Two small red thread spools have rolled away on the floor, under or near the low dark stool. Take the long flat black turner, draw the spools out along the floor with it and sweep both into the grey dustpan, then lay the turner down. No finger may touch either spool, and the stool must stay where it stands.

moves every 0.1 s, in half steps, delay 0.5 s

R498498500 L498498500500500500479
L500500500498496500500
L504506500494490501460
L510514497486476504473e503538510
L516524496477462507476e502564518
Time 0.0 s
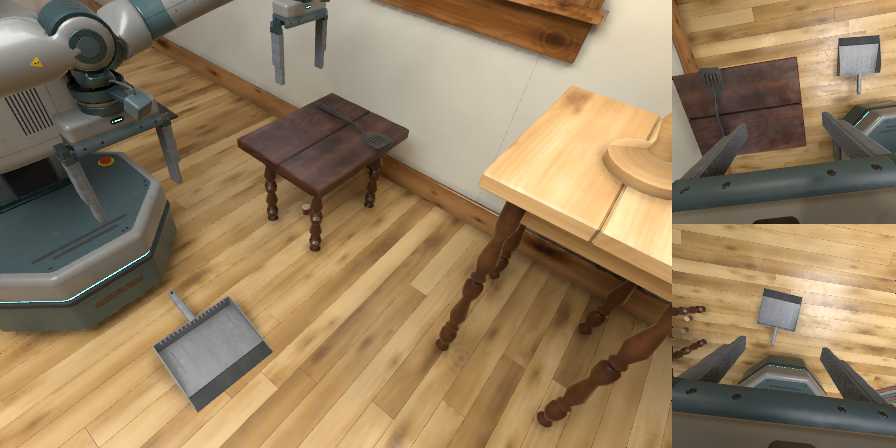C545 R426618376500600500435500424128e358562327 L487611491500600500435500424128e442572557

L524536497467446510500e497586527
L532544500459432513500e488598536
L537546506453422515500
L540546512452416520500
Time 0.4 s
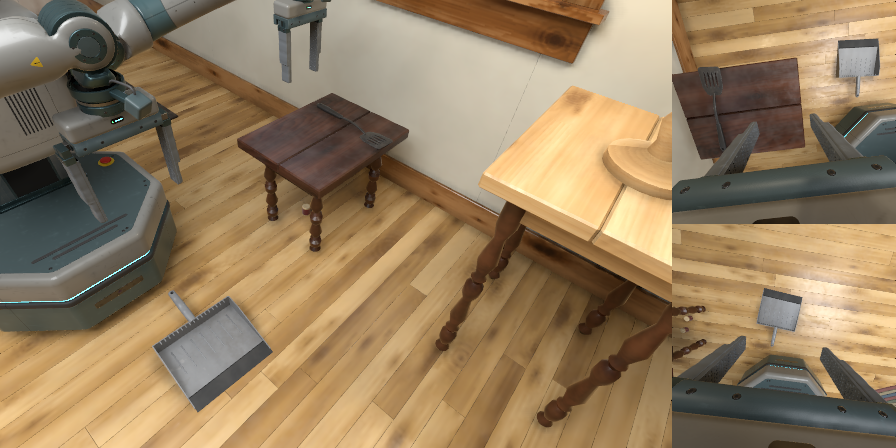C545 R426618376500600500435500424128e358562327 L488612491499600497439497421080e442574558

L542544519452416523500
L543542525453416527500
L544540533455416529500e452594538
L543540541455416531500
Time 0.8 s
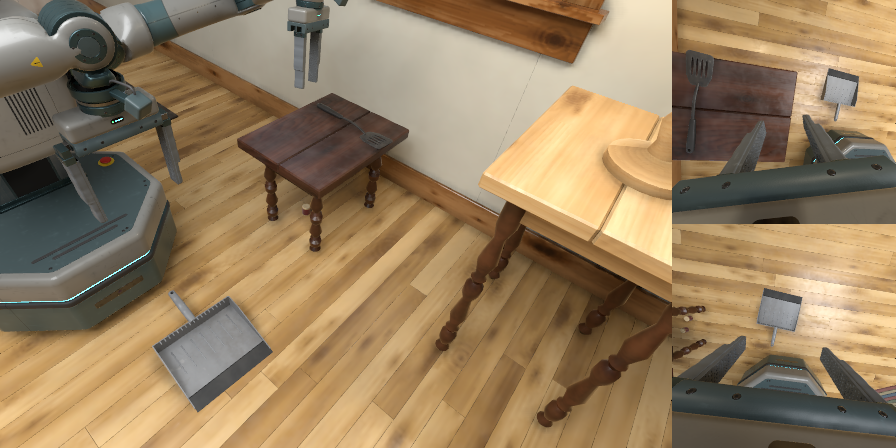C545 R426618376500600500435500424128e358562327 L492618490497598479465479409064e442585561

L542540552455418533500
L541540560456418535500
L540540570454418535500
L537542578454420537500e434594522
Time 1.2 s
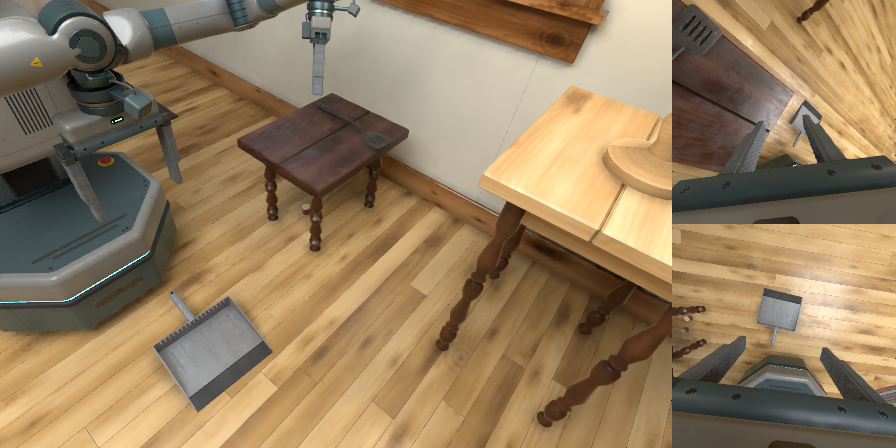C545 R426618376500600500435500424128e358562327 L500626494502587450520451415064e434603570

L534544589454420537500e433596516
L531546597454422539500
L526548608452422540500
L521550616452422540500e422580509
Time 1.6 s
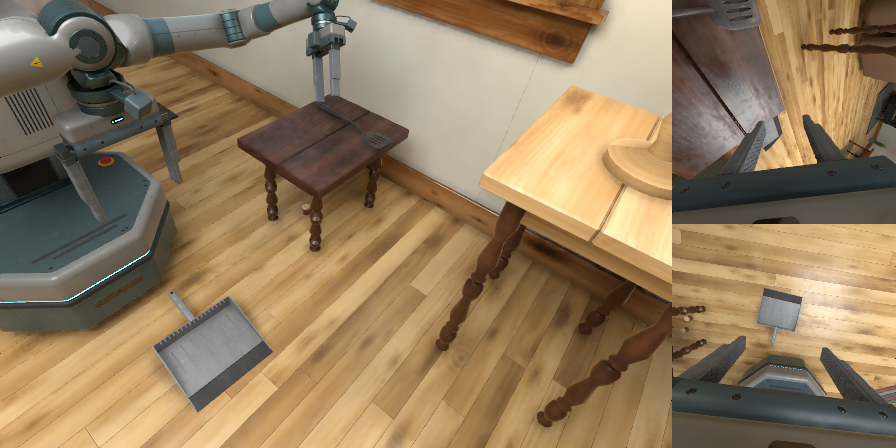C545 R426618376500600500435500424128e358562327 L506632502512575435559442444064e427615573

L514552627450422540500
L507554632450424540500
L501552631452430536500
L496548621457438531500e432552500
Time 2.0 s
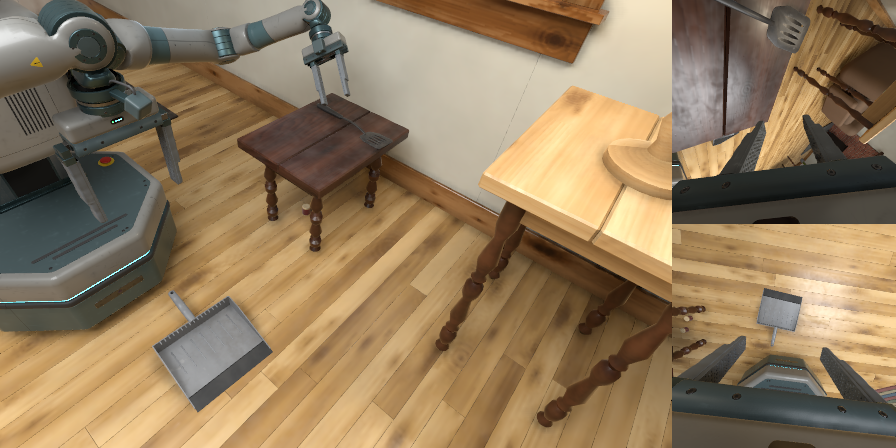C545 R426618376500600500435500424128e358562327 L512641519531559425588453499064e413633577

L493538597466452524500
L492526571476466517500
L495514543487478510500
hold
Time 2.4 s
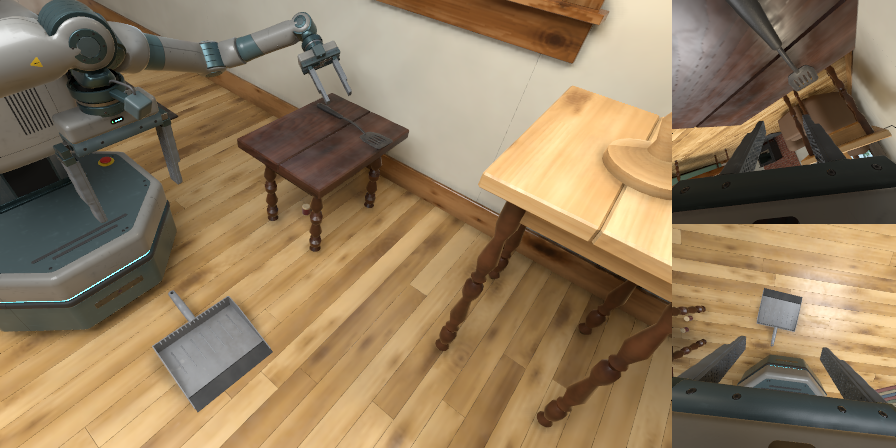C545 R426618376500600500435500424128e358562327 L514650540551547428586480548064e400645578

hold
L498498502
L498498500500500500500
L498498500
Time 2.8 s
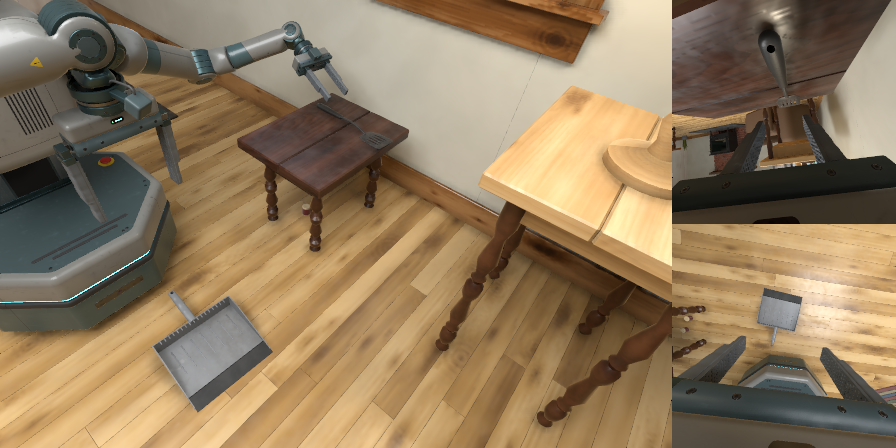C545 R426618376500600500435500424128e358562327 L513656553562542434573499568064e392650578

L500500500500500500497
L504506496
L511516489500500500494
L520534480
L529550473500500500493
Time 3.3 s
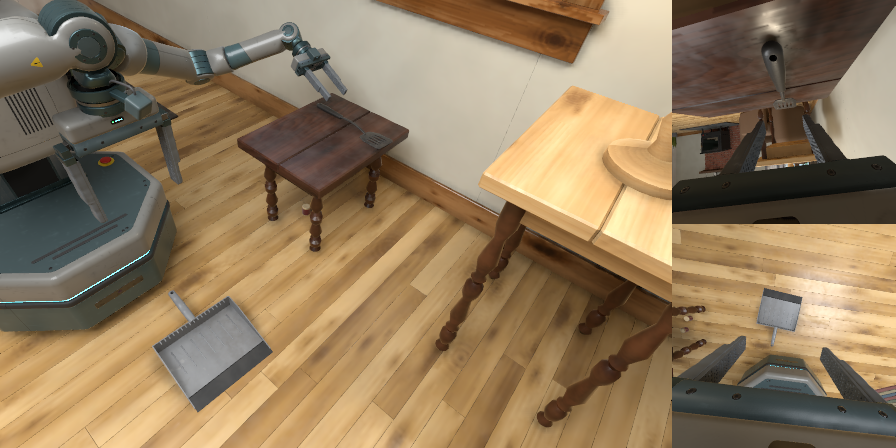C545 R426618376500600500435500424128e358562327 L513656554563542435572500569064e392650578

L531558468
L529558471500500500494e521528475
L520552478
L513544487
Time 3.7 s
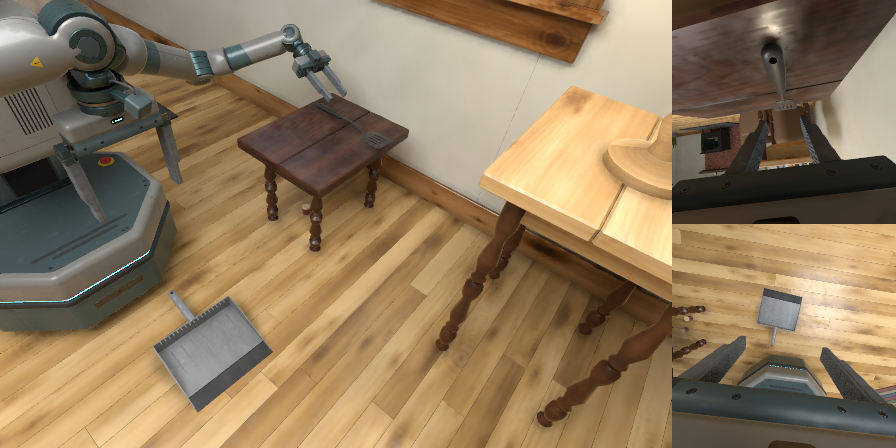C545 R426618376500600500435500424128e358562327 L515659553563543435572500569056e393651578

L507530493
L504518496
L502508498
L498504500500500500497
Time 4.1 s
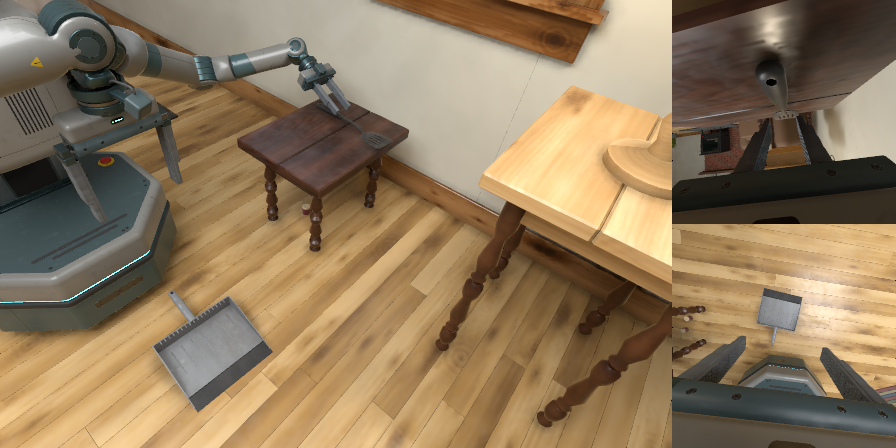C545 R426618376500600500435500424128e358562327 L520669548563542435572500569043e396655574

L498500500500500500497
L498498500500500498460
hold
hold
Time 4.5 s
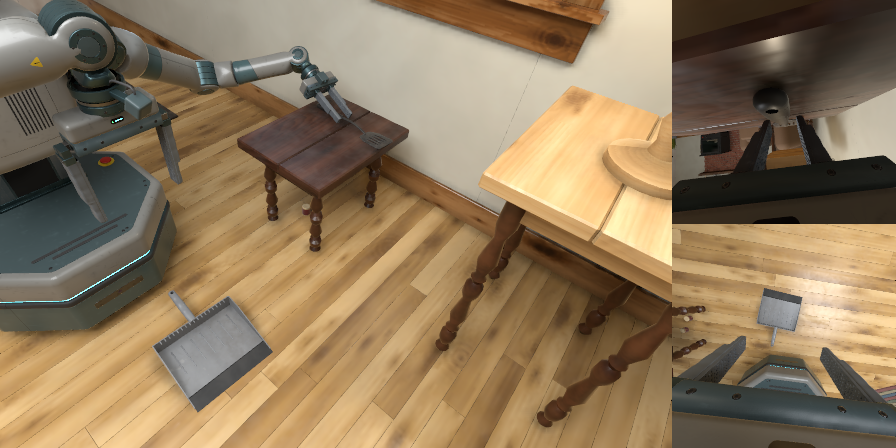C545 R426618376500600500435500424128e358562327 L521673547563542435572500569043e397657573

L500496500500500500500
hold
L500488500
L498478500
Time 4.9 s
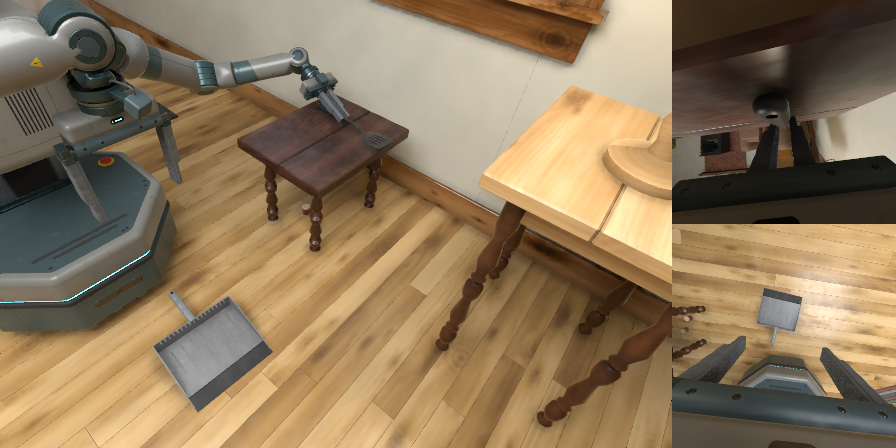C545 R426618376500600500435500424128e358562327 L521673547563542435572500569018e397657573

L498462500
L498448500
L498438498
L500438498
L498448498
L500462500
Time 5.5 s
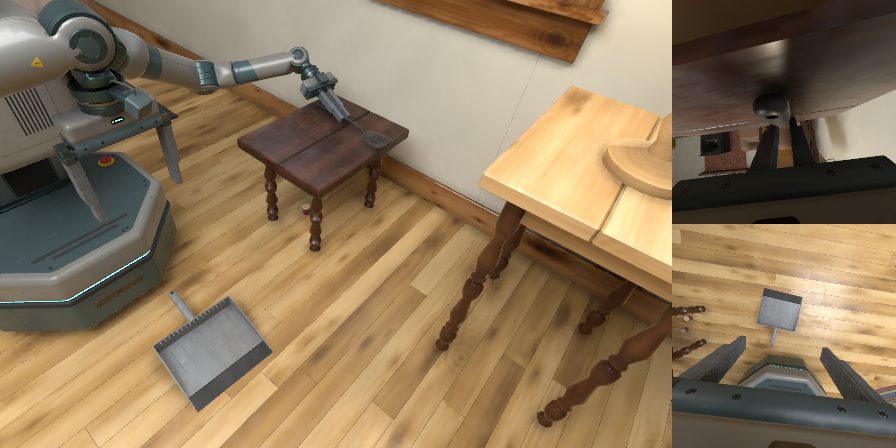C545 R426618376500600500435500424128e358562327 L521672547563542435572500569018e397656573

L498478500
hold
hold
hold
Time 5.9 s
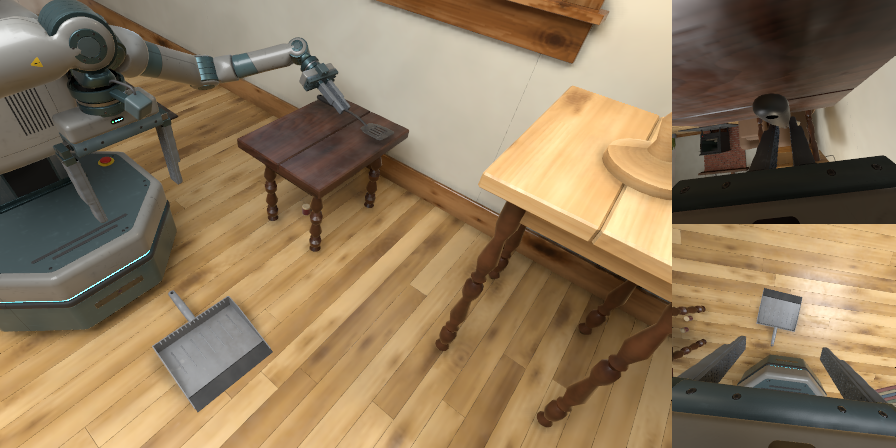C545 R426618376500600500435500424128e358562327 L521663547563543435572500569018e397652576

hold
hold
hold
L498494500
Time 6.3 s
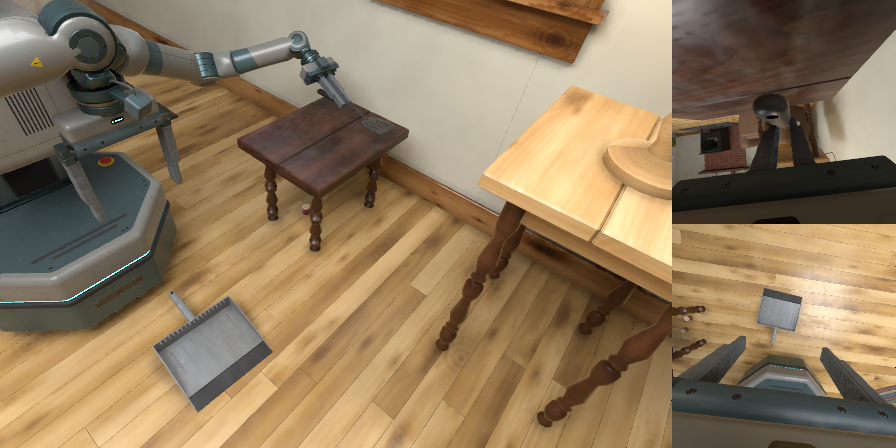C545 R426618376500600500435500424128e358562327 L521660547563542435572500569018e397651576

L498492500
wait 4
R498494500e502496502 L498492500e501502494
R498482500e502484502 L498482500e501490494
R498466500e502468502 L498464500e502472496
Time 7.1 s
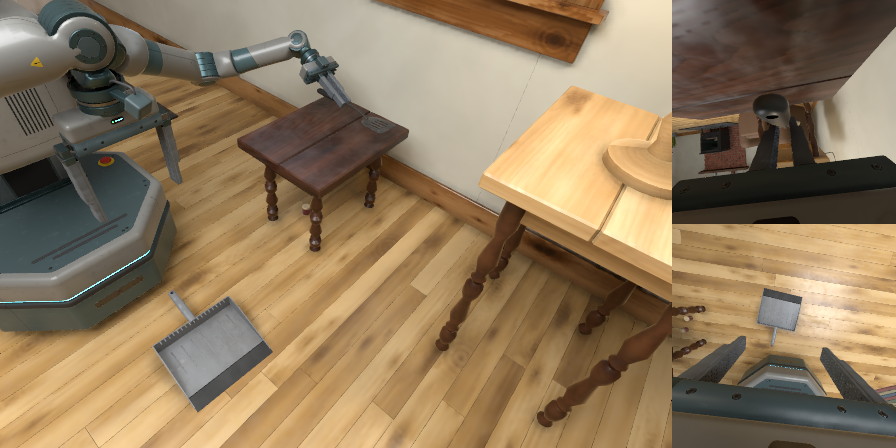C545 R426618376500600500435500424128e358562327 L521659547563542435572500569018e397650577

R498448500e502454502 L498446500e502454500
R498434500e502444504 L498432500e502442502
R498432500e502440504 L498430500e502440502
R498436500e502442504 L500436498e502442500
R498440500e502444502 L500440498e502444500
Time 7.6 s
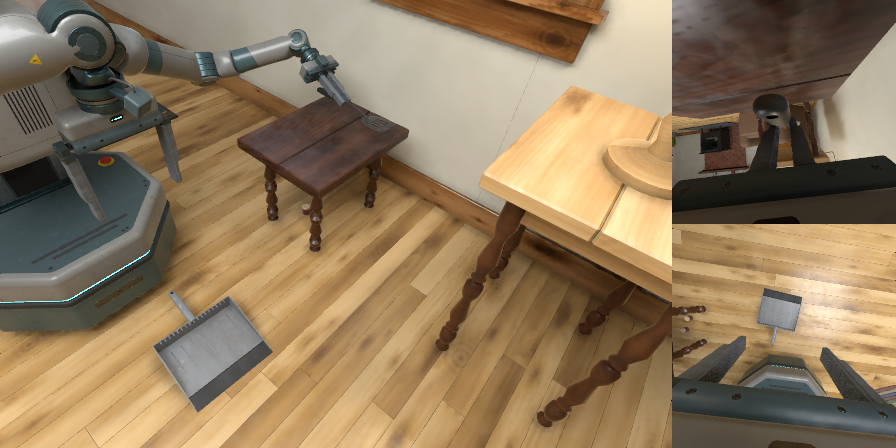C545 R426615376500600500435500424128e358560327 L521657547563542435572500569018e397649576

R498442498e502446502 L500440498e502446500
R498446500e502448502 L498444500e502448500
R498448500e502450502 L498444500e500450498
R498448500e502450502 L498446500e500450498
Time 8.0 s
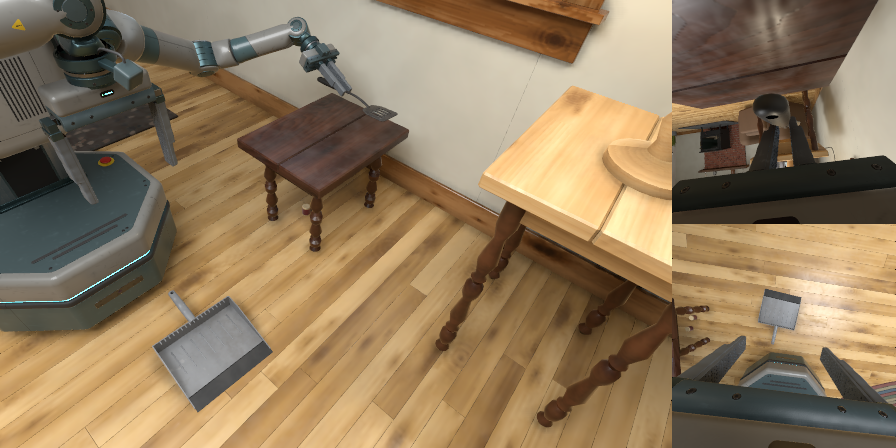C545 R426605376500600500435500424128e358550327 L521647547563542435572500569018e397639576

R498454500e504452500 L498452500e500452496
R498466498e504462498 L498464500e500462496
hold
hold
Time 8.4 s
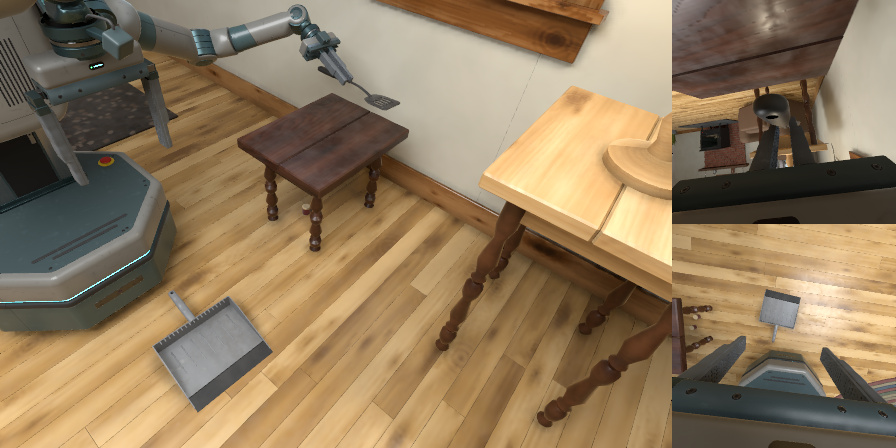C545 R426596376500600500435500424128e358541327 L521638547563542435572500569018e398631577

hold
hold
R498496500
hold
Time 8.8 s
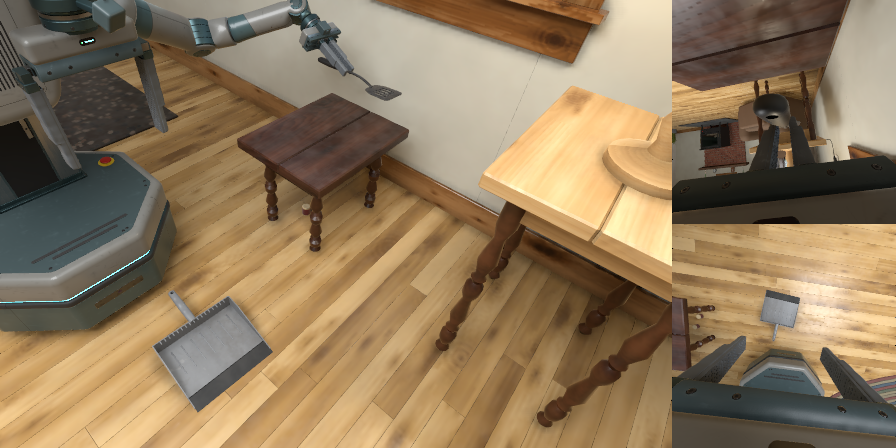C545 R426590376500600500435500424128e358535327 L521632547563542435572500569018e397625576

L498496498
L493492491504502500500
L483484478508508499500
L469472455518516500500
L452462431526524501500
L435452403536534502500e507448525
L423450384545542503500e519436524
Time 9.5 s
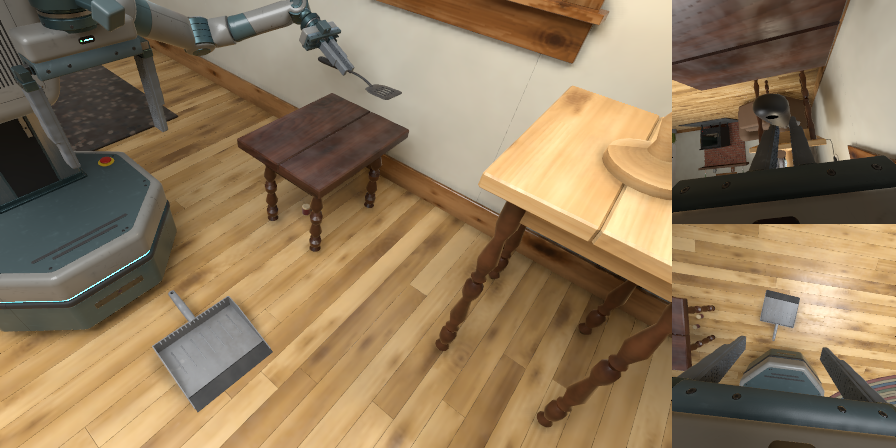C545 R426590376500600500435500424128e358534327 L521632547563542435572500569018e397624576

L415454371549548507500e536424520
R498498500 L410464363553550510500e556410516
L408478361556552516500e577400505
L408492361560552517500e598392491
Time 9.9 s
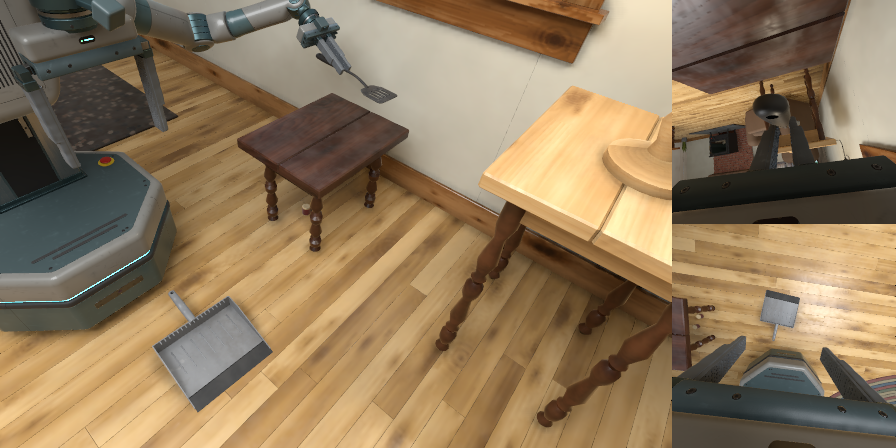C545 R426590376500600500435500424128e358534327 L516628540557550434578493562018e396618580

L410508363565552519500e616380475
L413524367568550518500e634368453
L415544373572548518500e645364429
L420558382574546516500e654360402
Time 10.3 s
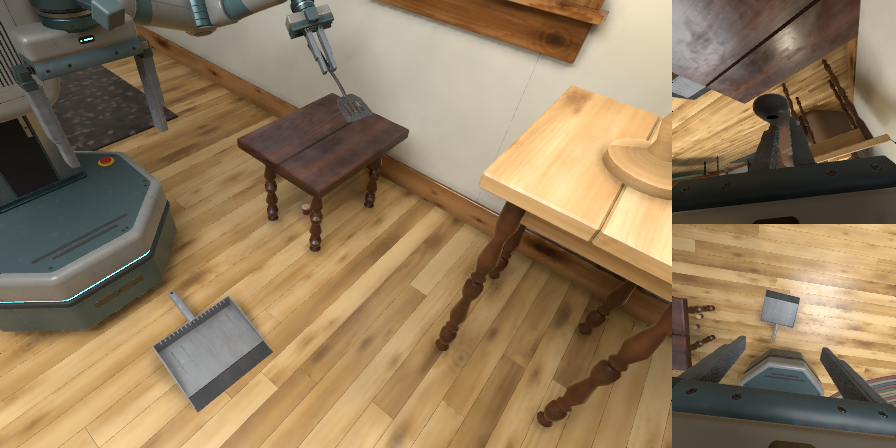C545 R426590376500600500435500424128e358534327 L504622521541567438590483541018e400609582

L426574396574544510500e653364374
L431586407571542504500e648376349
L436600417568542498500e641400323
L439612426564542495500
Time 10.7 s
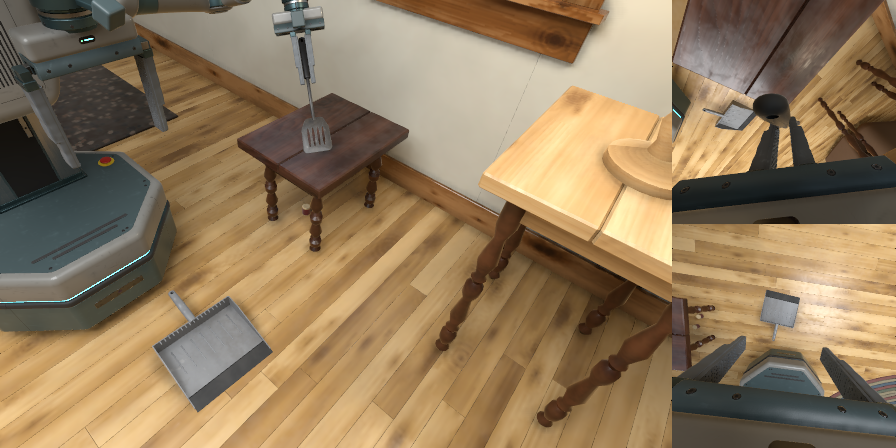C545 R426590376500600500435500424128e358534327 L488623496515591462599485503018e423584577

L441624438559542489500
L440630450553540486500
L448616466541534485500e570522313
L457594479529526487500e546530352
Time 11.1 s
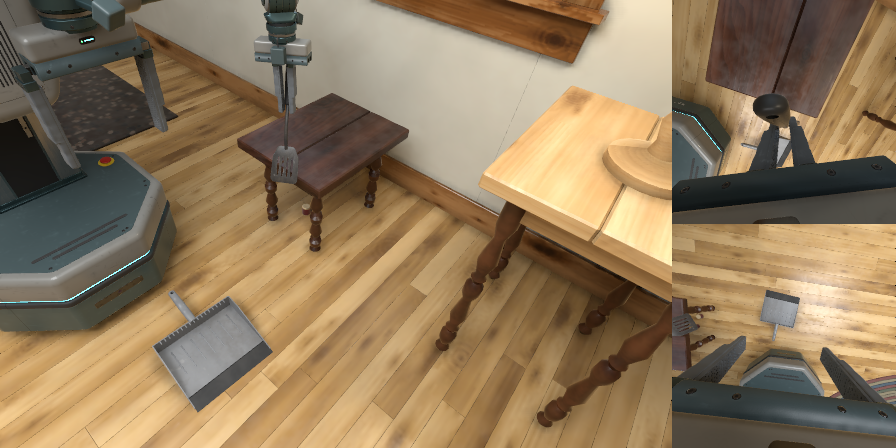C545 R426590376500600500435500424128e358534327 L477636479505600502596496474018e448563554

L466576488521522488500
L471570491517518488500e521564417
Re504498500 L471570495515518488500e511608451
L472568499513516488500e500636480
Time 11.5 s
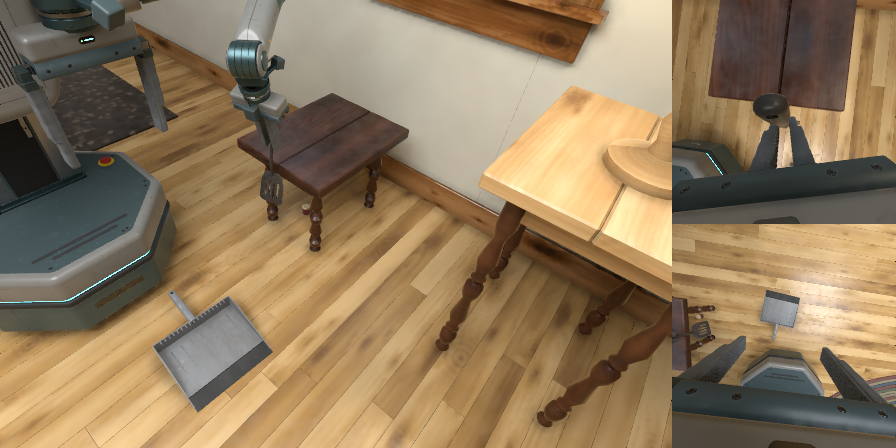C545 R426590376500600500435500424128e358534327 L467657469515593534588503452018e466560520

L470568503511516489500e489646495
L472568505511516487500e485634494
L471578511510518485500e477634491
L470596519512520483500e469638489
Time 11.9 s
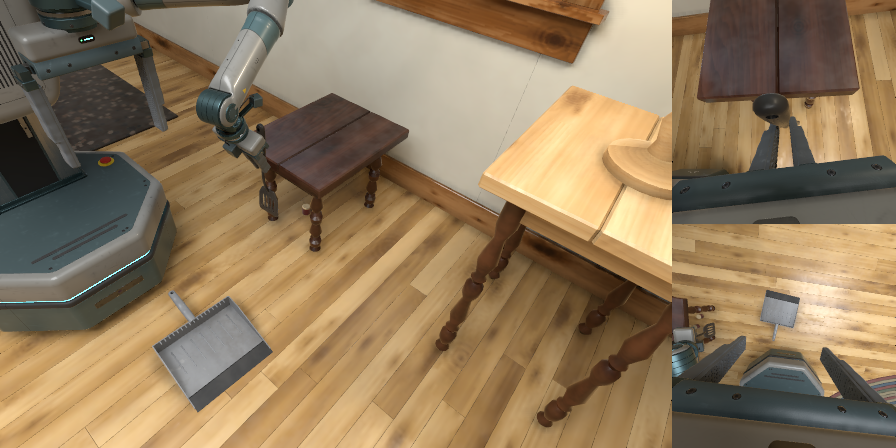C545 R426590376500600500435500424128e358534327 L462671467526586543581504442018e470569504

L481602532510520483500e468618502
L503592544508518485500
L535572556507514487500
L562552566507512489500
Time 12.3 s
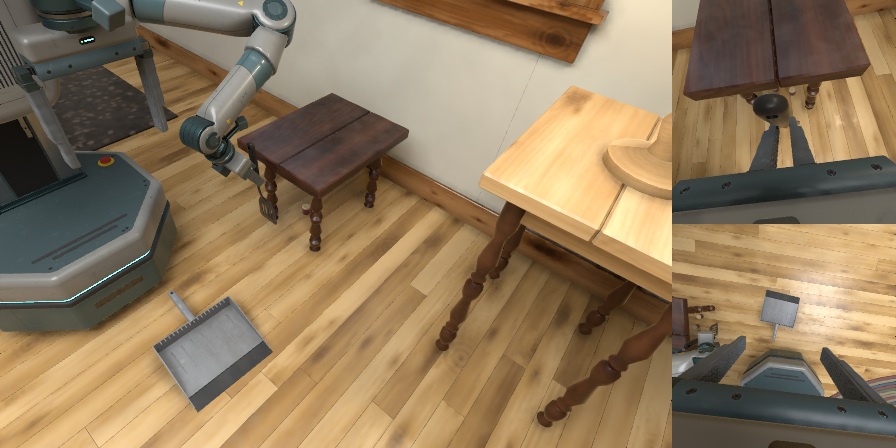C545 R426590376500600500435500424128e358534327 L457682467536581546576503435018e468592502

L578540570510514485500
L582536571516516478500e481524544
L575536562521518471500e473548529
L563536555524516467500e471564509
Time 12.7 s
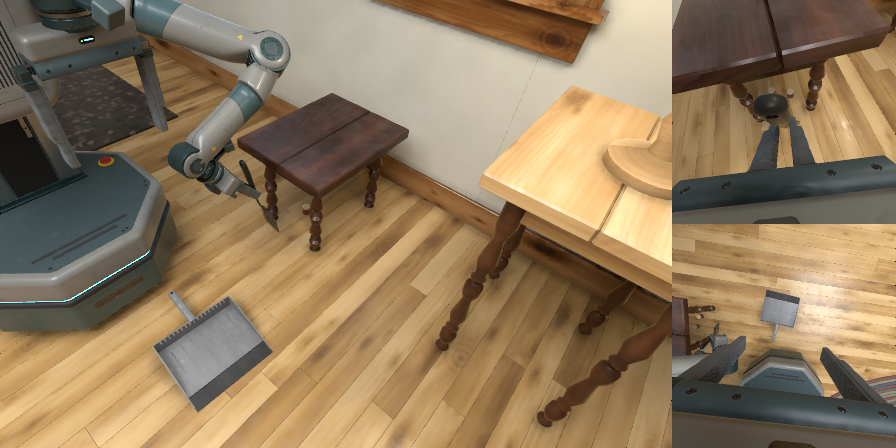C545 R426590376500600500435500424128e358534327 L456698472548574546569501427018e463608504

L545530539523514469500e475560493
L531522525517510476500e479550488
L518510514510506483500e485534492
Le491518495
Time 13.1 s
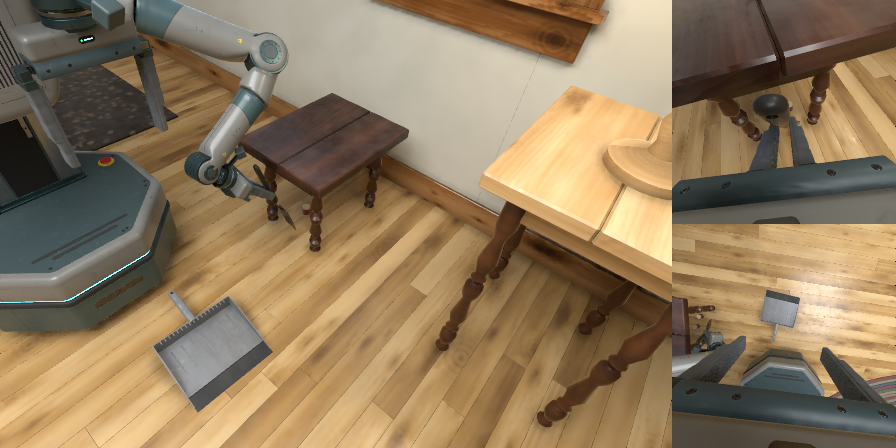C545 R426590376500600500435500424128e358534327 L468706483558567547563500422018e461611511

L502500502
hold
L500498500502500500500
hold
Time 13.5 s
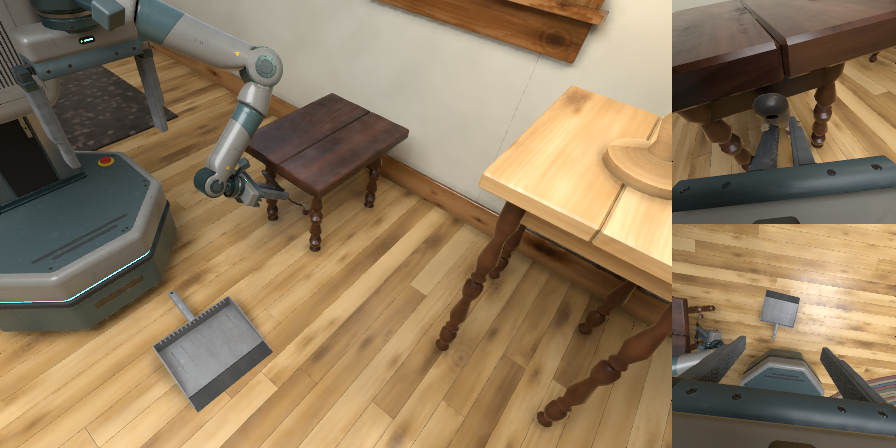C545 R426590376500600500435500424128e358534327 L476711490571550549557500418018e457619511

hold
L504502504502500496500
L511510509503500494500
L522524518507500489500e482532500
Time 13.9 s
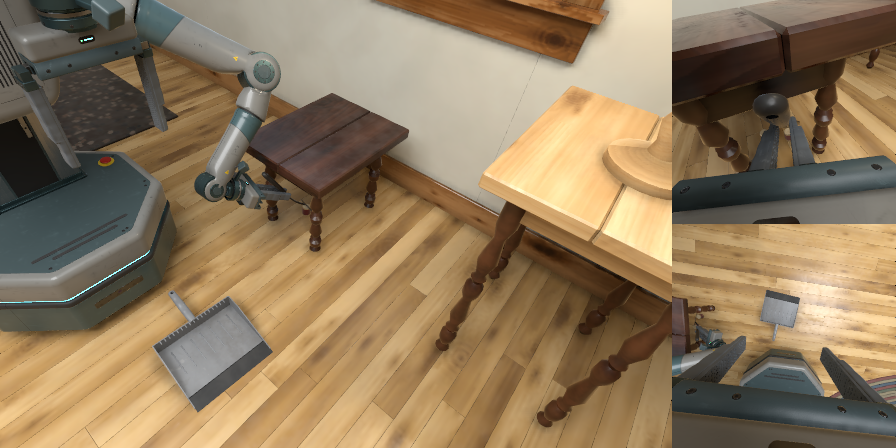C545 R426590376500600500435500424128e358534327 L476712491573548549557499418018e456620510

L533538524509500489500e476542503
L535548528e476540503
L535554526502500498500e482528502
L524546519494500505500e491512505
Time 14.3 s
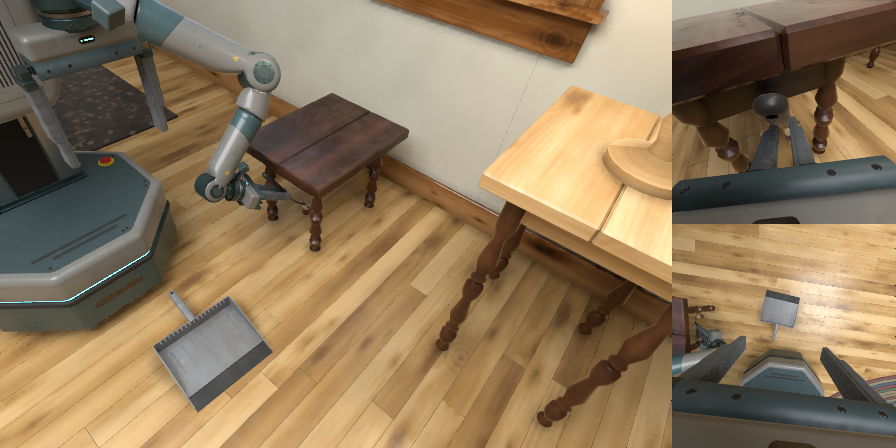C545 R426590376500600500435500424128e358534327 L477712491573547550557500418018e456621510

L513538511491500511500
L500518498489498513500
L491504491491498513500
L484492484491494511500
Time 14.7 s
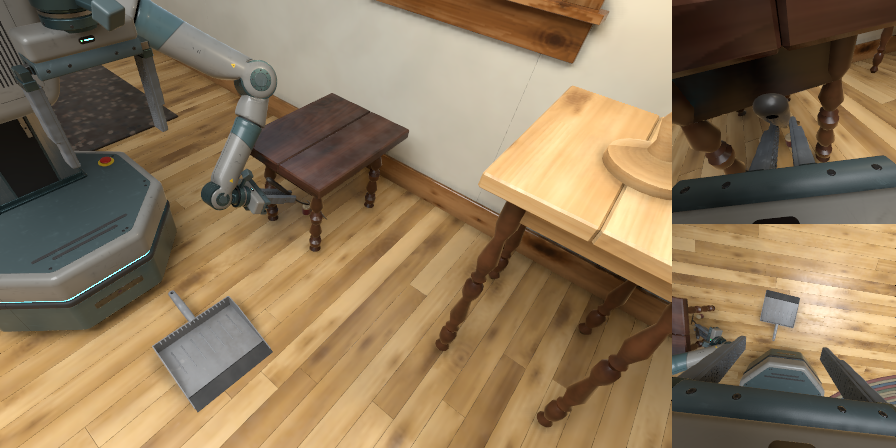C545 R426590376500600500435500424128e358534327 L482719495575541552557500418018e453627510

L482486482491492511500
L484484480491488511500
L483484478491484511500
L485482472489476513500
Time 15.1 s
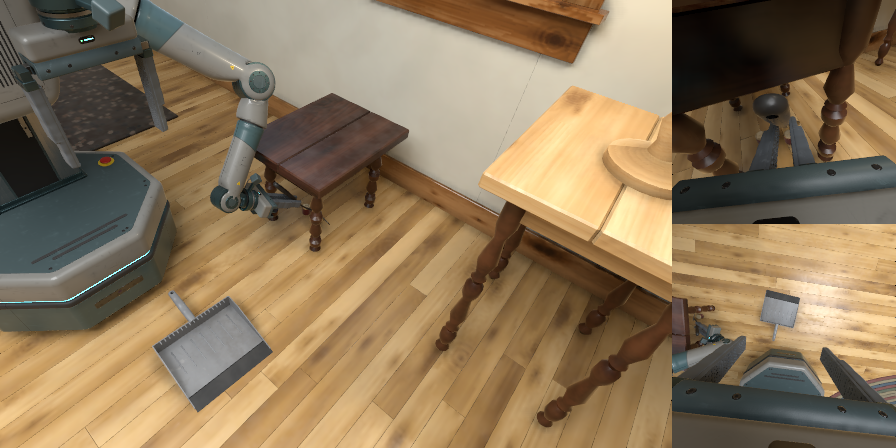C545 R426590376500600500435500424128e358534327 L484725496572547551557500418018e453626512

L484480466486468516500
L487478457482456518500e516480482
L492478451480446520500e517482472
L504480443482436522500e517486456
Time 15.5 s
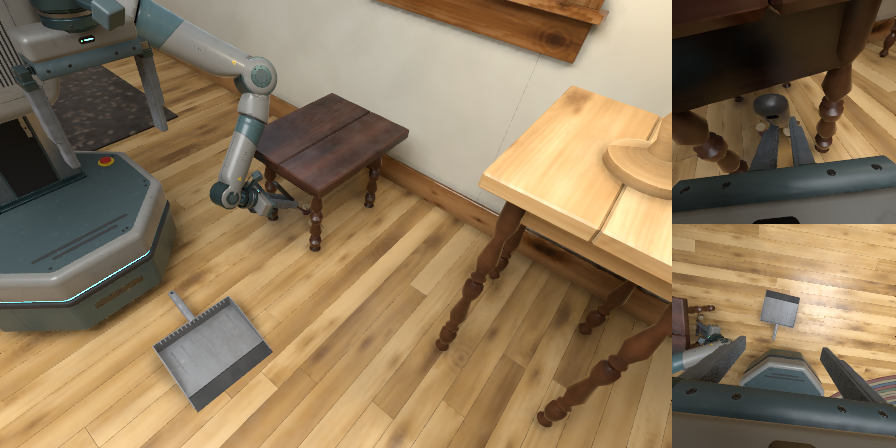C545 R426590376500600500435500424128e358534327 L481723493567554551561500421018e454624513

L511482438487432524500e513496440
L518486432492430521500e509508418
L516490424496430517500e503518401
L515494416499434508500e497524386
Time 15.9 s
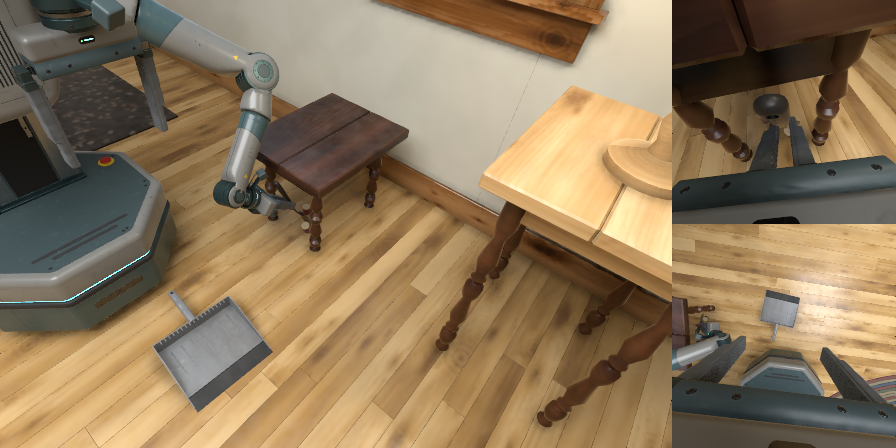C545 R426590376500600500435500424128e358534327 L479721489554562557573500432018e455622512

L512496410498436504500e490524378
L513496404496440500500
L517492399492444499500
L519490401481448494500
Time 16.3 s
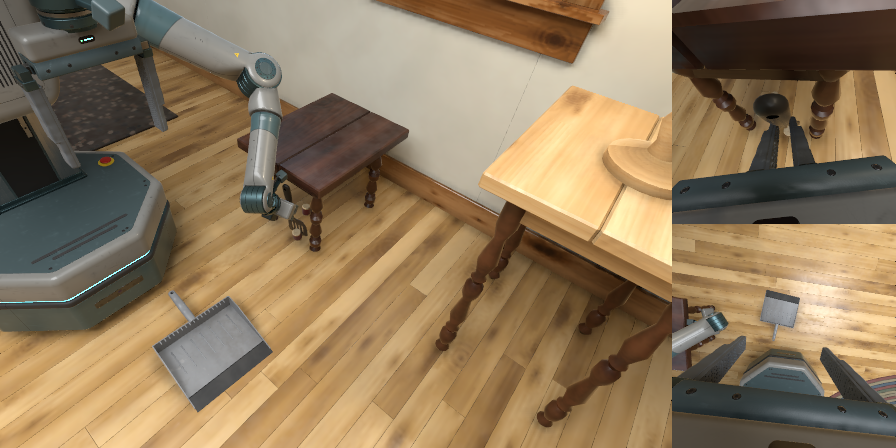C545 R426590376500600500435500424128e358534327 L481719478517573567594508468018e458621499

L523488403469454491500
L528488408452460487500
L528490412440468483500
L526496423433478477500e517484613
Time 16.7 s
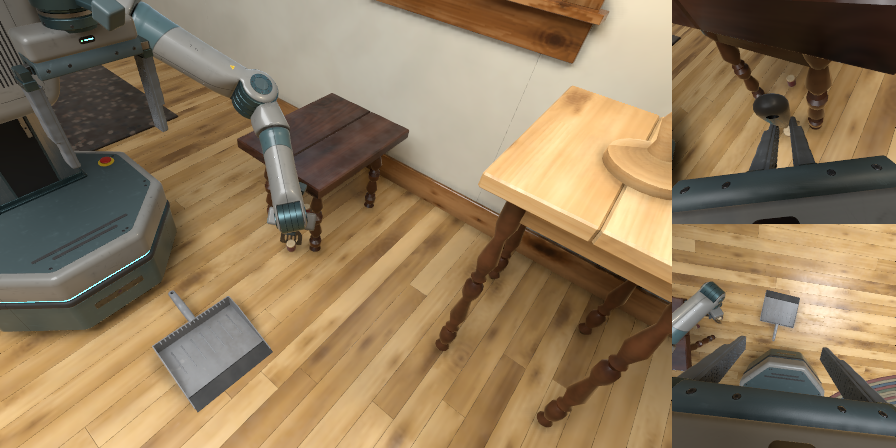C545 R426590376500600500435500424128e358534327 L484718463489574567599511504018e456625479

L520504427431490474500
L518508426441504474500
L517510416453514477500
L523508403468526480500
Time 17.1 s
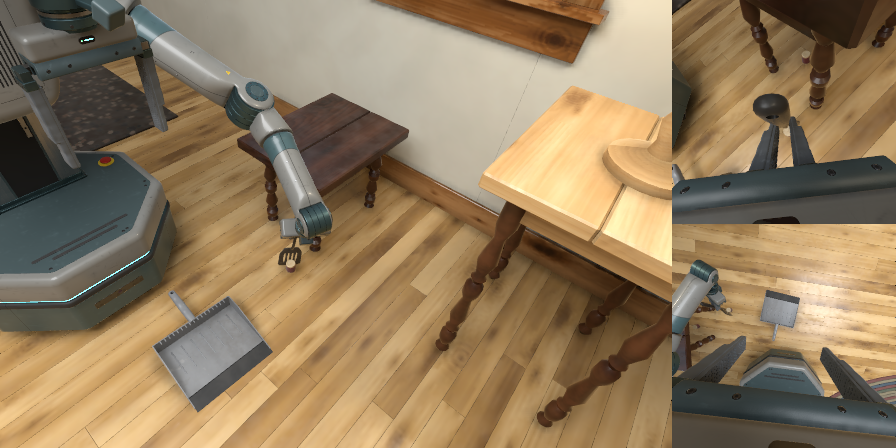C545 R426590376500600500435500424128e358534327 L487717447477585548596510528018e457623478

L530506394480536482500
L538502391492546487500
L542496391501550492500
L540492391508552495500
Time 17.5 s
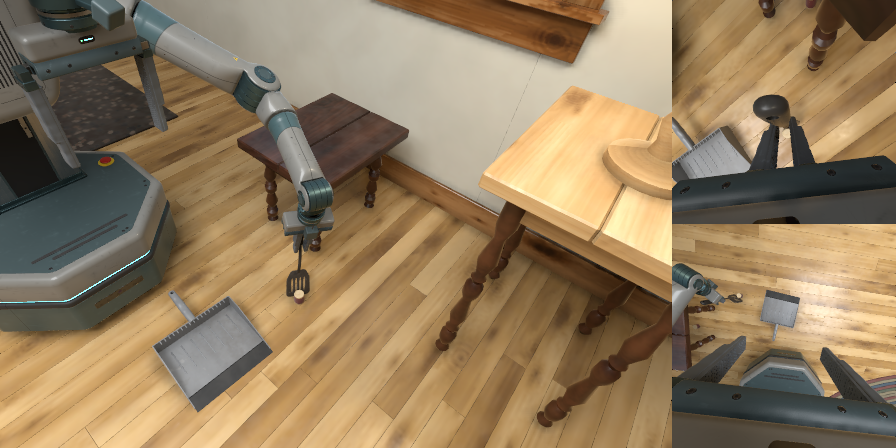C545 R426590376500600500435500424128e358534327 L491718434488598513595507529018e458622494

L534488390509554495500
L524488391511558495500
L516486390513560490500
L502486389515564486500
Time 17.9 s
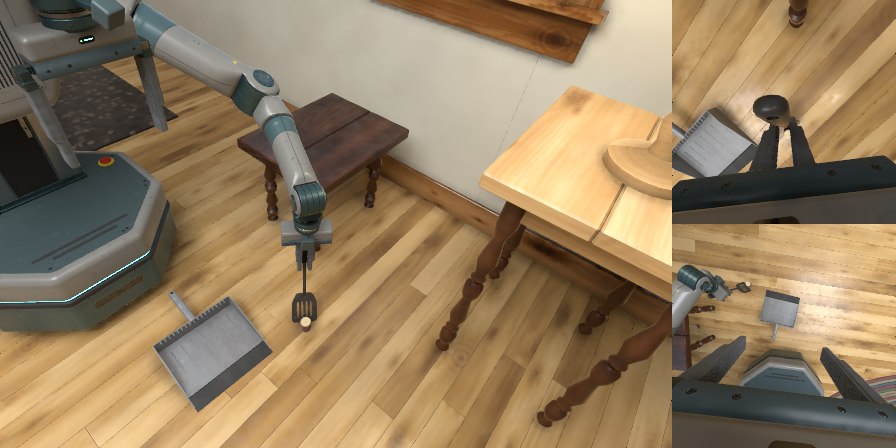C545 R426590376500600500435500424128e358534327 L496720417498600504600502509018e457623481

L490486390516570482500
L478486394516574480500
L470488399516578480500
L465488405518580480500
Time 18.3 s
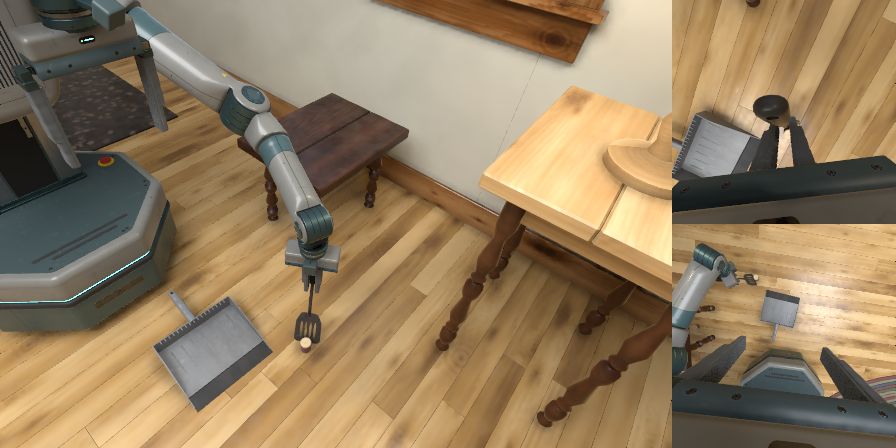C545 R426590376500600500435500424128e358534327 L502719399501600509598501478018e452621454

L459490408518580482500e450496427
L452490415520578484500e458496448
L447492423518578484500
L441494440514576482500
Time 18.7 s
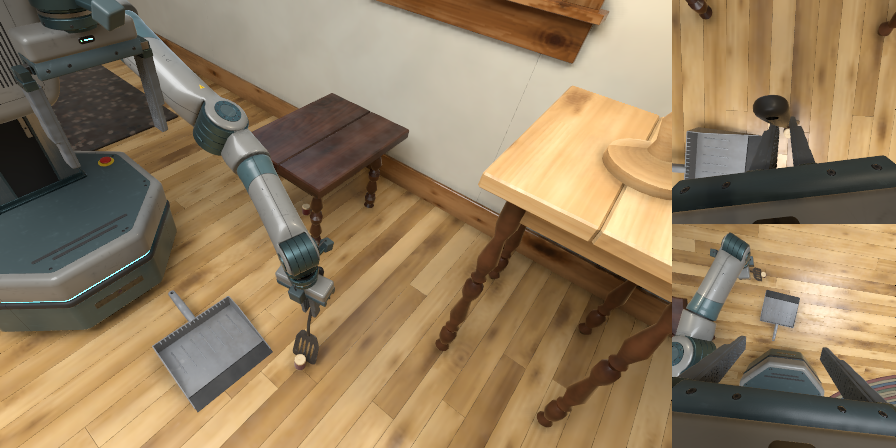C545 R426590376500600500435500424128e358534327 L500718381515598514582496442018e443619434

L439496457508574483500
L435498473504574483500
L432500484502576484500e548502571
L431500496500578486500e551496575
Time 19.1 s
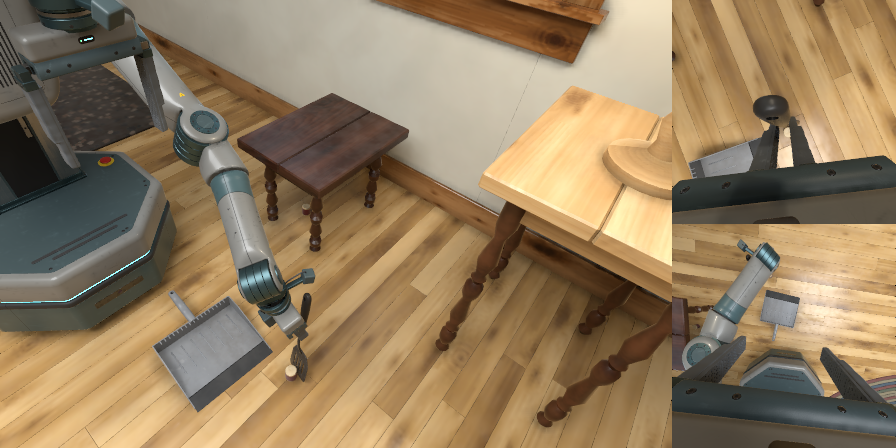C545 R426590376500600500435500424128e358534327 L494716366531594514547497412018e437618426

L434500503499576488500e549492575
L443500510497570490500e544492573
L451500516497564492500
L462500516497558494500
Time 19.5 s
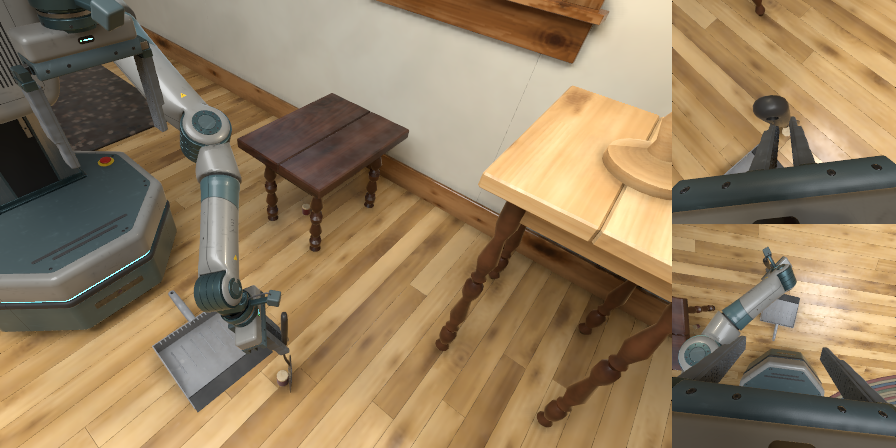C545 R426590376500600500435500424128e358534327 L484716359545589502506499400018e443619435

L470498517498550496500
L476498515498540496500
L481498512498528498500
L489498507500518498500
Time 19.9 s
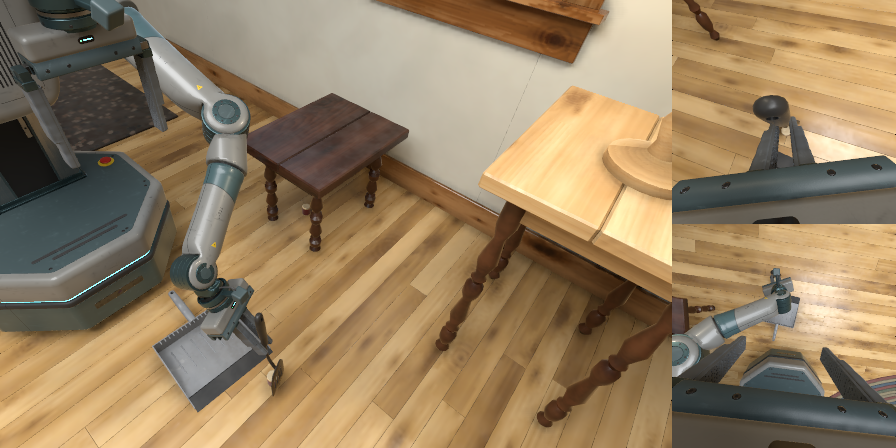C545 R426590376500600500435500424128e358534327 L474717359549585481464500407018e451618447

L494498503500508500500
hold
hold
L495492511500502500500
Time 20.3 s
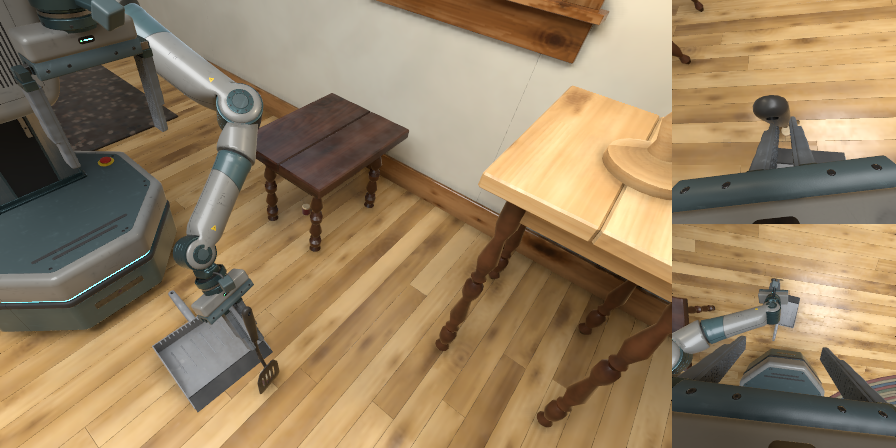C545 R426590376500600500435500424128e358534327 L469717362544584467440500420018e455617456

L490484521502506502500e514482517
L483474530502508502500e519476526
L478466533502510502500e521474530
L470464536500510500500e520478534
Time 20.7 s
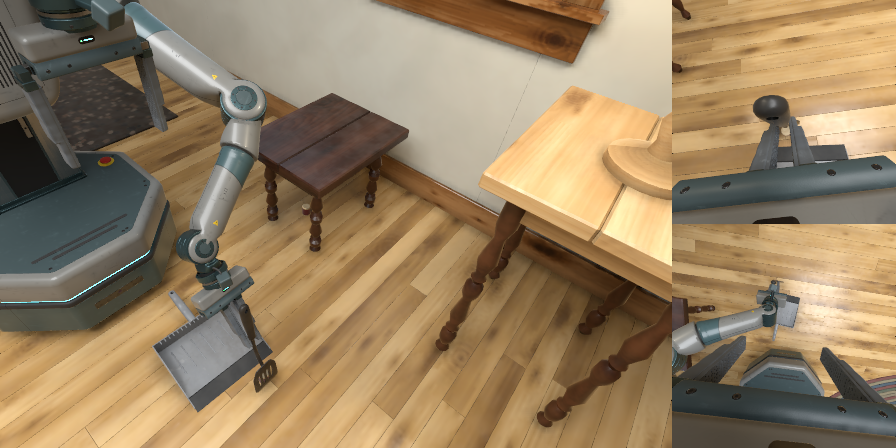C545 R426590376500600500435500424128e358534327 L468717362542584465436500423018e456616457

L468462538500508500500
L462466540500506500500
L460470541
L464478534
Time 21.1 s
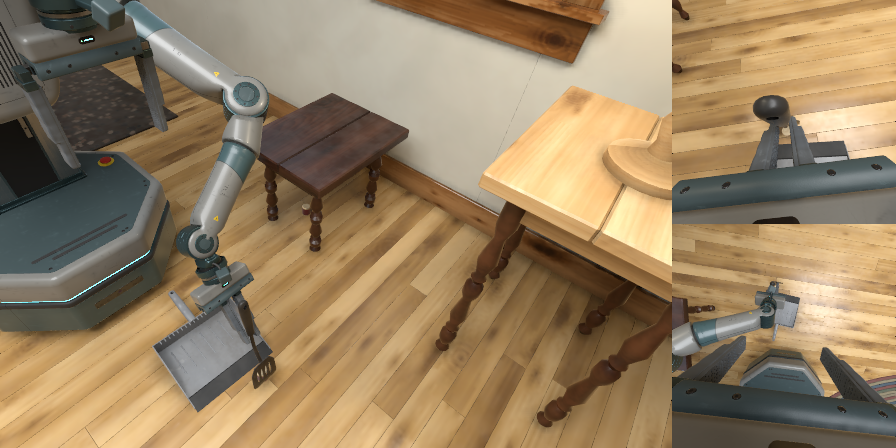C545 R426590376500600500435500424128e358534327 L467714365540584464433500425018e458613461

L476486523
L505492493
L534500464e497492470
L551518450e489500457
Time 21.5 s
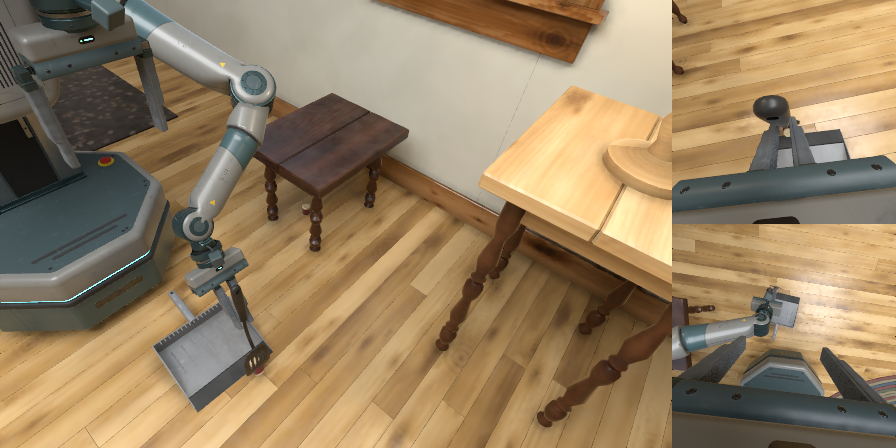C545 R426590376500600500435500424128e358534327 L461709372539584462430500428018e461611467

L547534452e485510455
L529546471
L507546491
L484532518
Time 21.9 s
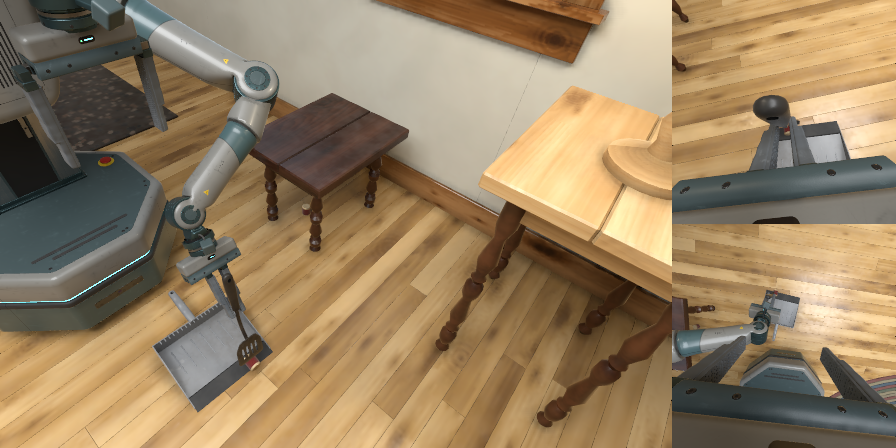C545 R426590376500600500435500424128e358534327 L459707374538584462430500429018e461610468

L462516538
L446500554e502514538
L437492563e505510542
L431488566e505508544
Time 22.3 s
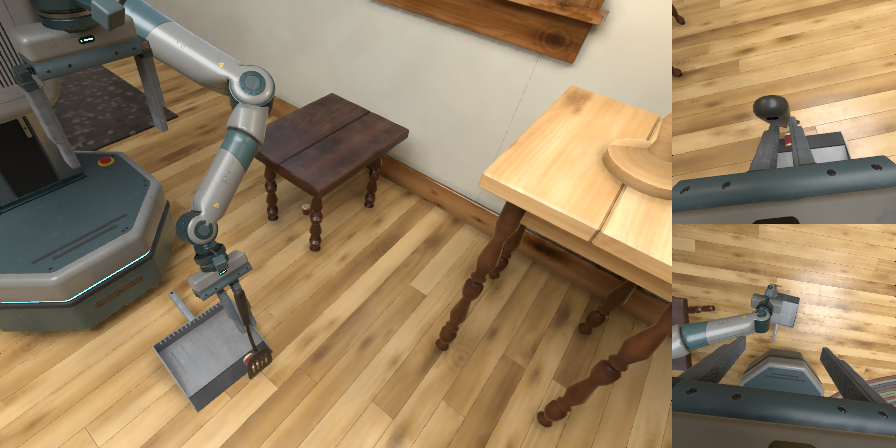C545 R426590376500600500435500424128e358534327 L466713367538584463430500429018e459613462

L429488568e503510544
L426492575502500502500e501512542
L422496577504500504500e501514542
L426496573507500505500e500512534
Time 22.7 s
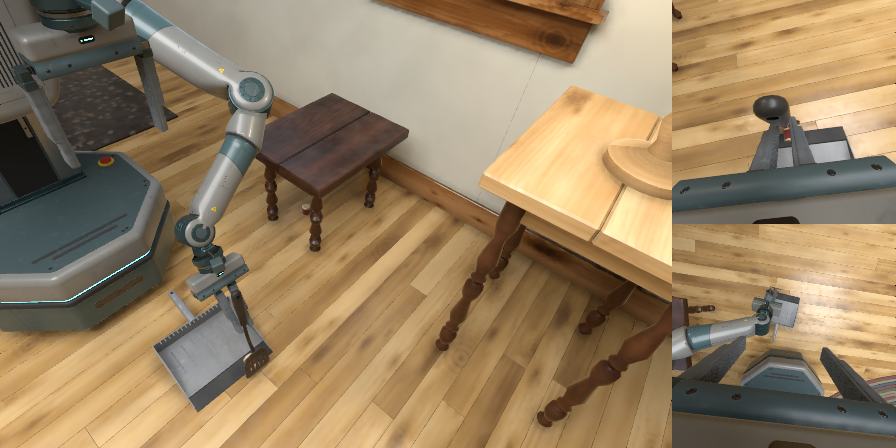C545 R426590376500600500435500424128e358534327 L461716372539584462430500429018e459615466

L436496561507500507500e501506526
L453496548507500507500
L467496532
L484492516
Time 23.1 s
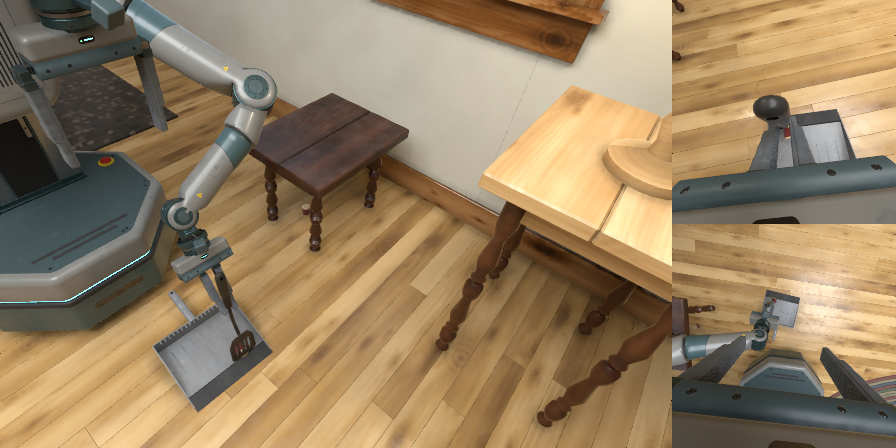C545 R426590376500600500435500424128e358534327 L448714385538585463430500429018e459617475

L498484502
L511468489500500498500
L520450482498498496500
L526432485496488496500e516466496
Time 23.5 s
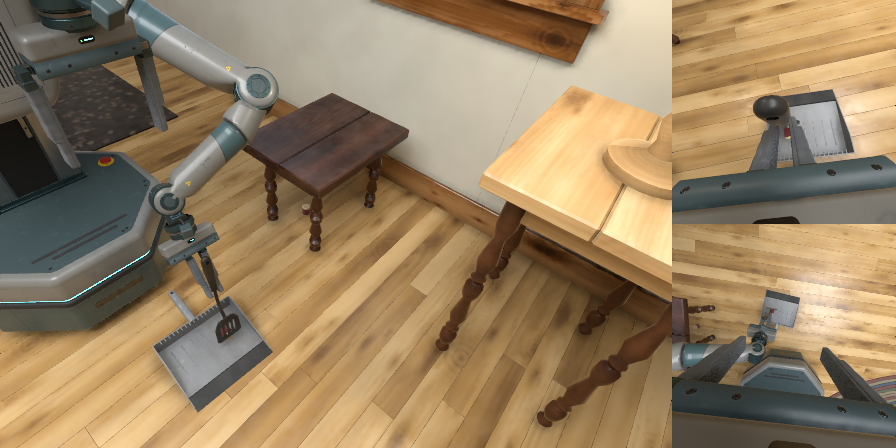C545 R426590376500600500435500424128e358534327 L438714394535587465430500429018e460618479

L534420496496476498500
L538420518496456502500
L541430542498440504500
L544450570499422506500e502498520
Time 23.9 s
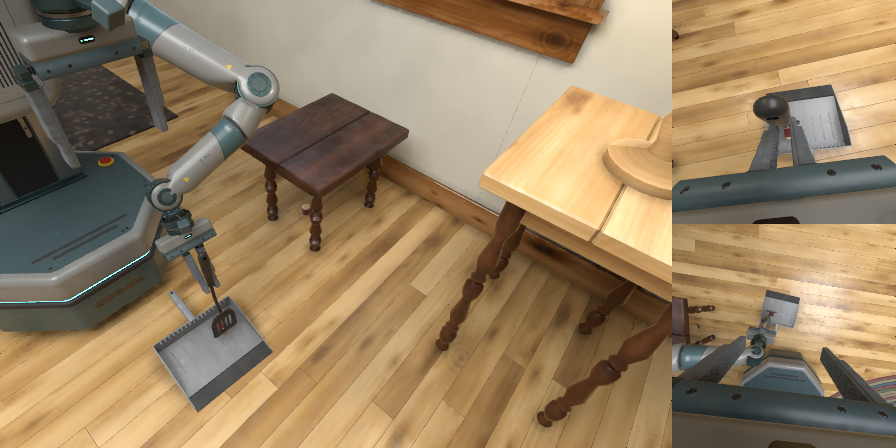C545 R426590376500600500435500424128e358534327 L437712395535587466430500429018e460617480

L545470594500410504500e499508526
L545488616502404502500e493518531
L545502628504402498500e490526537
L544514640507400493500e486532540
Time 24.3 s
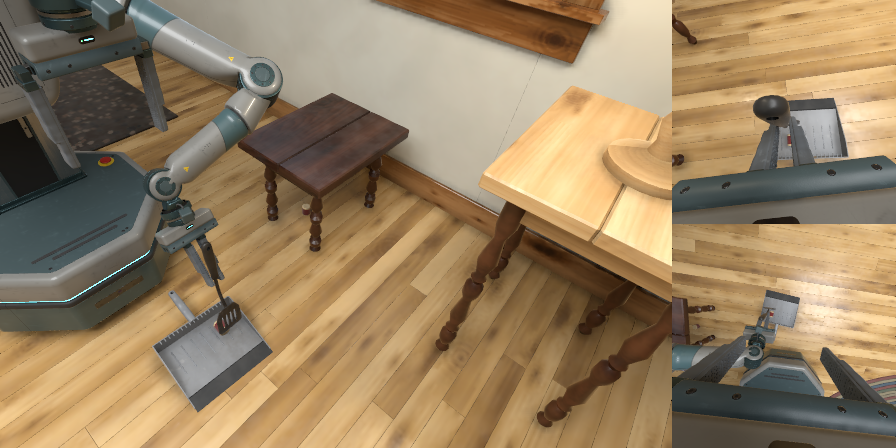C545 R426590376500600500435500424128e358534327 L443699395540587470442498419018e463611481

L541522646509400491500e485534542
L533524653513402487500e483534542
L528522658516402484500e483532544
L521516655518408482500e483528544
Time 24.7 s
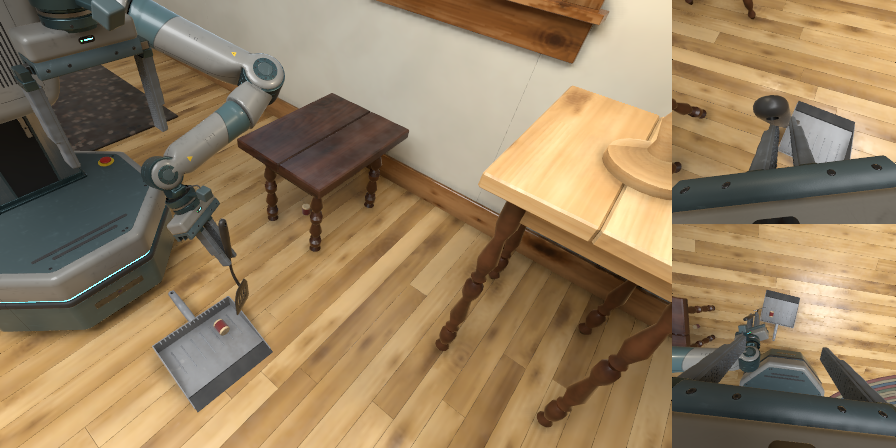C545 R426590376500600500435500424128e358534327 L451695410547588492488497401018e462613486

L521510651518414482500e485522548
L524506642516428484500e488510556
L533506631515442486500e493498561
L544508620513462488500e495488565
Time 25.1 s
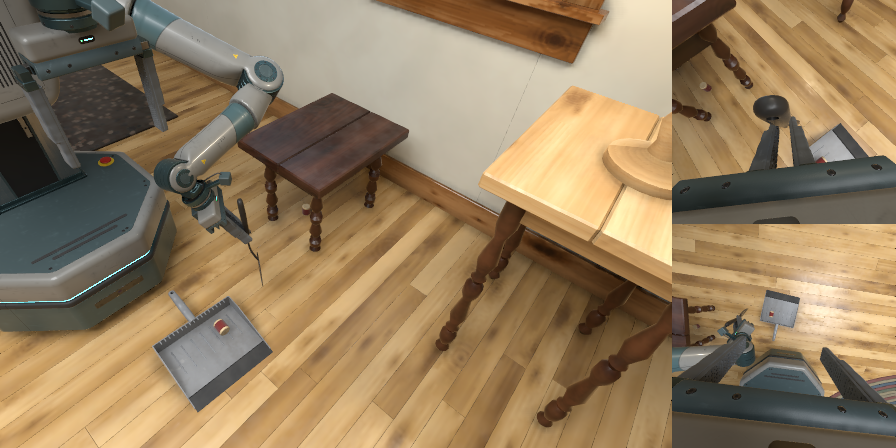C545 R426590376500600500435500424128e358534327 L457698434547585523543501410018e460618494

L553514611511478491500e497484563
L556522600517486492500e497492543
L557532592525488491500e493508513
L558542582537486490500e491528473
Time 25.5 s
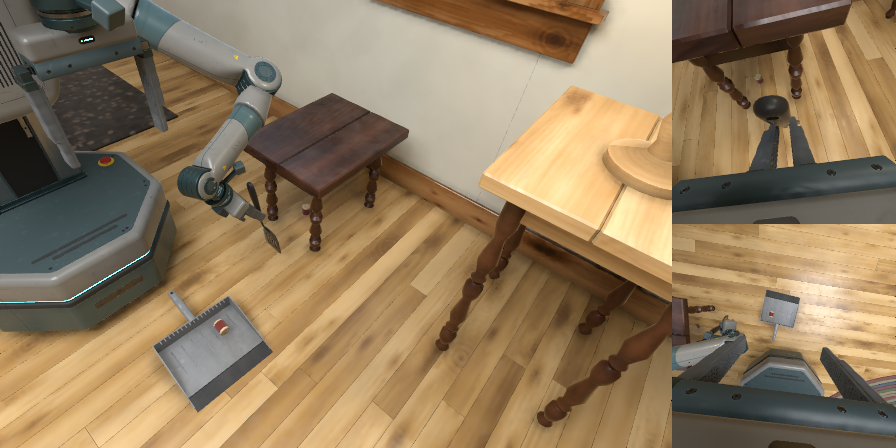C545 R426590376500600500435500424128e358534327 L461701459536578551580503440018e458621503

L554548572545484487500
L549548561547484487500
L540542550545486487500
L530532537535490490500
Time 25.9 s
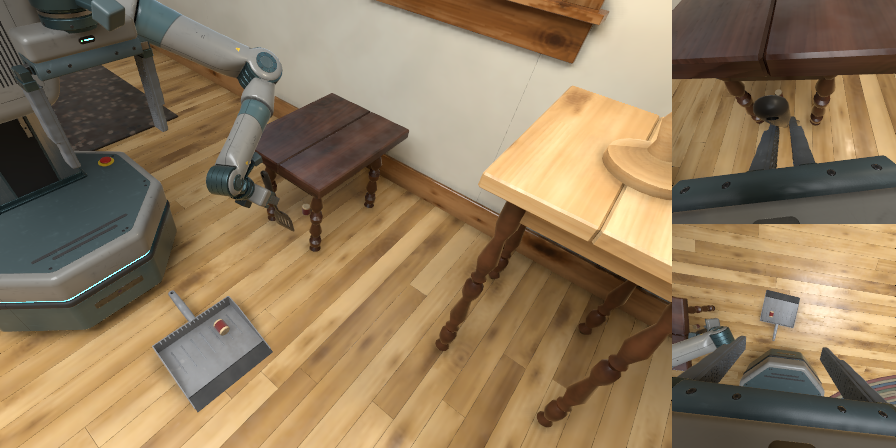C545 R426590376500600500435500424128e358534327 L470704477532572562588503452018e457619511

L519522526525494493500
L510512515
hold
hold
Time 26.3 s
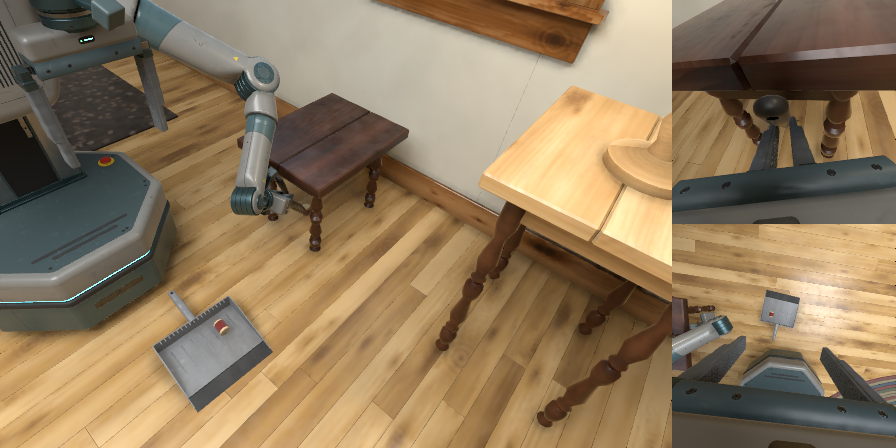C545 R426590376500600500435500424128e358534327 L479712489528552581592508462018e454627501

hold
hold
hold
L503502508504500498500
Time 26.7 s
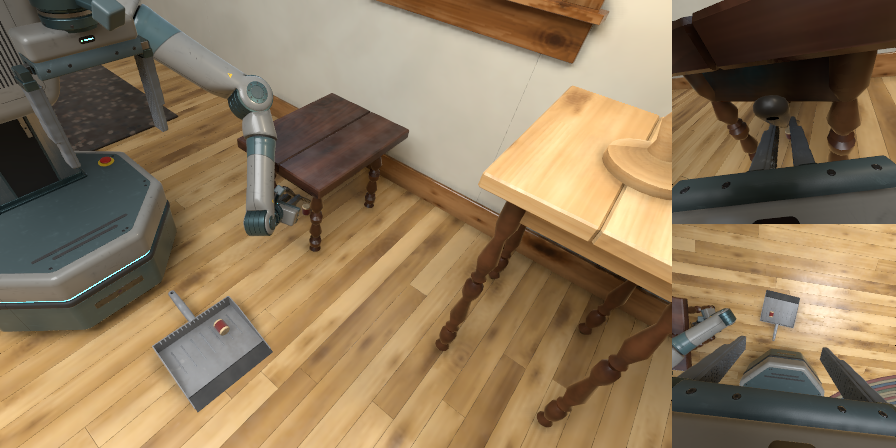C545 R426590376500600500435500424128e358534327 L482716493527539588594509467018e452632495

L506508517506500497500
L510522533512500497500
L513532543511502495500
L516544549508502497500
L515548547500502500500
L514544533492500503500
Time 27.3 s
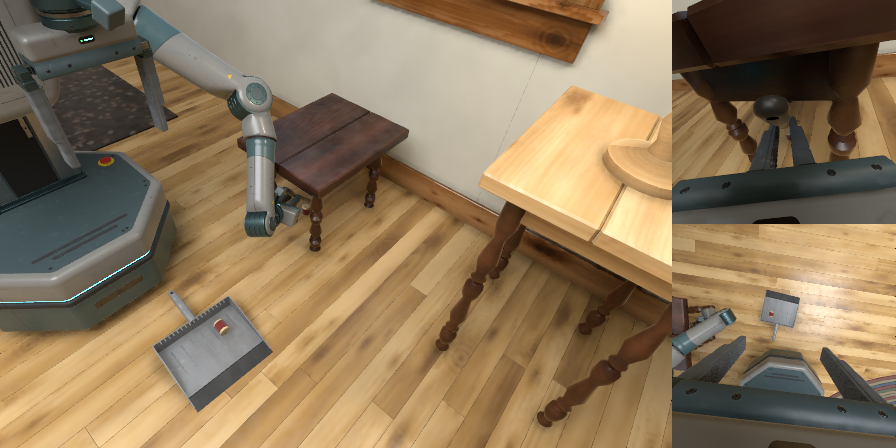C545 R426590376500600500435500424128e358534327 L482716494527538588594509467018e451633495

L508534517486500504500e499500508
L502516500486500504500e507490511
L497502488486500504500
L494492481488498503500
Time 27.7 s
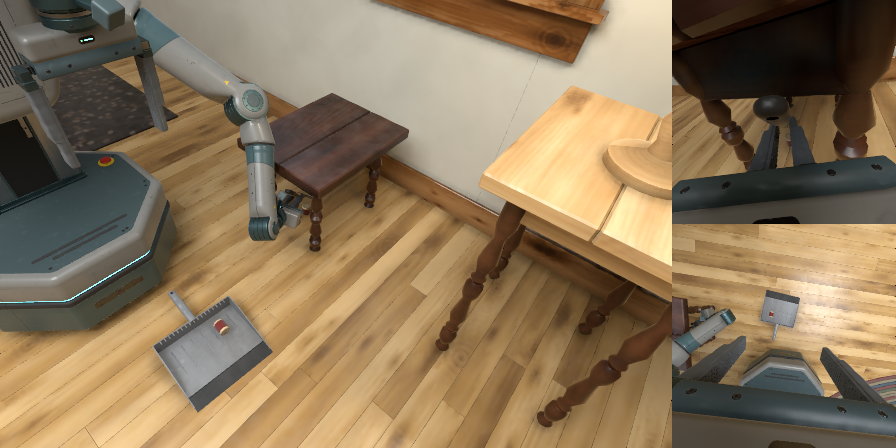C545 R426590376500600500435500424128e358534327 L485723501528533590594510467018e448637493

L494488479490496503500
L493486477491496505500
L493486475491496505500
L495484472491496505500
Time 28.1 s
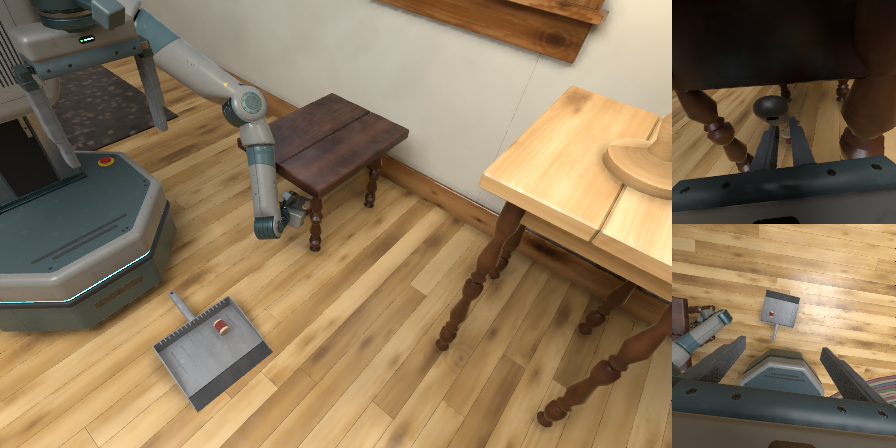C545 R426590376500600500435500424128e358534327 L486728503527539588594509467018e449636496

L494484468488494503500
L494482460486492504500
L490482451485490506500
L491480437483484506500
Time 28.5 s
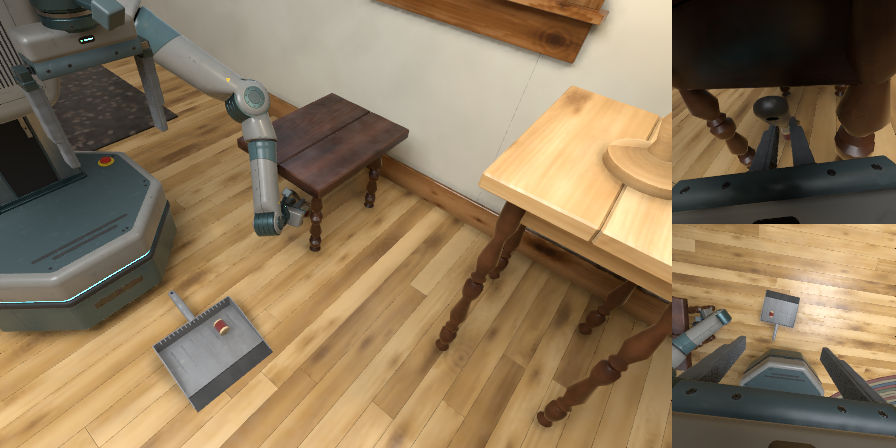C545 R426590376500600500435500424128e358534327 L485727500525545586594510468018e450634497

L492480426481480506500
L495480418480474504500e509490455
L498480414480468502500e508490445
L502482409480462502500
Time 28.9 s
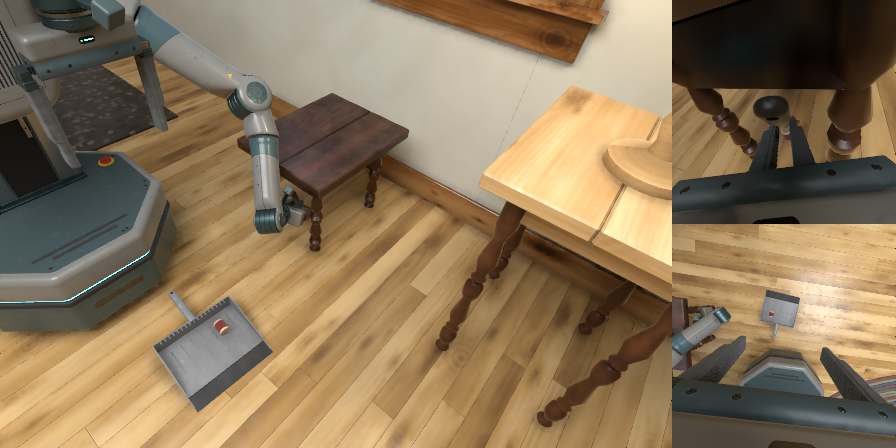C545 R426590376500600500435500424128e358534327 L484725494521551583595510470018e452632498

L507482405478456500500
L513482400476452501500
L520482395476450499500
L526484390475454497500
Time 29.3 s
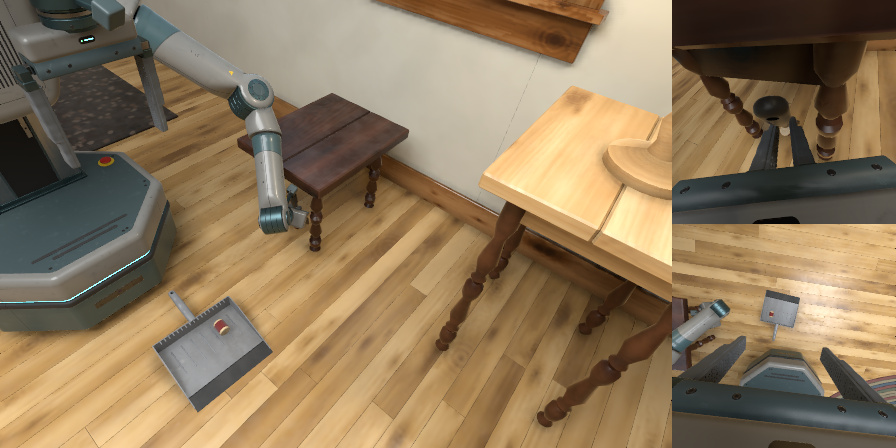C545 R426590376500600500435500424128e358534327 L483722482509561579598510481018e453630492

L528486388473460493500
L530486390461466490500
L530488394448474486500
L530492406435482481500e522484586
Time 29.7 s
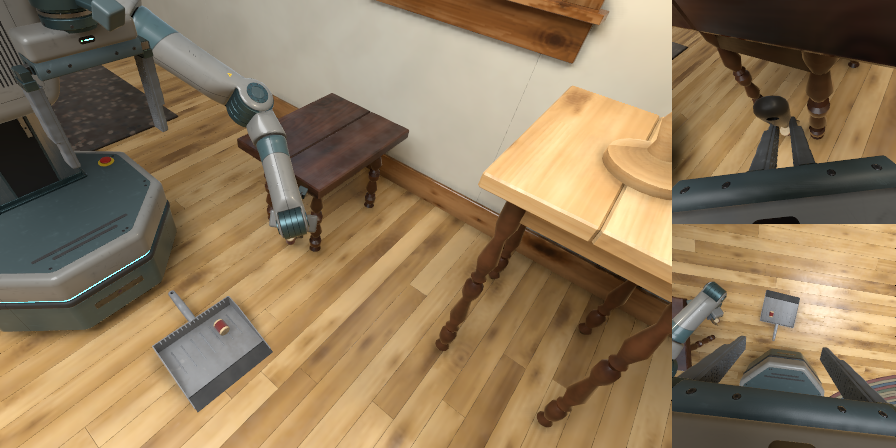C545 R426590376500600500435500424128e358534327 L484719467489570571599511505018e454628480

L523498419429490478500e518492623
L518504426433500475500
L513508422441512476500
L518508407457524479500
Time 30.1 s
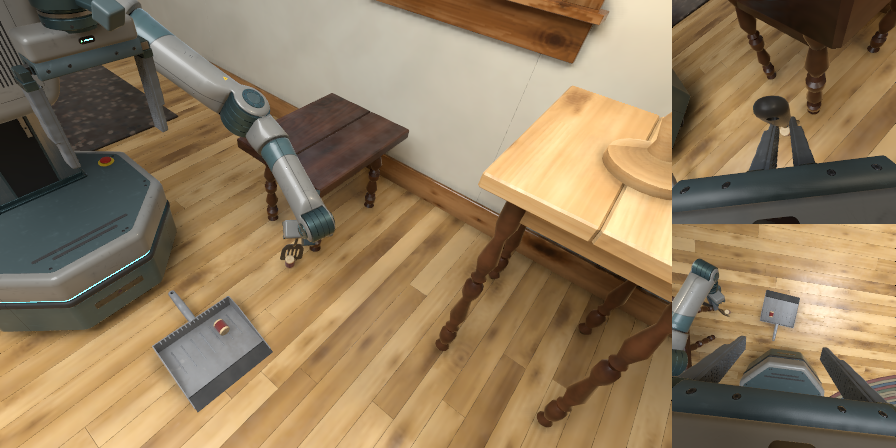C545 R426590376500600500435500424128e358534327 L489718449477581553596510526018e454626472

L522506395472534481500
L530502388484542486500
L532500388495546491500
L532494388503550494500
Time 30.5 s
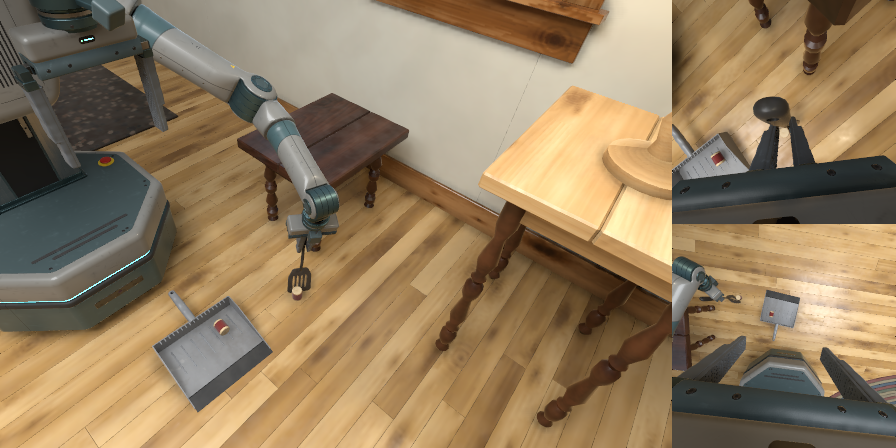C545 R426590376500600500435500424128e358534327 L493718435487597519596508527018e456625490

L528492388508552495500
L521488387511554493500
L514488388513558490500
L502486389515564486500
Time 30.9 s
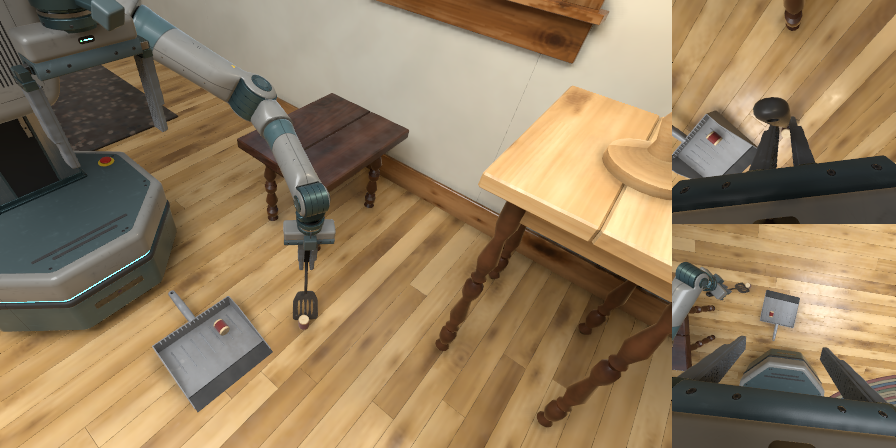C545 R426590376500600500435500424128e358534327 L497720418497600504600502507018e455626481

L490486392514570484500
L480486396516574480500
L470488399516576480500
L463488402518578480500
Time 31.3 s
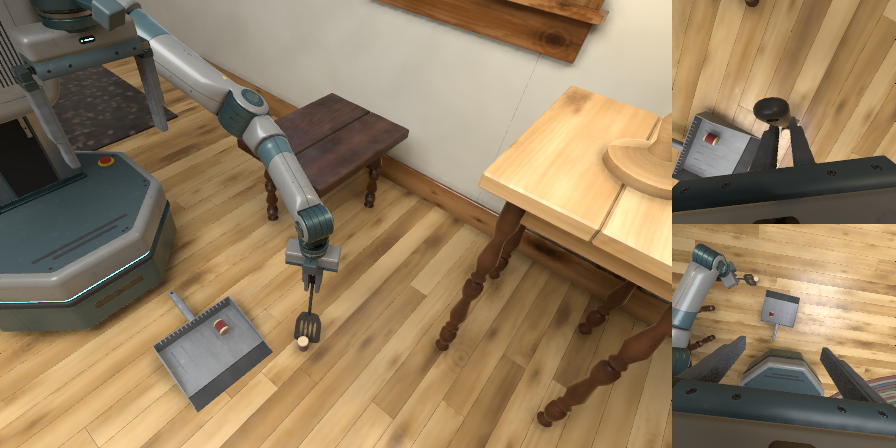C545 R426590376500600500435500424128e358534327 L502719402500600507598501482018e453624461

L457490406518578482500
L452492415520580484500e458500448
L447492423518578484500e477504476
L441494440514576482500e508510517
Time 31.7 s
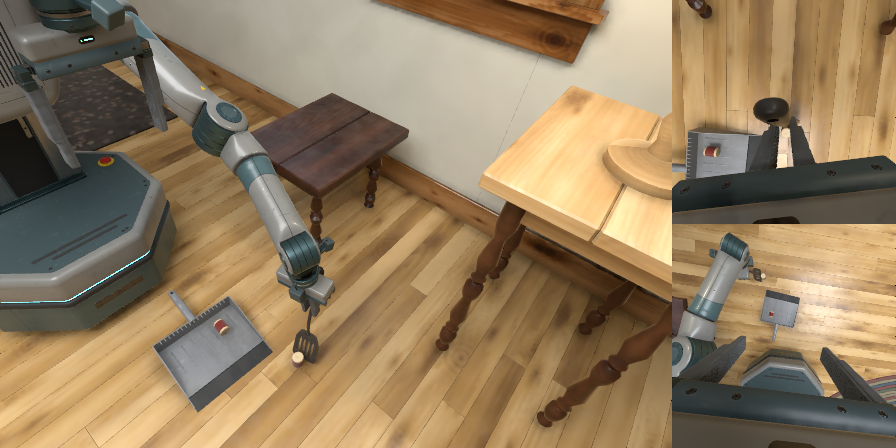C545 R426590376500600500435500424128e358534327 L501718382514598514582496442018e442620434

L437494455508574483500
L433498473504574483500
L432500486502576484500
L433500495500576484500
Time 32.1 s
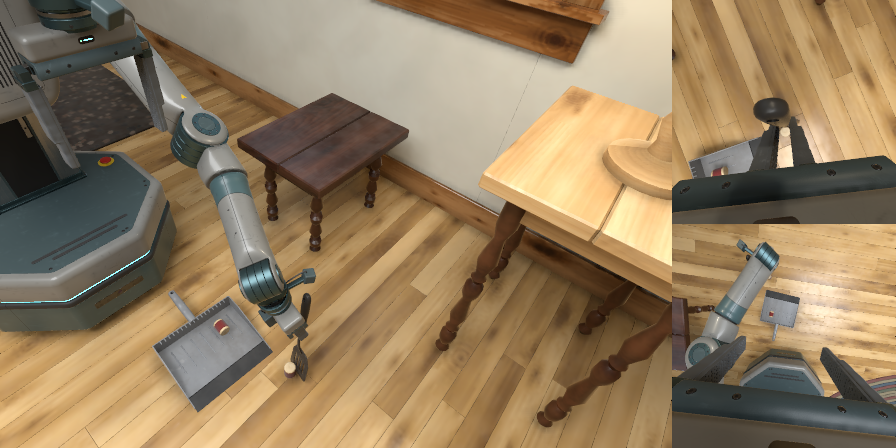C545 R426590376500600500435500424128e358534327 L494717366530594514548498412018e436620426

L436502503498576486500e545502581
L443500510497572490500e545496577
L451500514497566492500e540490572
L462500516497558494500
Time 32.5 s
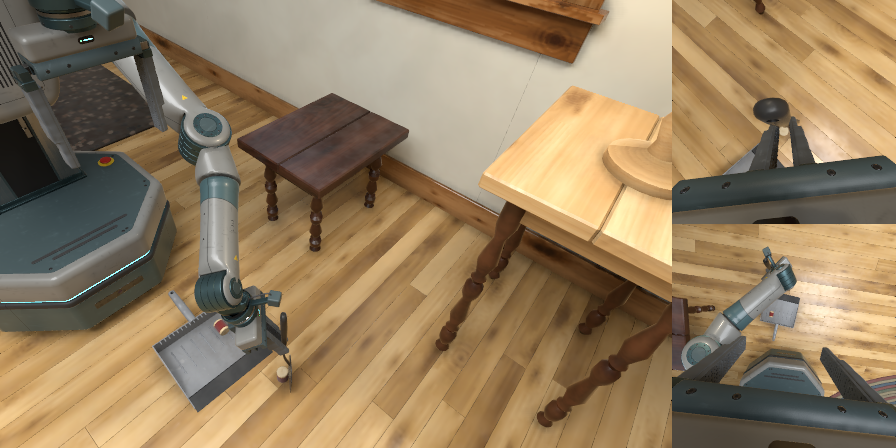C545 R426590376500600500435500424128e358534327 L485716359543590505512500401018e440622432

L470500516498550496500
L476500515498540498500
L481498512500528498500
L489498507500516500500
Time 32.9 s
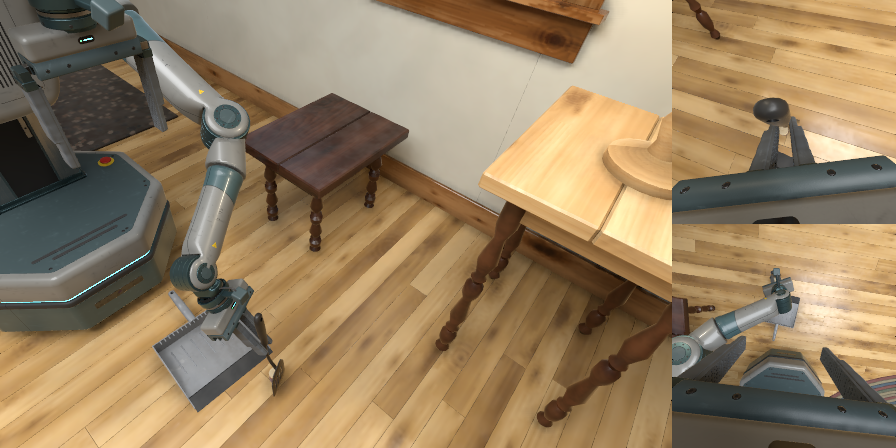C545 R426590376500600500435500424128e358534327 L474717359548586482464500407018e449622449

L494496503500508500500
hold
hold
hold
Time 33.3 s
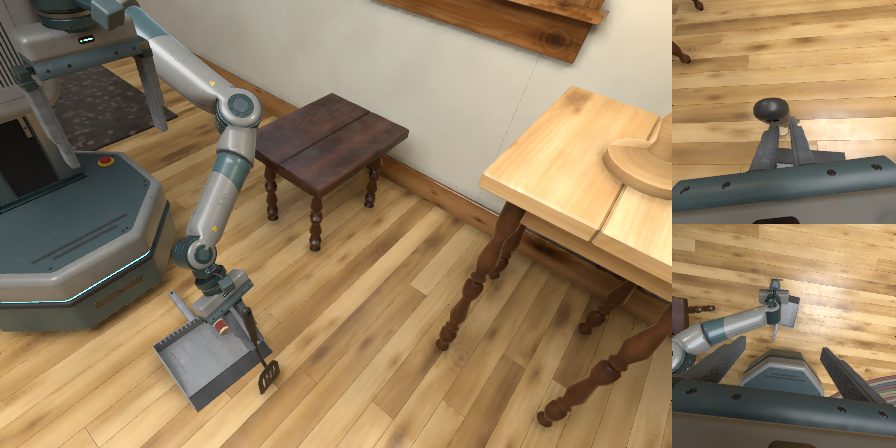C545 R426590376500600500435500424128e358534327 L469717362543584468440500420018e454621458

hold
hold
L502498502
hold
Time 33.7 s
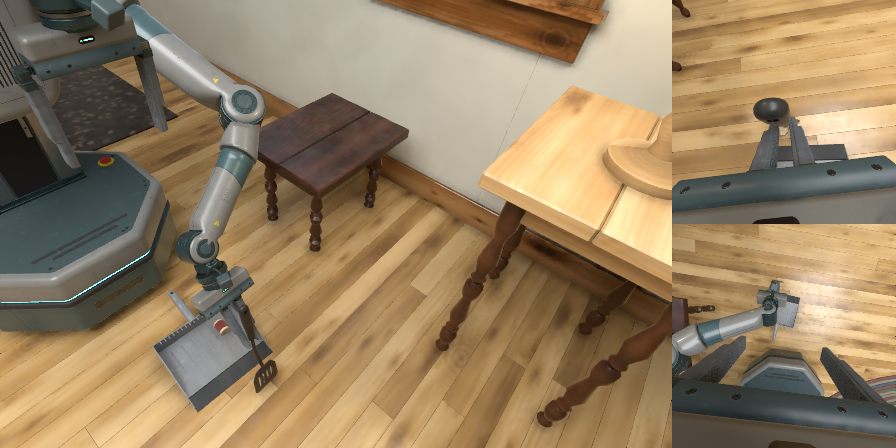C545 R426590376500600500435500424128e358534327 L468717362542584465436500423018e454620459

hold
L500498500
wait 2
L500490516500504500500
L500482534502506500500
L495472543502510500500
L482466538502512500500
L474462537502512500500e522474538
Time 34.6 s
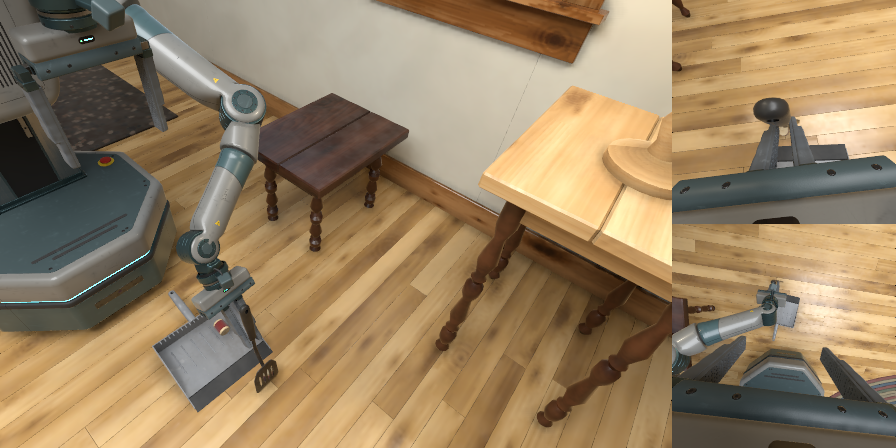C545 R426590376500600500435500424128e358534327 L468717362542584466436500423018e454620459

L468462538500510500500e520474536
L462466540
L460472541500504500500
L464478534
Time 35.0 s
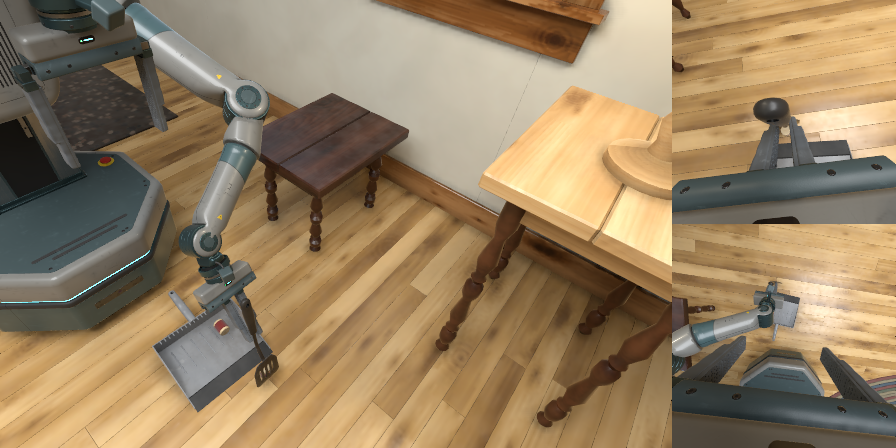C545 R426590376500600500435500424128e358534327 L468715367540584465433501426018e457618466

L476486523
L505492493
L534500466
L551518450e493500456
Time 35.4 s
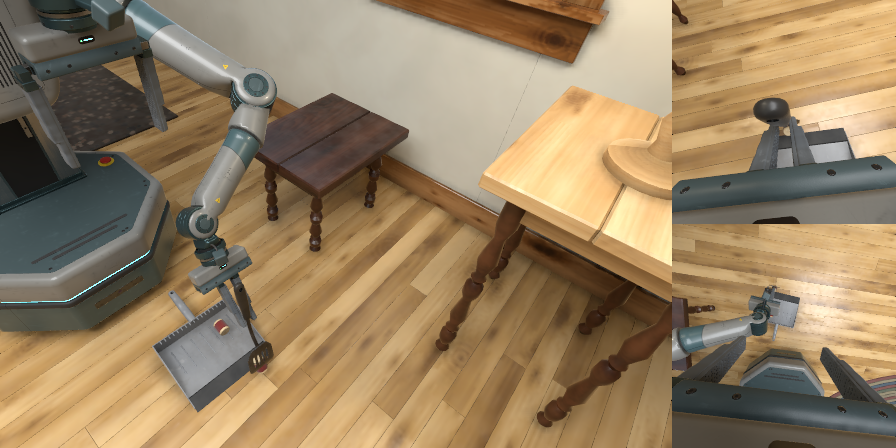C545 R426590376500600500435500424128e358534327 L463709373539584462429501429018e460614472

L547534450e487510453
L529546471e484520466
L507544491
L482532518
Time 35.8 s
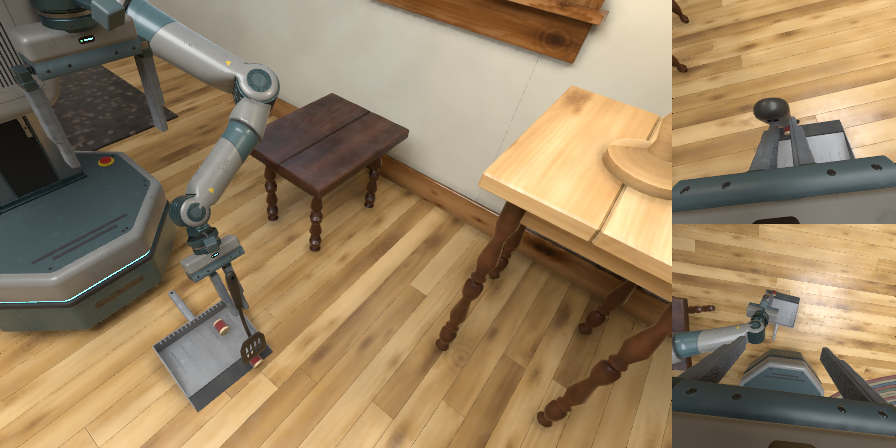C545 R426590376500600500435500424128e358534327 L460707376538584462429501430018e460614473

L462516538500500500500
L446502554
L437492563e503510546
L431488568e503508548
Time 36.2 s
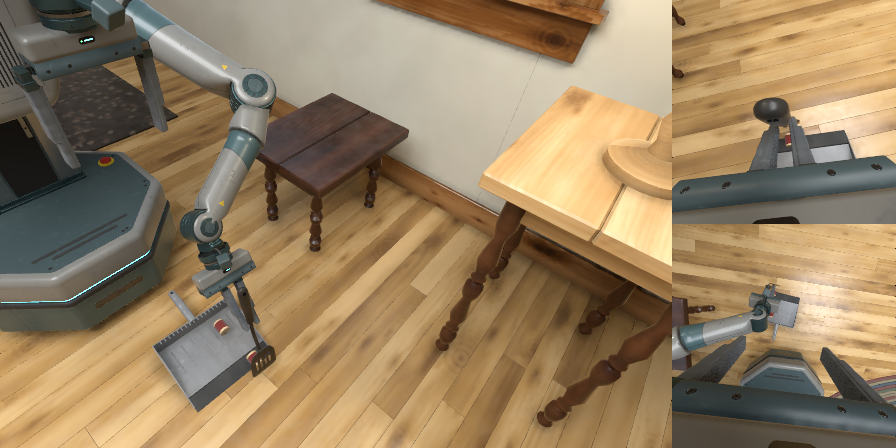C545 R426590376500600500435500424128e358534327 L467713369538585463429501430018e458616467

L431488568e503508546
L435492564e499512542
L440496559e496514537
L453498546
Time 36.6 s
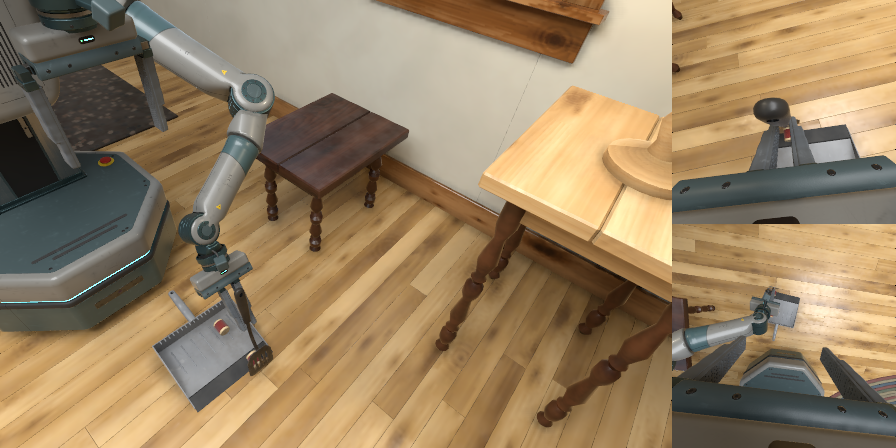C545 R426590376500600500435500424128e358534327 L461716375538585463429501430018e458619473

L469496532502500502500
L487494513
L500486498
L512470485500500500500
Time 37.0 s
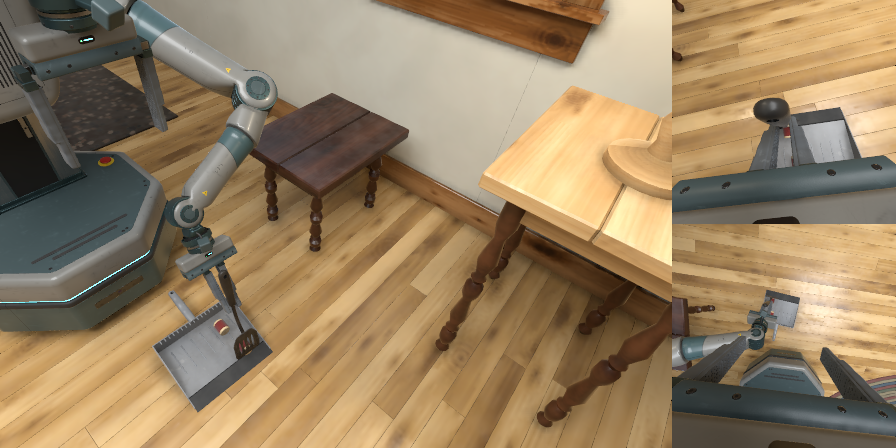C545 R426590376500600500435500424128e358534327 L450715386538585463429501430018e458621480

L522454477498500498500
L525440473e517464488
L527432473e519458486
L522438477e517460486
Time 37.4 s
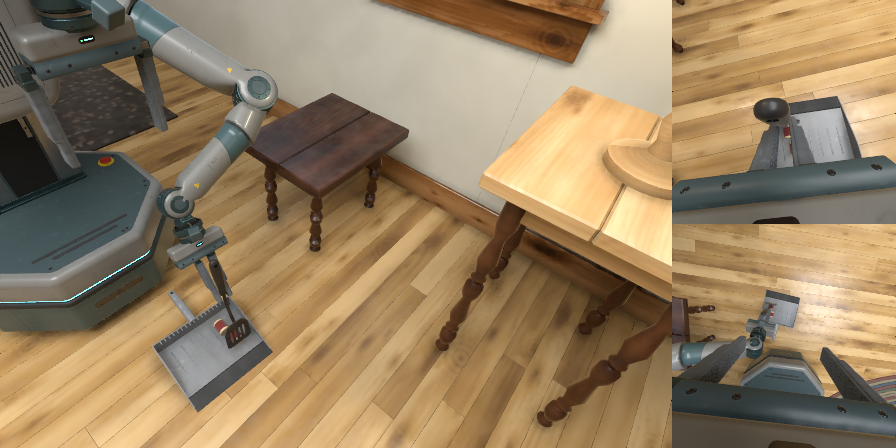C545 R426590376500600500435500424128e358534327 L446714391537585463429501430018e458621482

L516452482
L509470491
hold
hold
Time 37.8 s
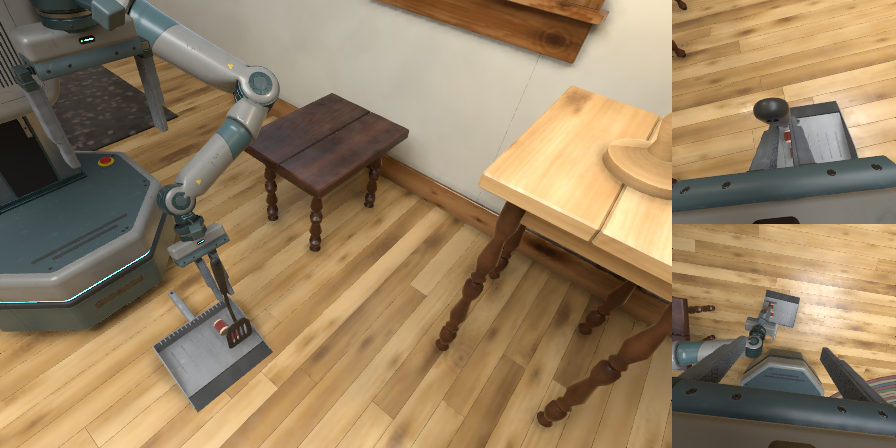C545 R426590376500600500435500424128e358534327 L449707387538585463429501430018e461616481

hold
hold
L511492505505502493500
L524484515513504488500
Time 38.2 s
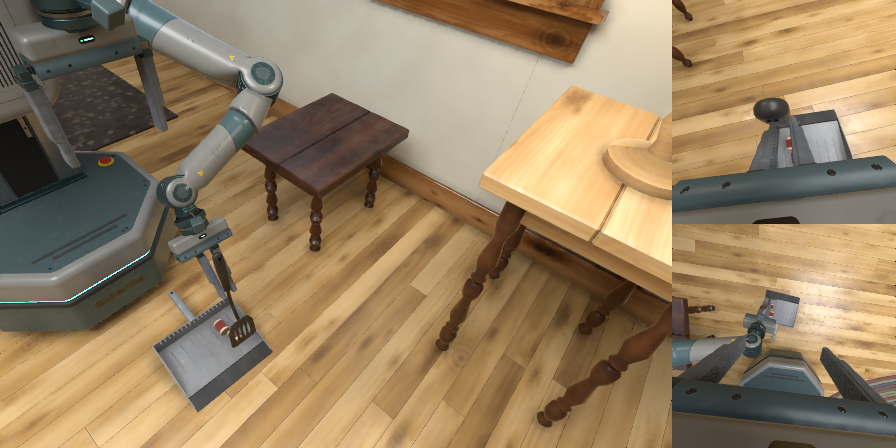C545 R426590376500600500435500424128e358534327 L451700385538585463429501430018e462612480

L550470531526510477500
L574456546537514468500e518446478
L598440565550518458500e521430473
L615424578559522451500e523416475
L625414591565524448500e522412481
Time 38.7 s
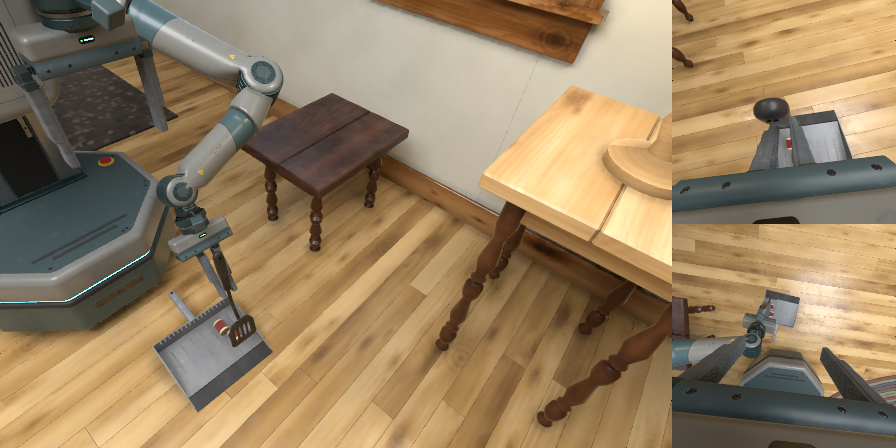C545 R426590376500600500435500424128e358534327 L452700385539585463429503430018e463611480

L628408596569526450500e519414490
L623406605569526454500e517418504
L617406610570526460500e516416518
L610406616571526466500e514420531
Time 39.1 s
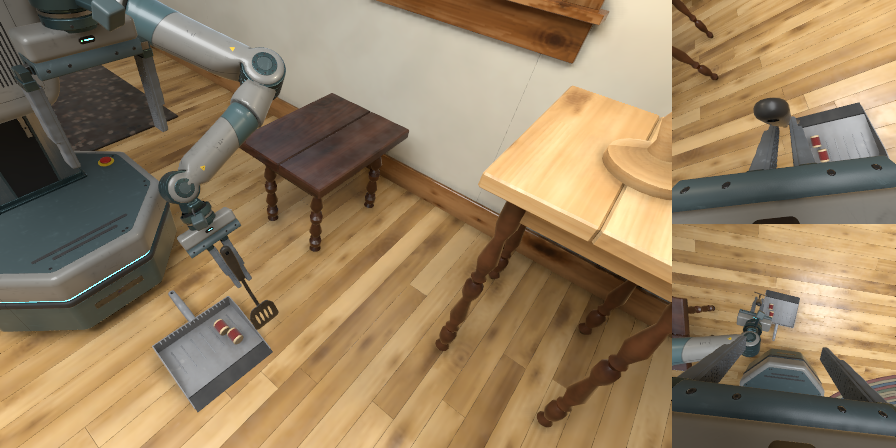C545 R426590376500600500435500424128e358534327 L465693393552582477426529440018e466601477

L602410621571526472500e512432551
L591414629572524478500e508448574
L582420636571522484500e503468598
L567428645572520492500e499466603
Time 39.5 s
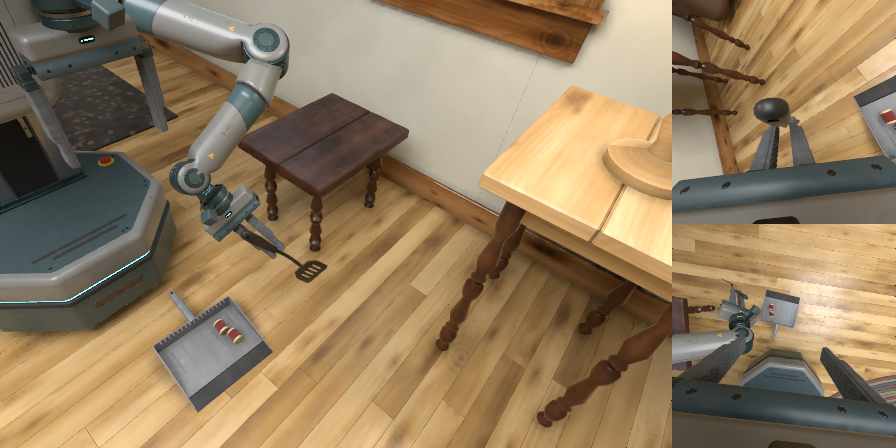C545 R426590376500600500435500424128e358534327 L485679408571571496432567469018e469587478

L553436653572516500500e493478616
L538448661571512508500
L523458666572506514500e483492615
L505474672570502518500e481494599
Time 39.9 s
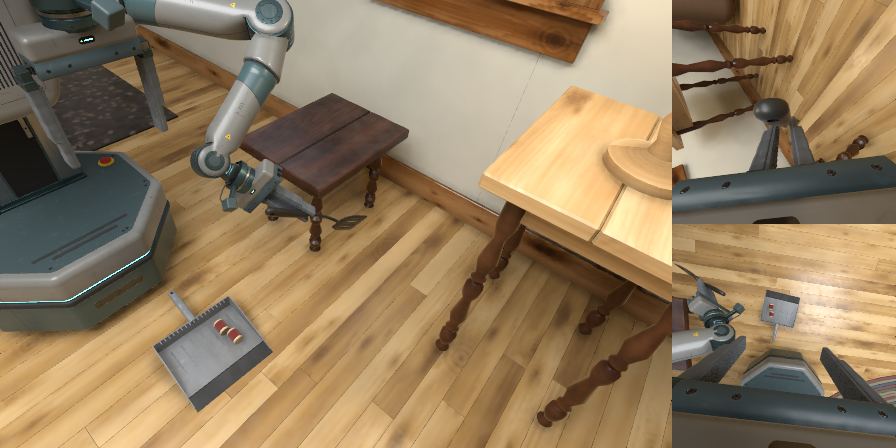C545 R426590376500600500435500424128e358534327 L502665428581557510442581509018e471577489

L487486674569498522500e480498587
L471498672565492523500e477510583
L457508670561488525500
L444522667557484526500
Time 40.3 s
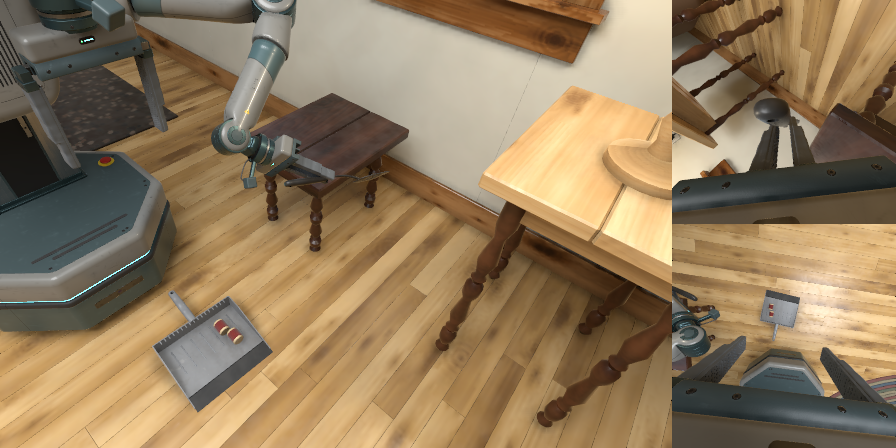C545 R426590376500600500435500424128e358533327 L511655453582551524444569545018e469573508

L439532658553484524500
L439544638547484521500
L446554611538486518500
L459560579526490513500e496544500
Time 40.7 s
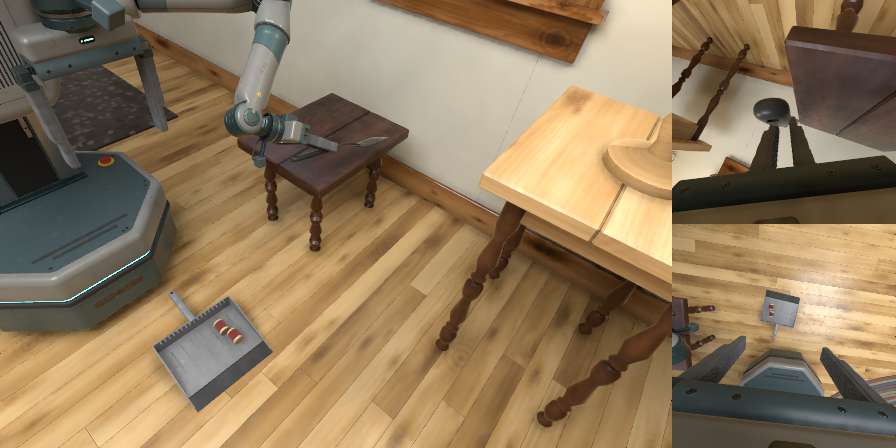C545 R426590376500600500435500424128e358534327 L509653481576548544436540566018e465574523

L471562550515492508500e499544492
L483556528509496505500e501540488
L491544511
L496530502
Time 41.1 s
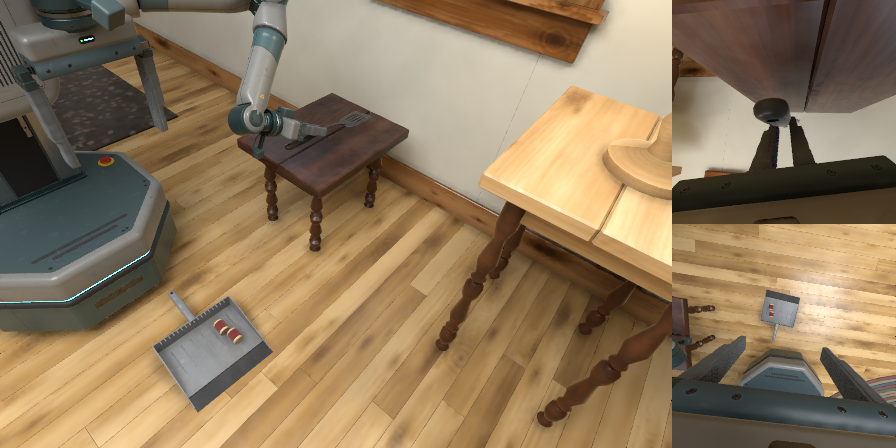C545 R426590376500600500435500424128e358534327 L501658504566543561428514568018e463577529

L498516500500500500540
L500506500500500500540
L498502500500500500540
L498500498500500500510
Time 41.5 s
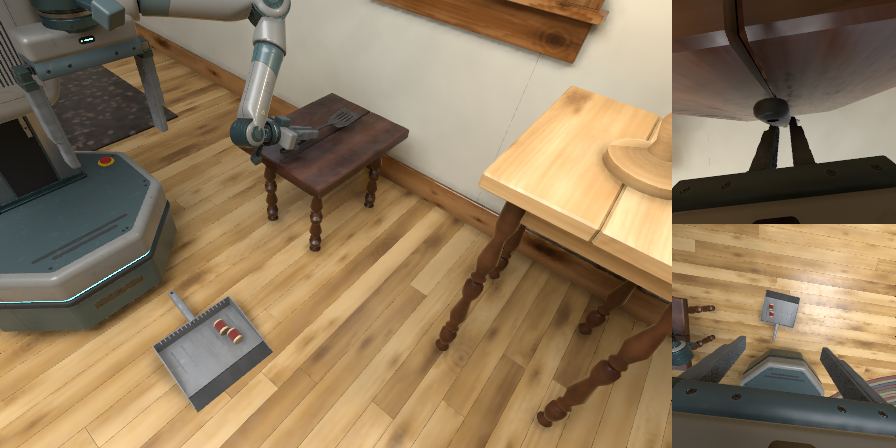C545 R426590376500600500435500424128e358534327 L495670515560538570424501565018e463585528

L498498500
hold
L500496500
hold
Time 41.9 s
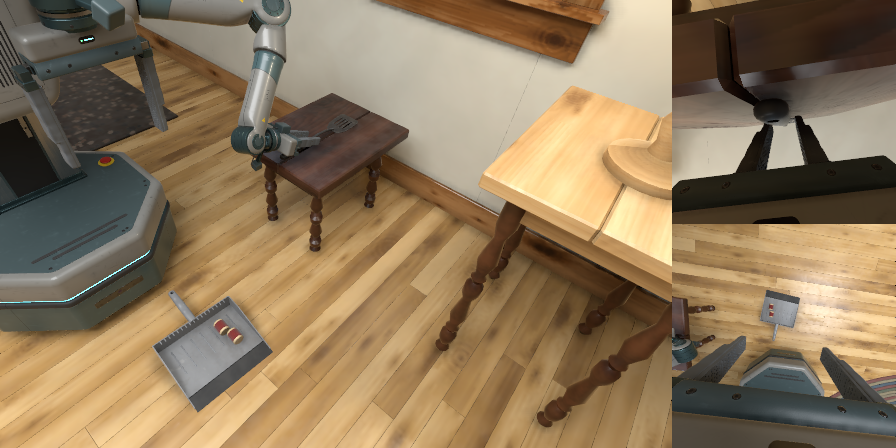C545 R426590376500600500435500424128e358534327 L495673515560538570424500565063e463586527

hold
L498484500498500500509
L498466500494500503533
L496436498489500509500
L496408498483500514523
L496384496478500519500
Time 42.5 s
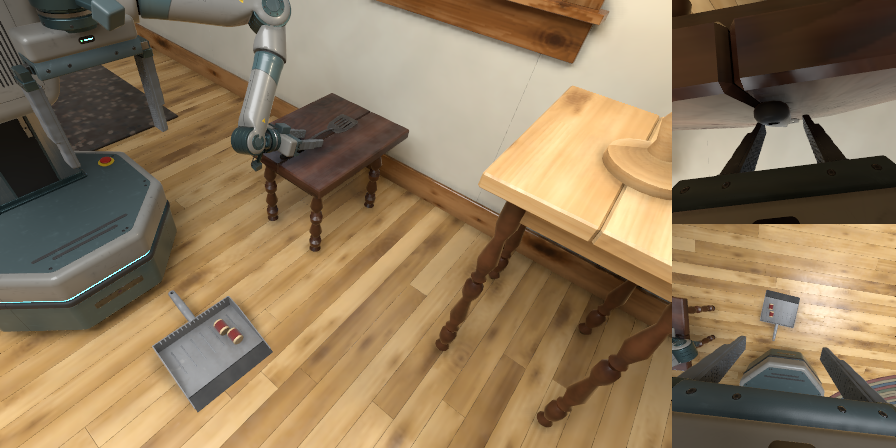C545 R426590376500600500435500424128e358534327 L495673515560538570424500565064e463586526

L496376496474500521509
L496394496478500519500
L496420498483500514500
L498454498491500507500
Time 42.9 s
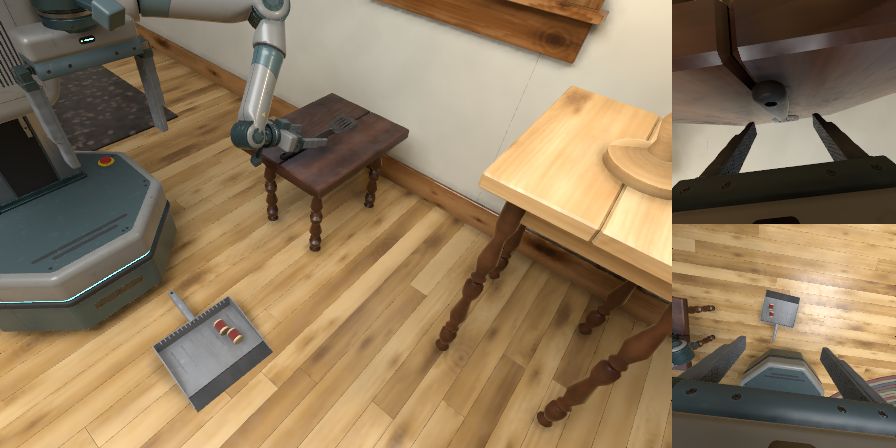C545 R426590376500600500435500424128e358534327 L495667515559543569424500565111e460581534

L498476500
hold
hold
hold
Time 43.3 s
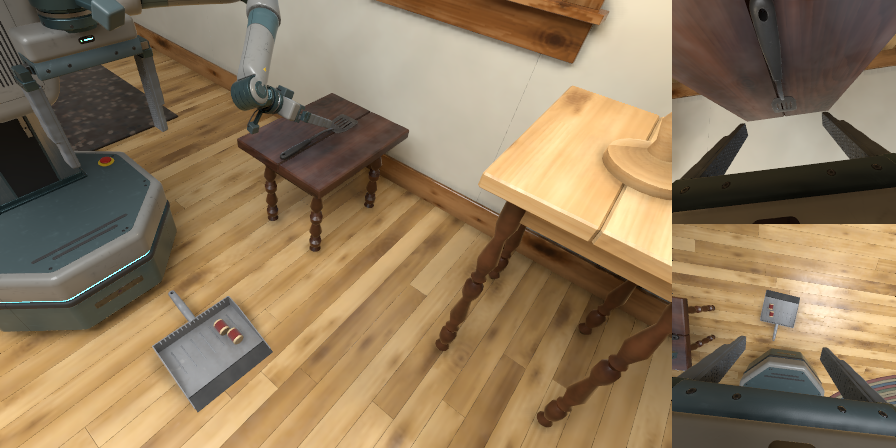C545 R426590376500600500435500424128e358534327 L494649514553558562424500565128e451573550

hold
hold
hold
hold
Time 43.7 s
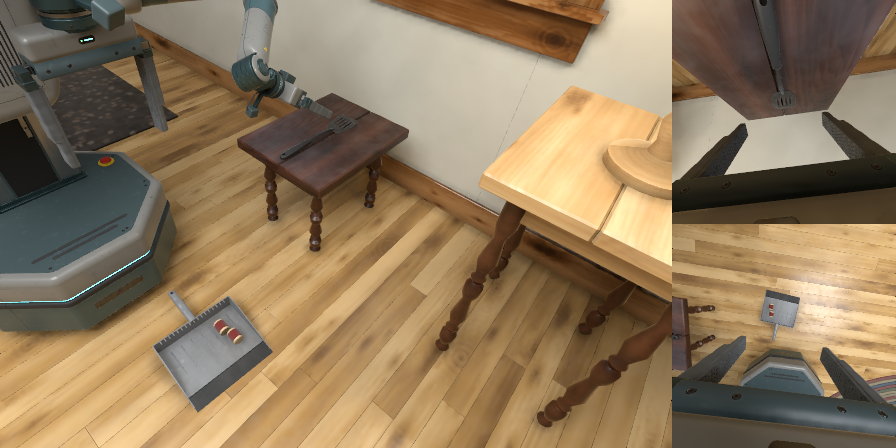C545 R426590376500600500435500424128e358534327 L494645514552561560424501565128e450572552

hold
hold
hold
hold
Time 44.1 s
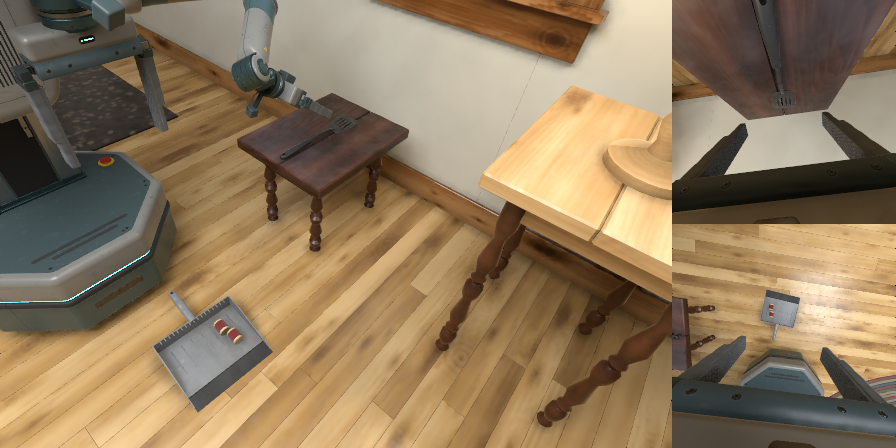C545 R426590376500600500435500424128e358534327 L494645514552561560424501565128e450572552

hold
hold
hold
hold
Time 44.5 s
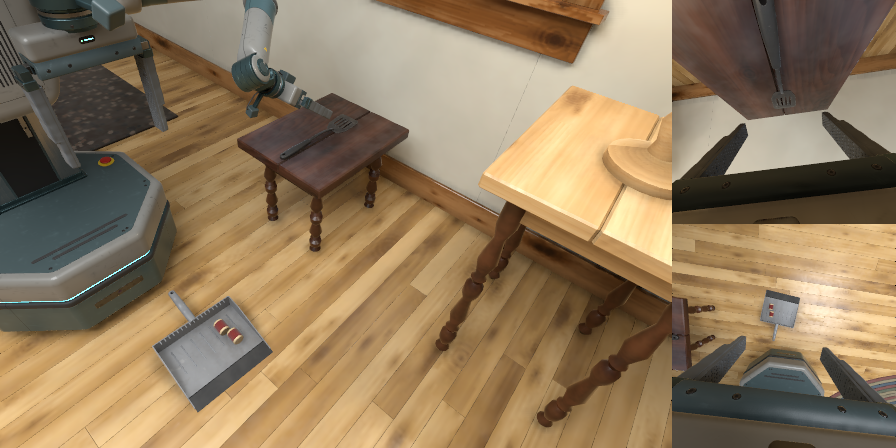C545 R426590376500600500435500424128e358534327 L494645514552561560424501565128e450572552

done
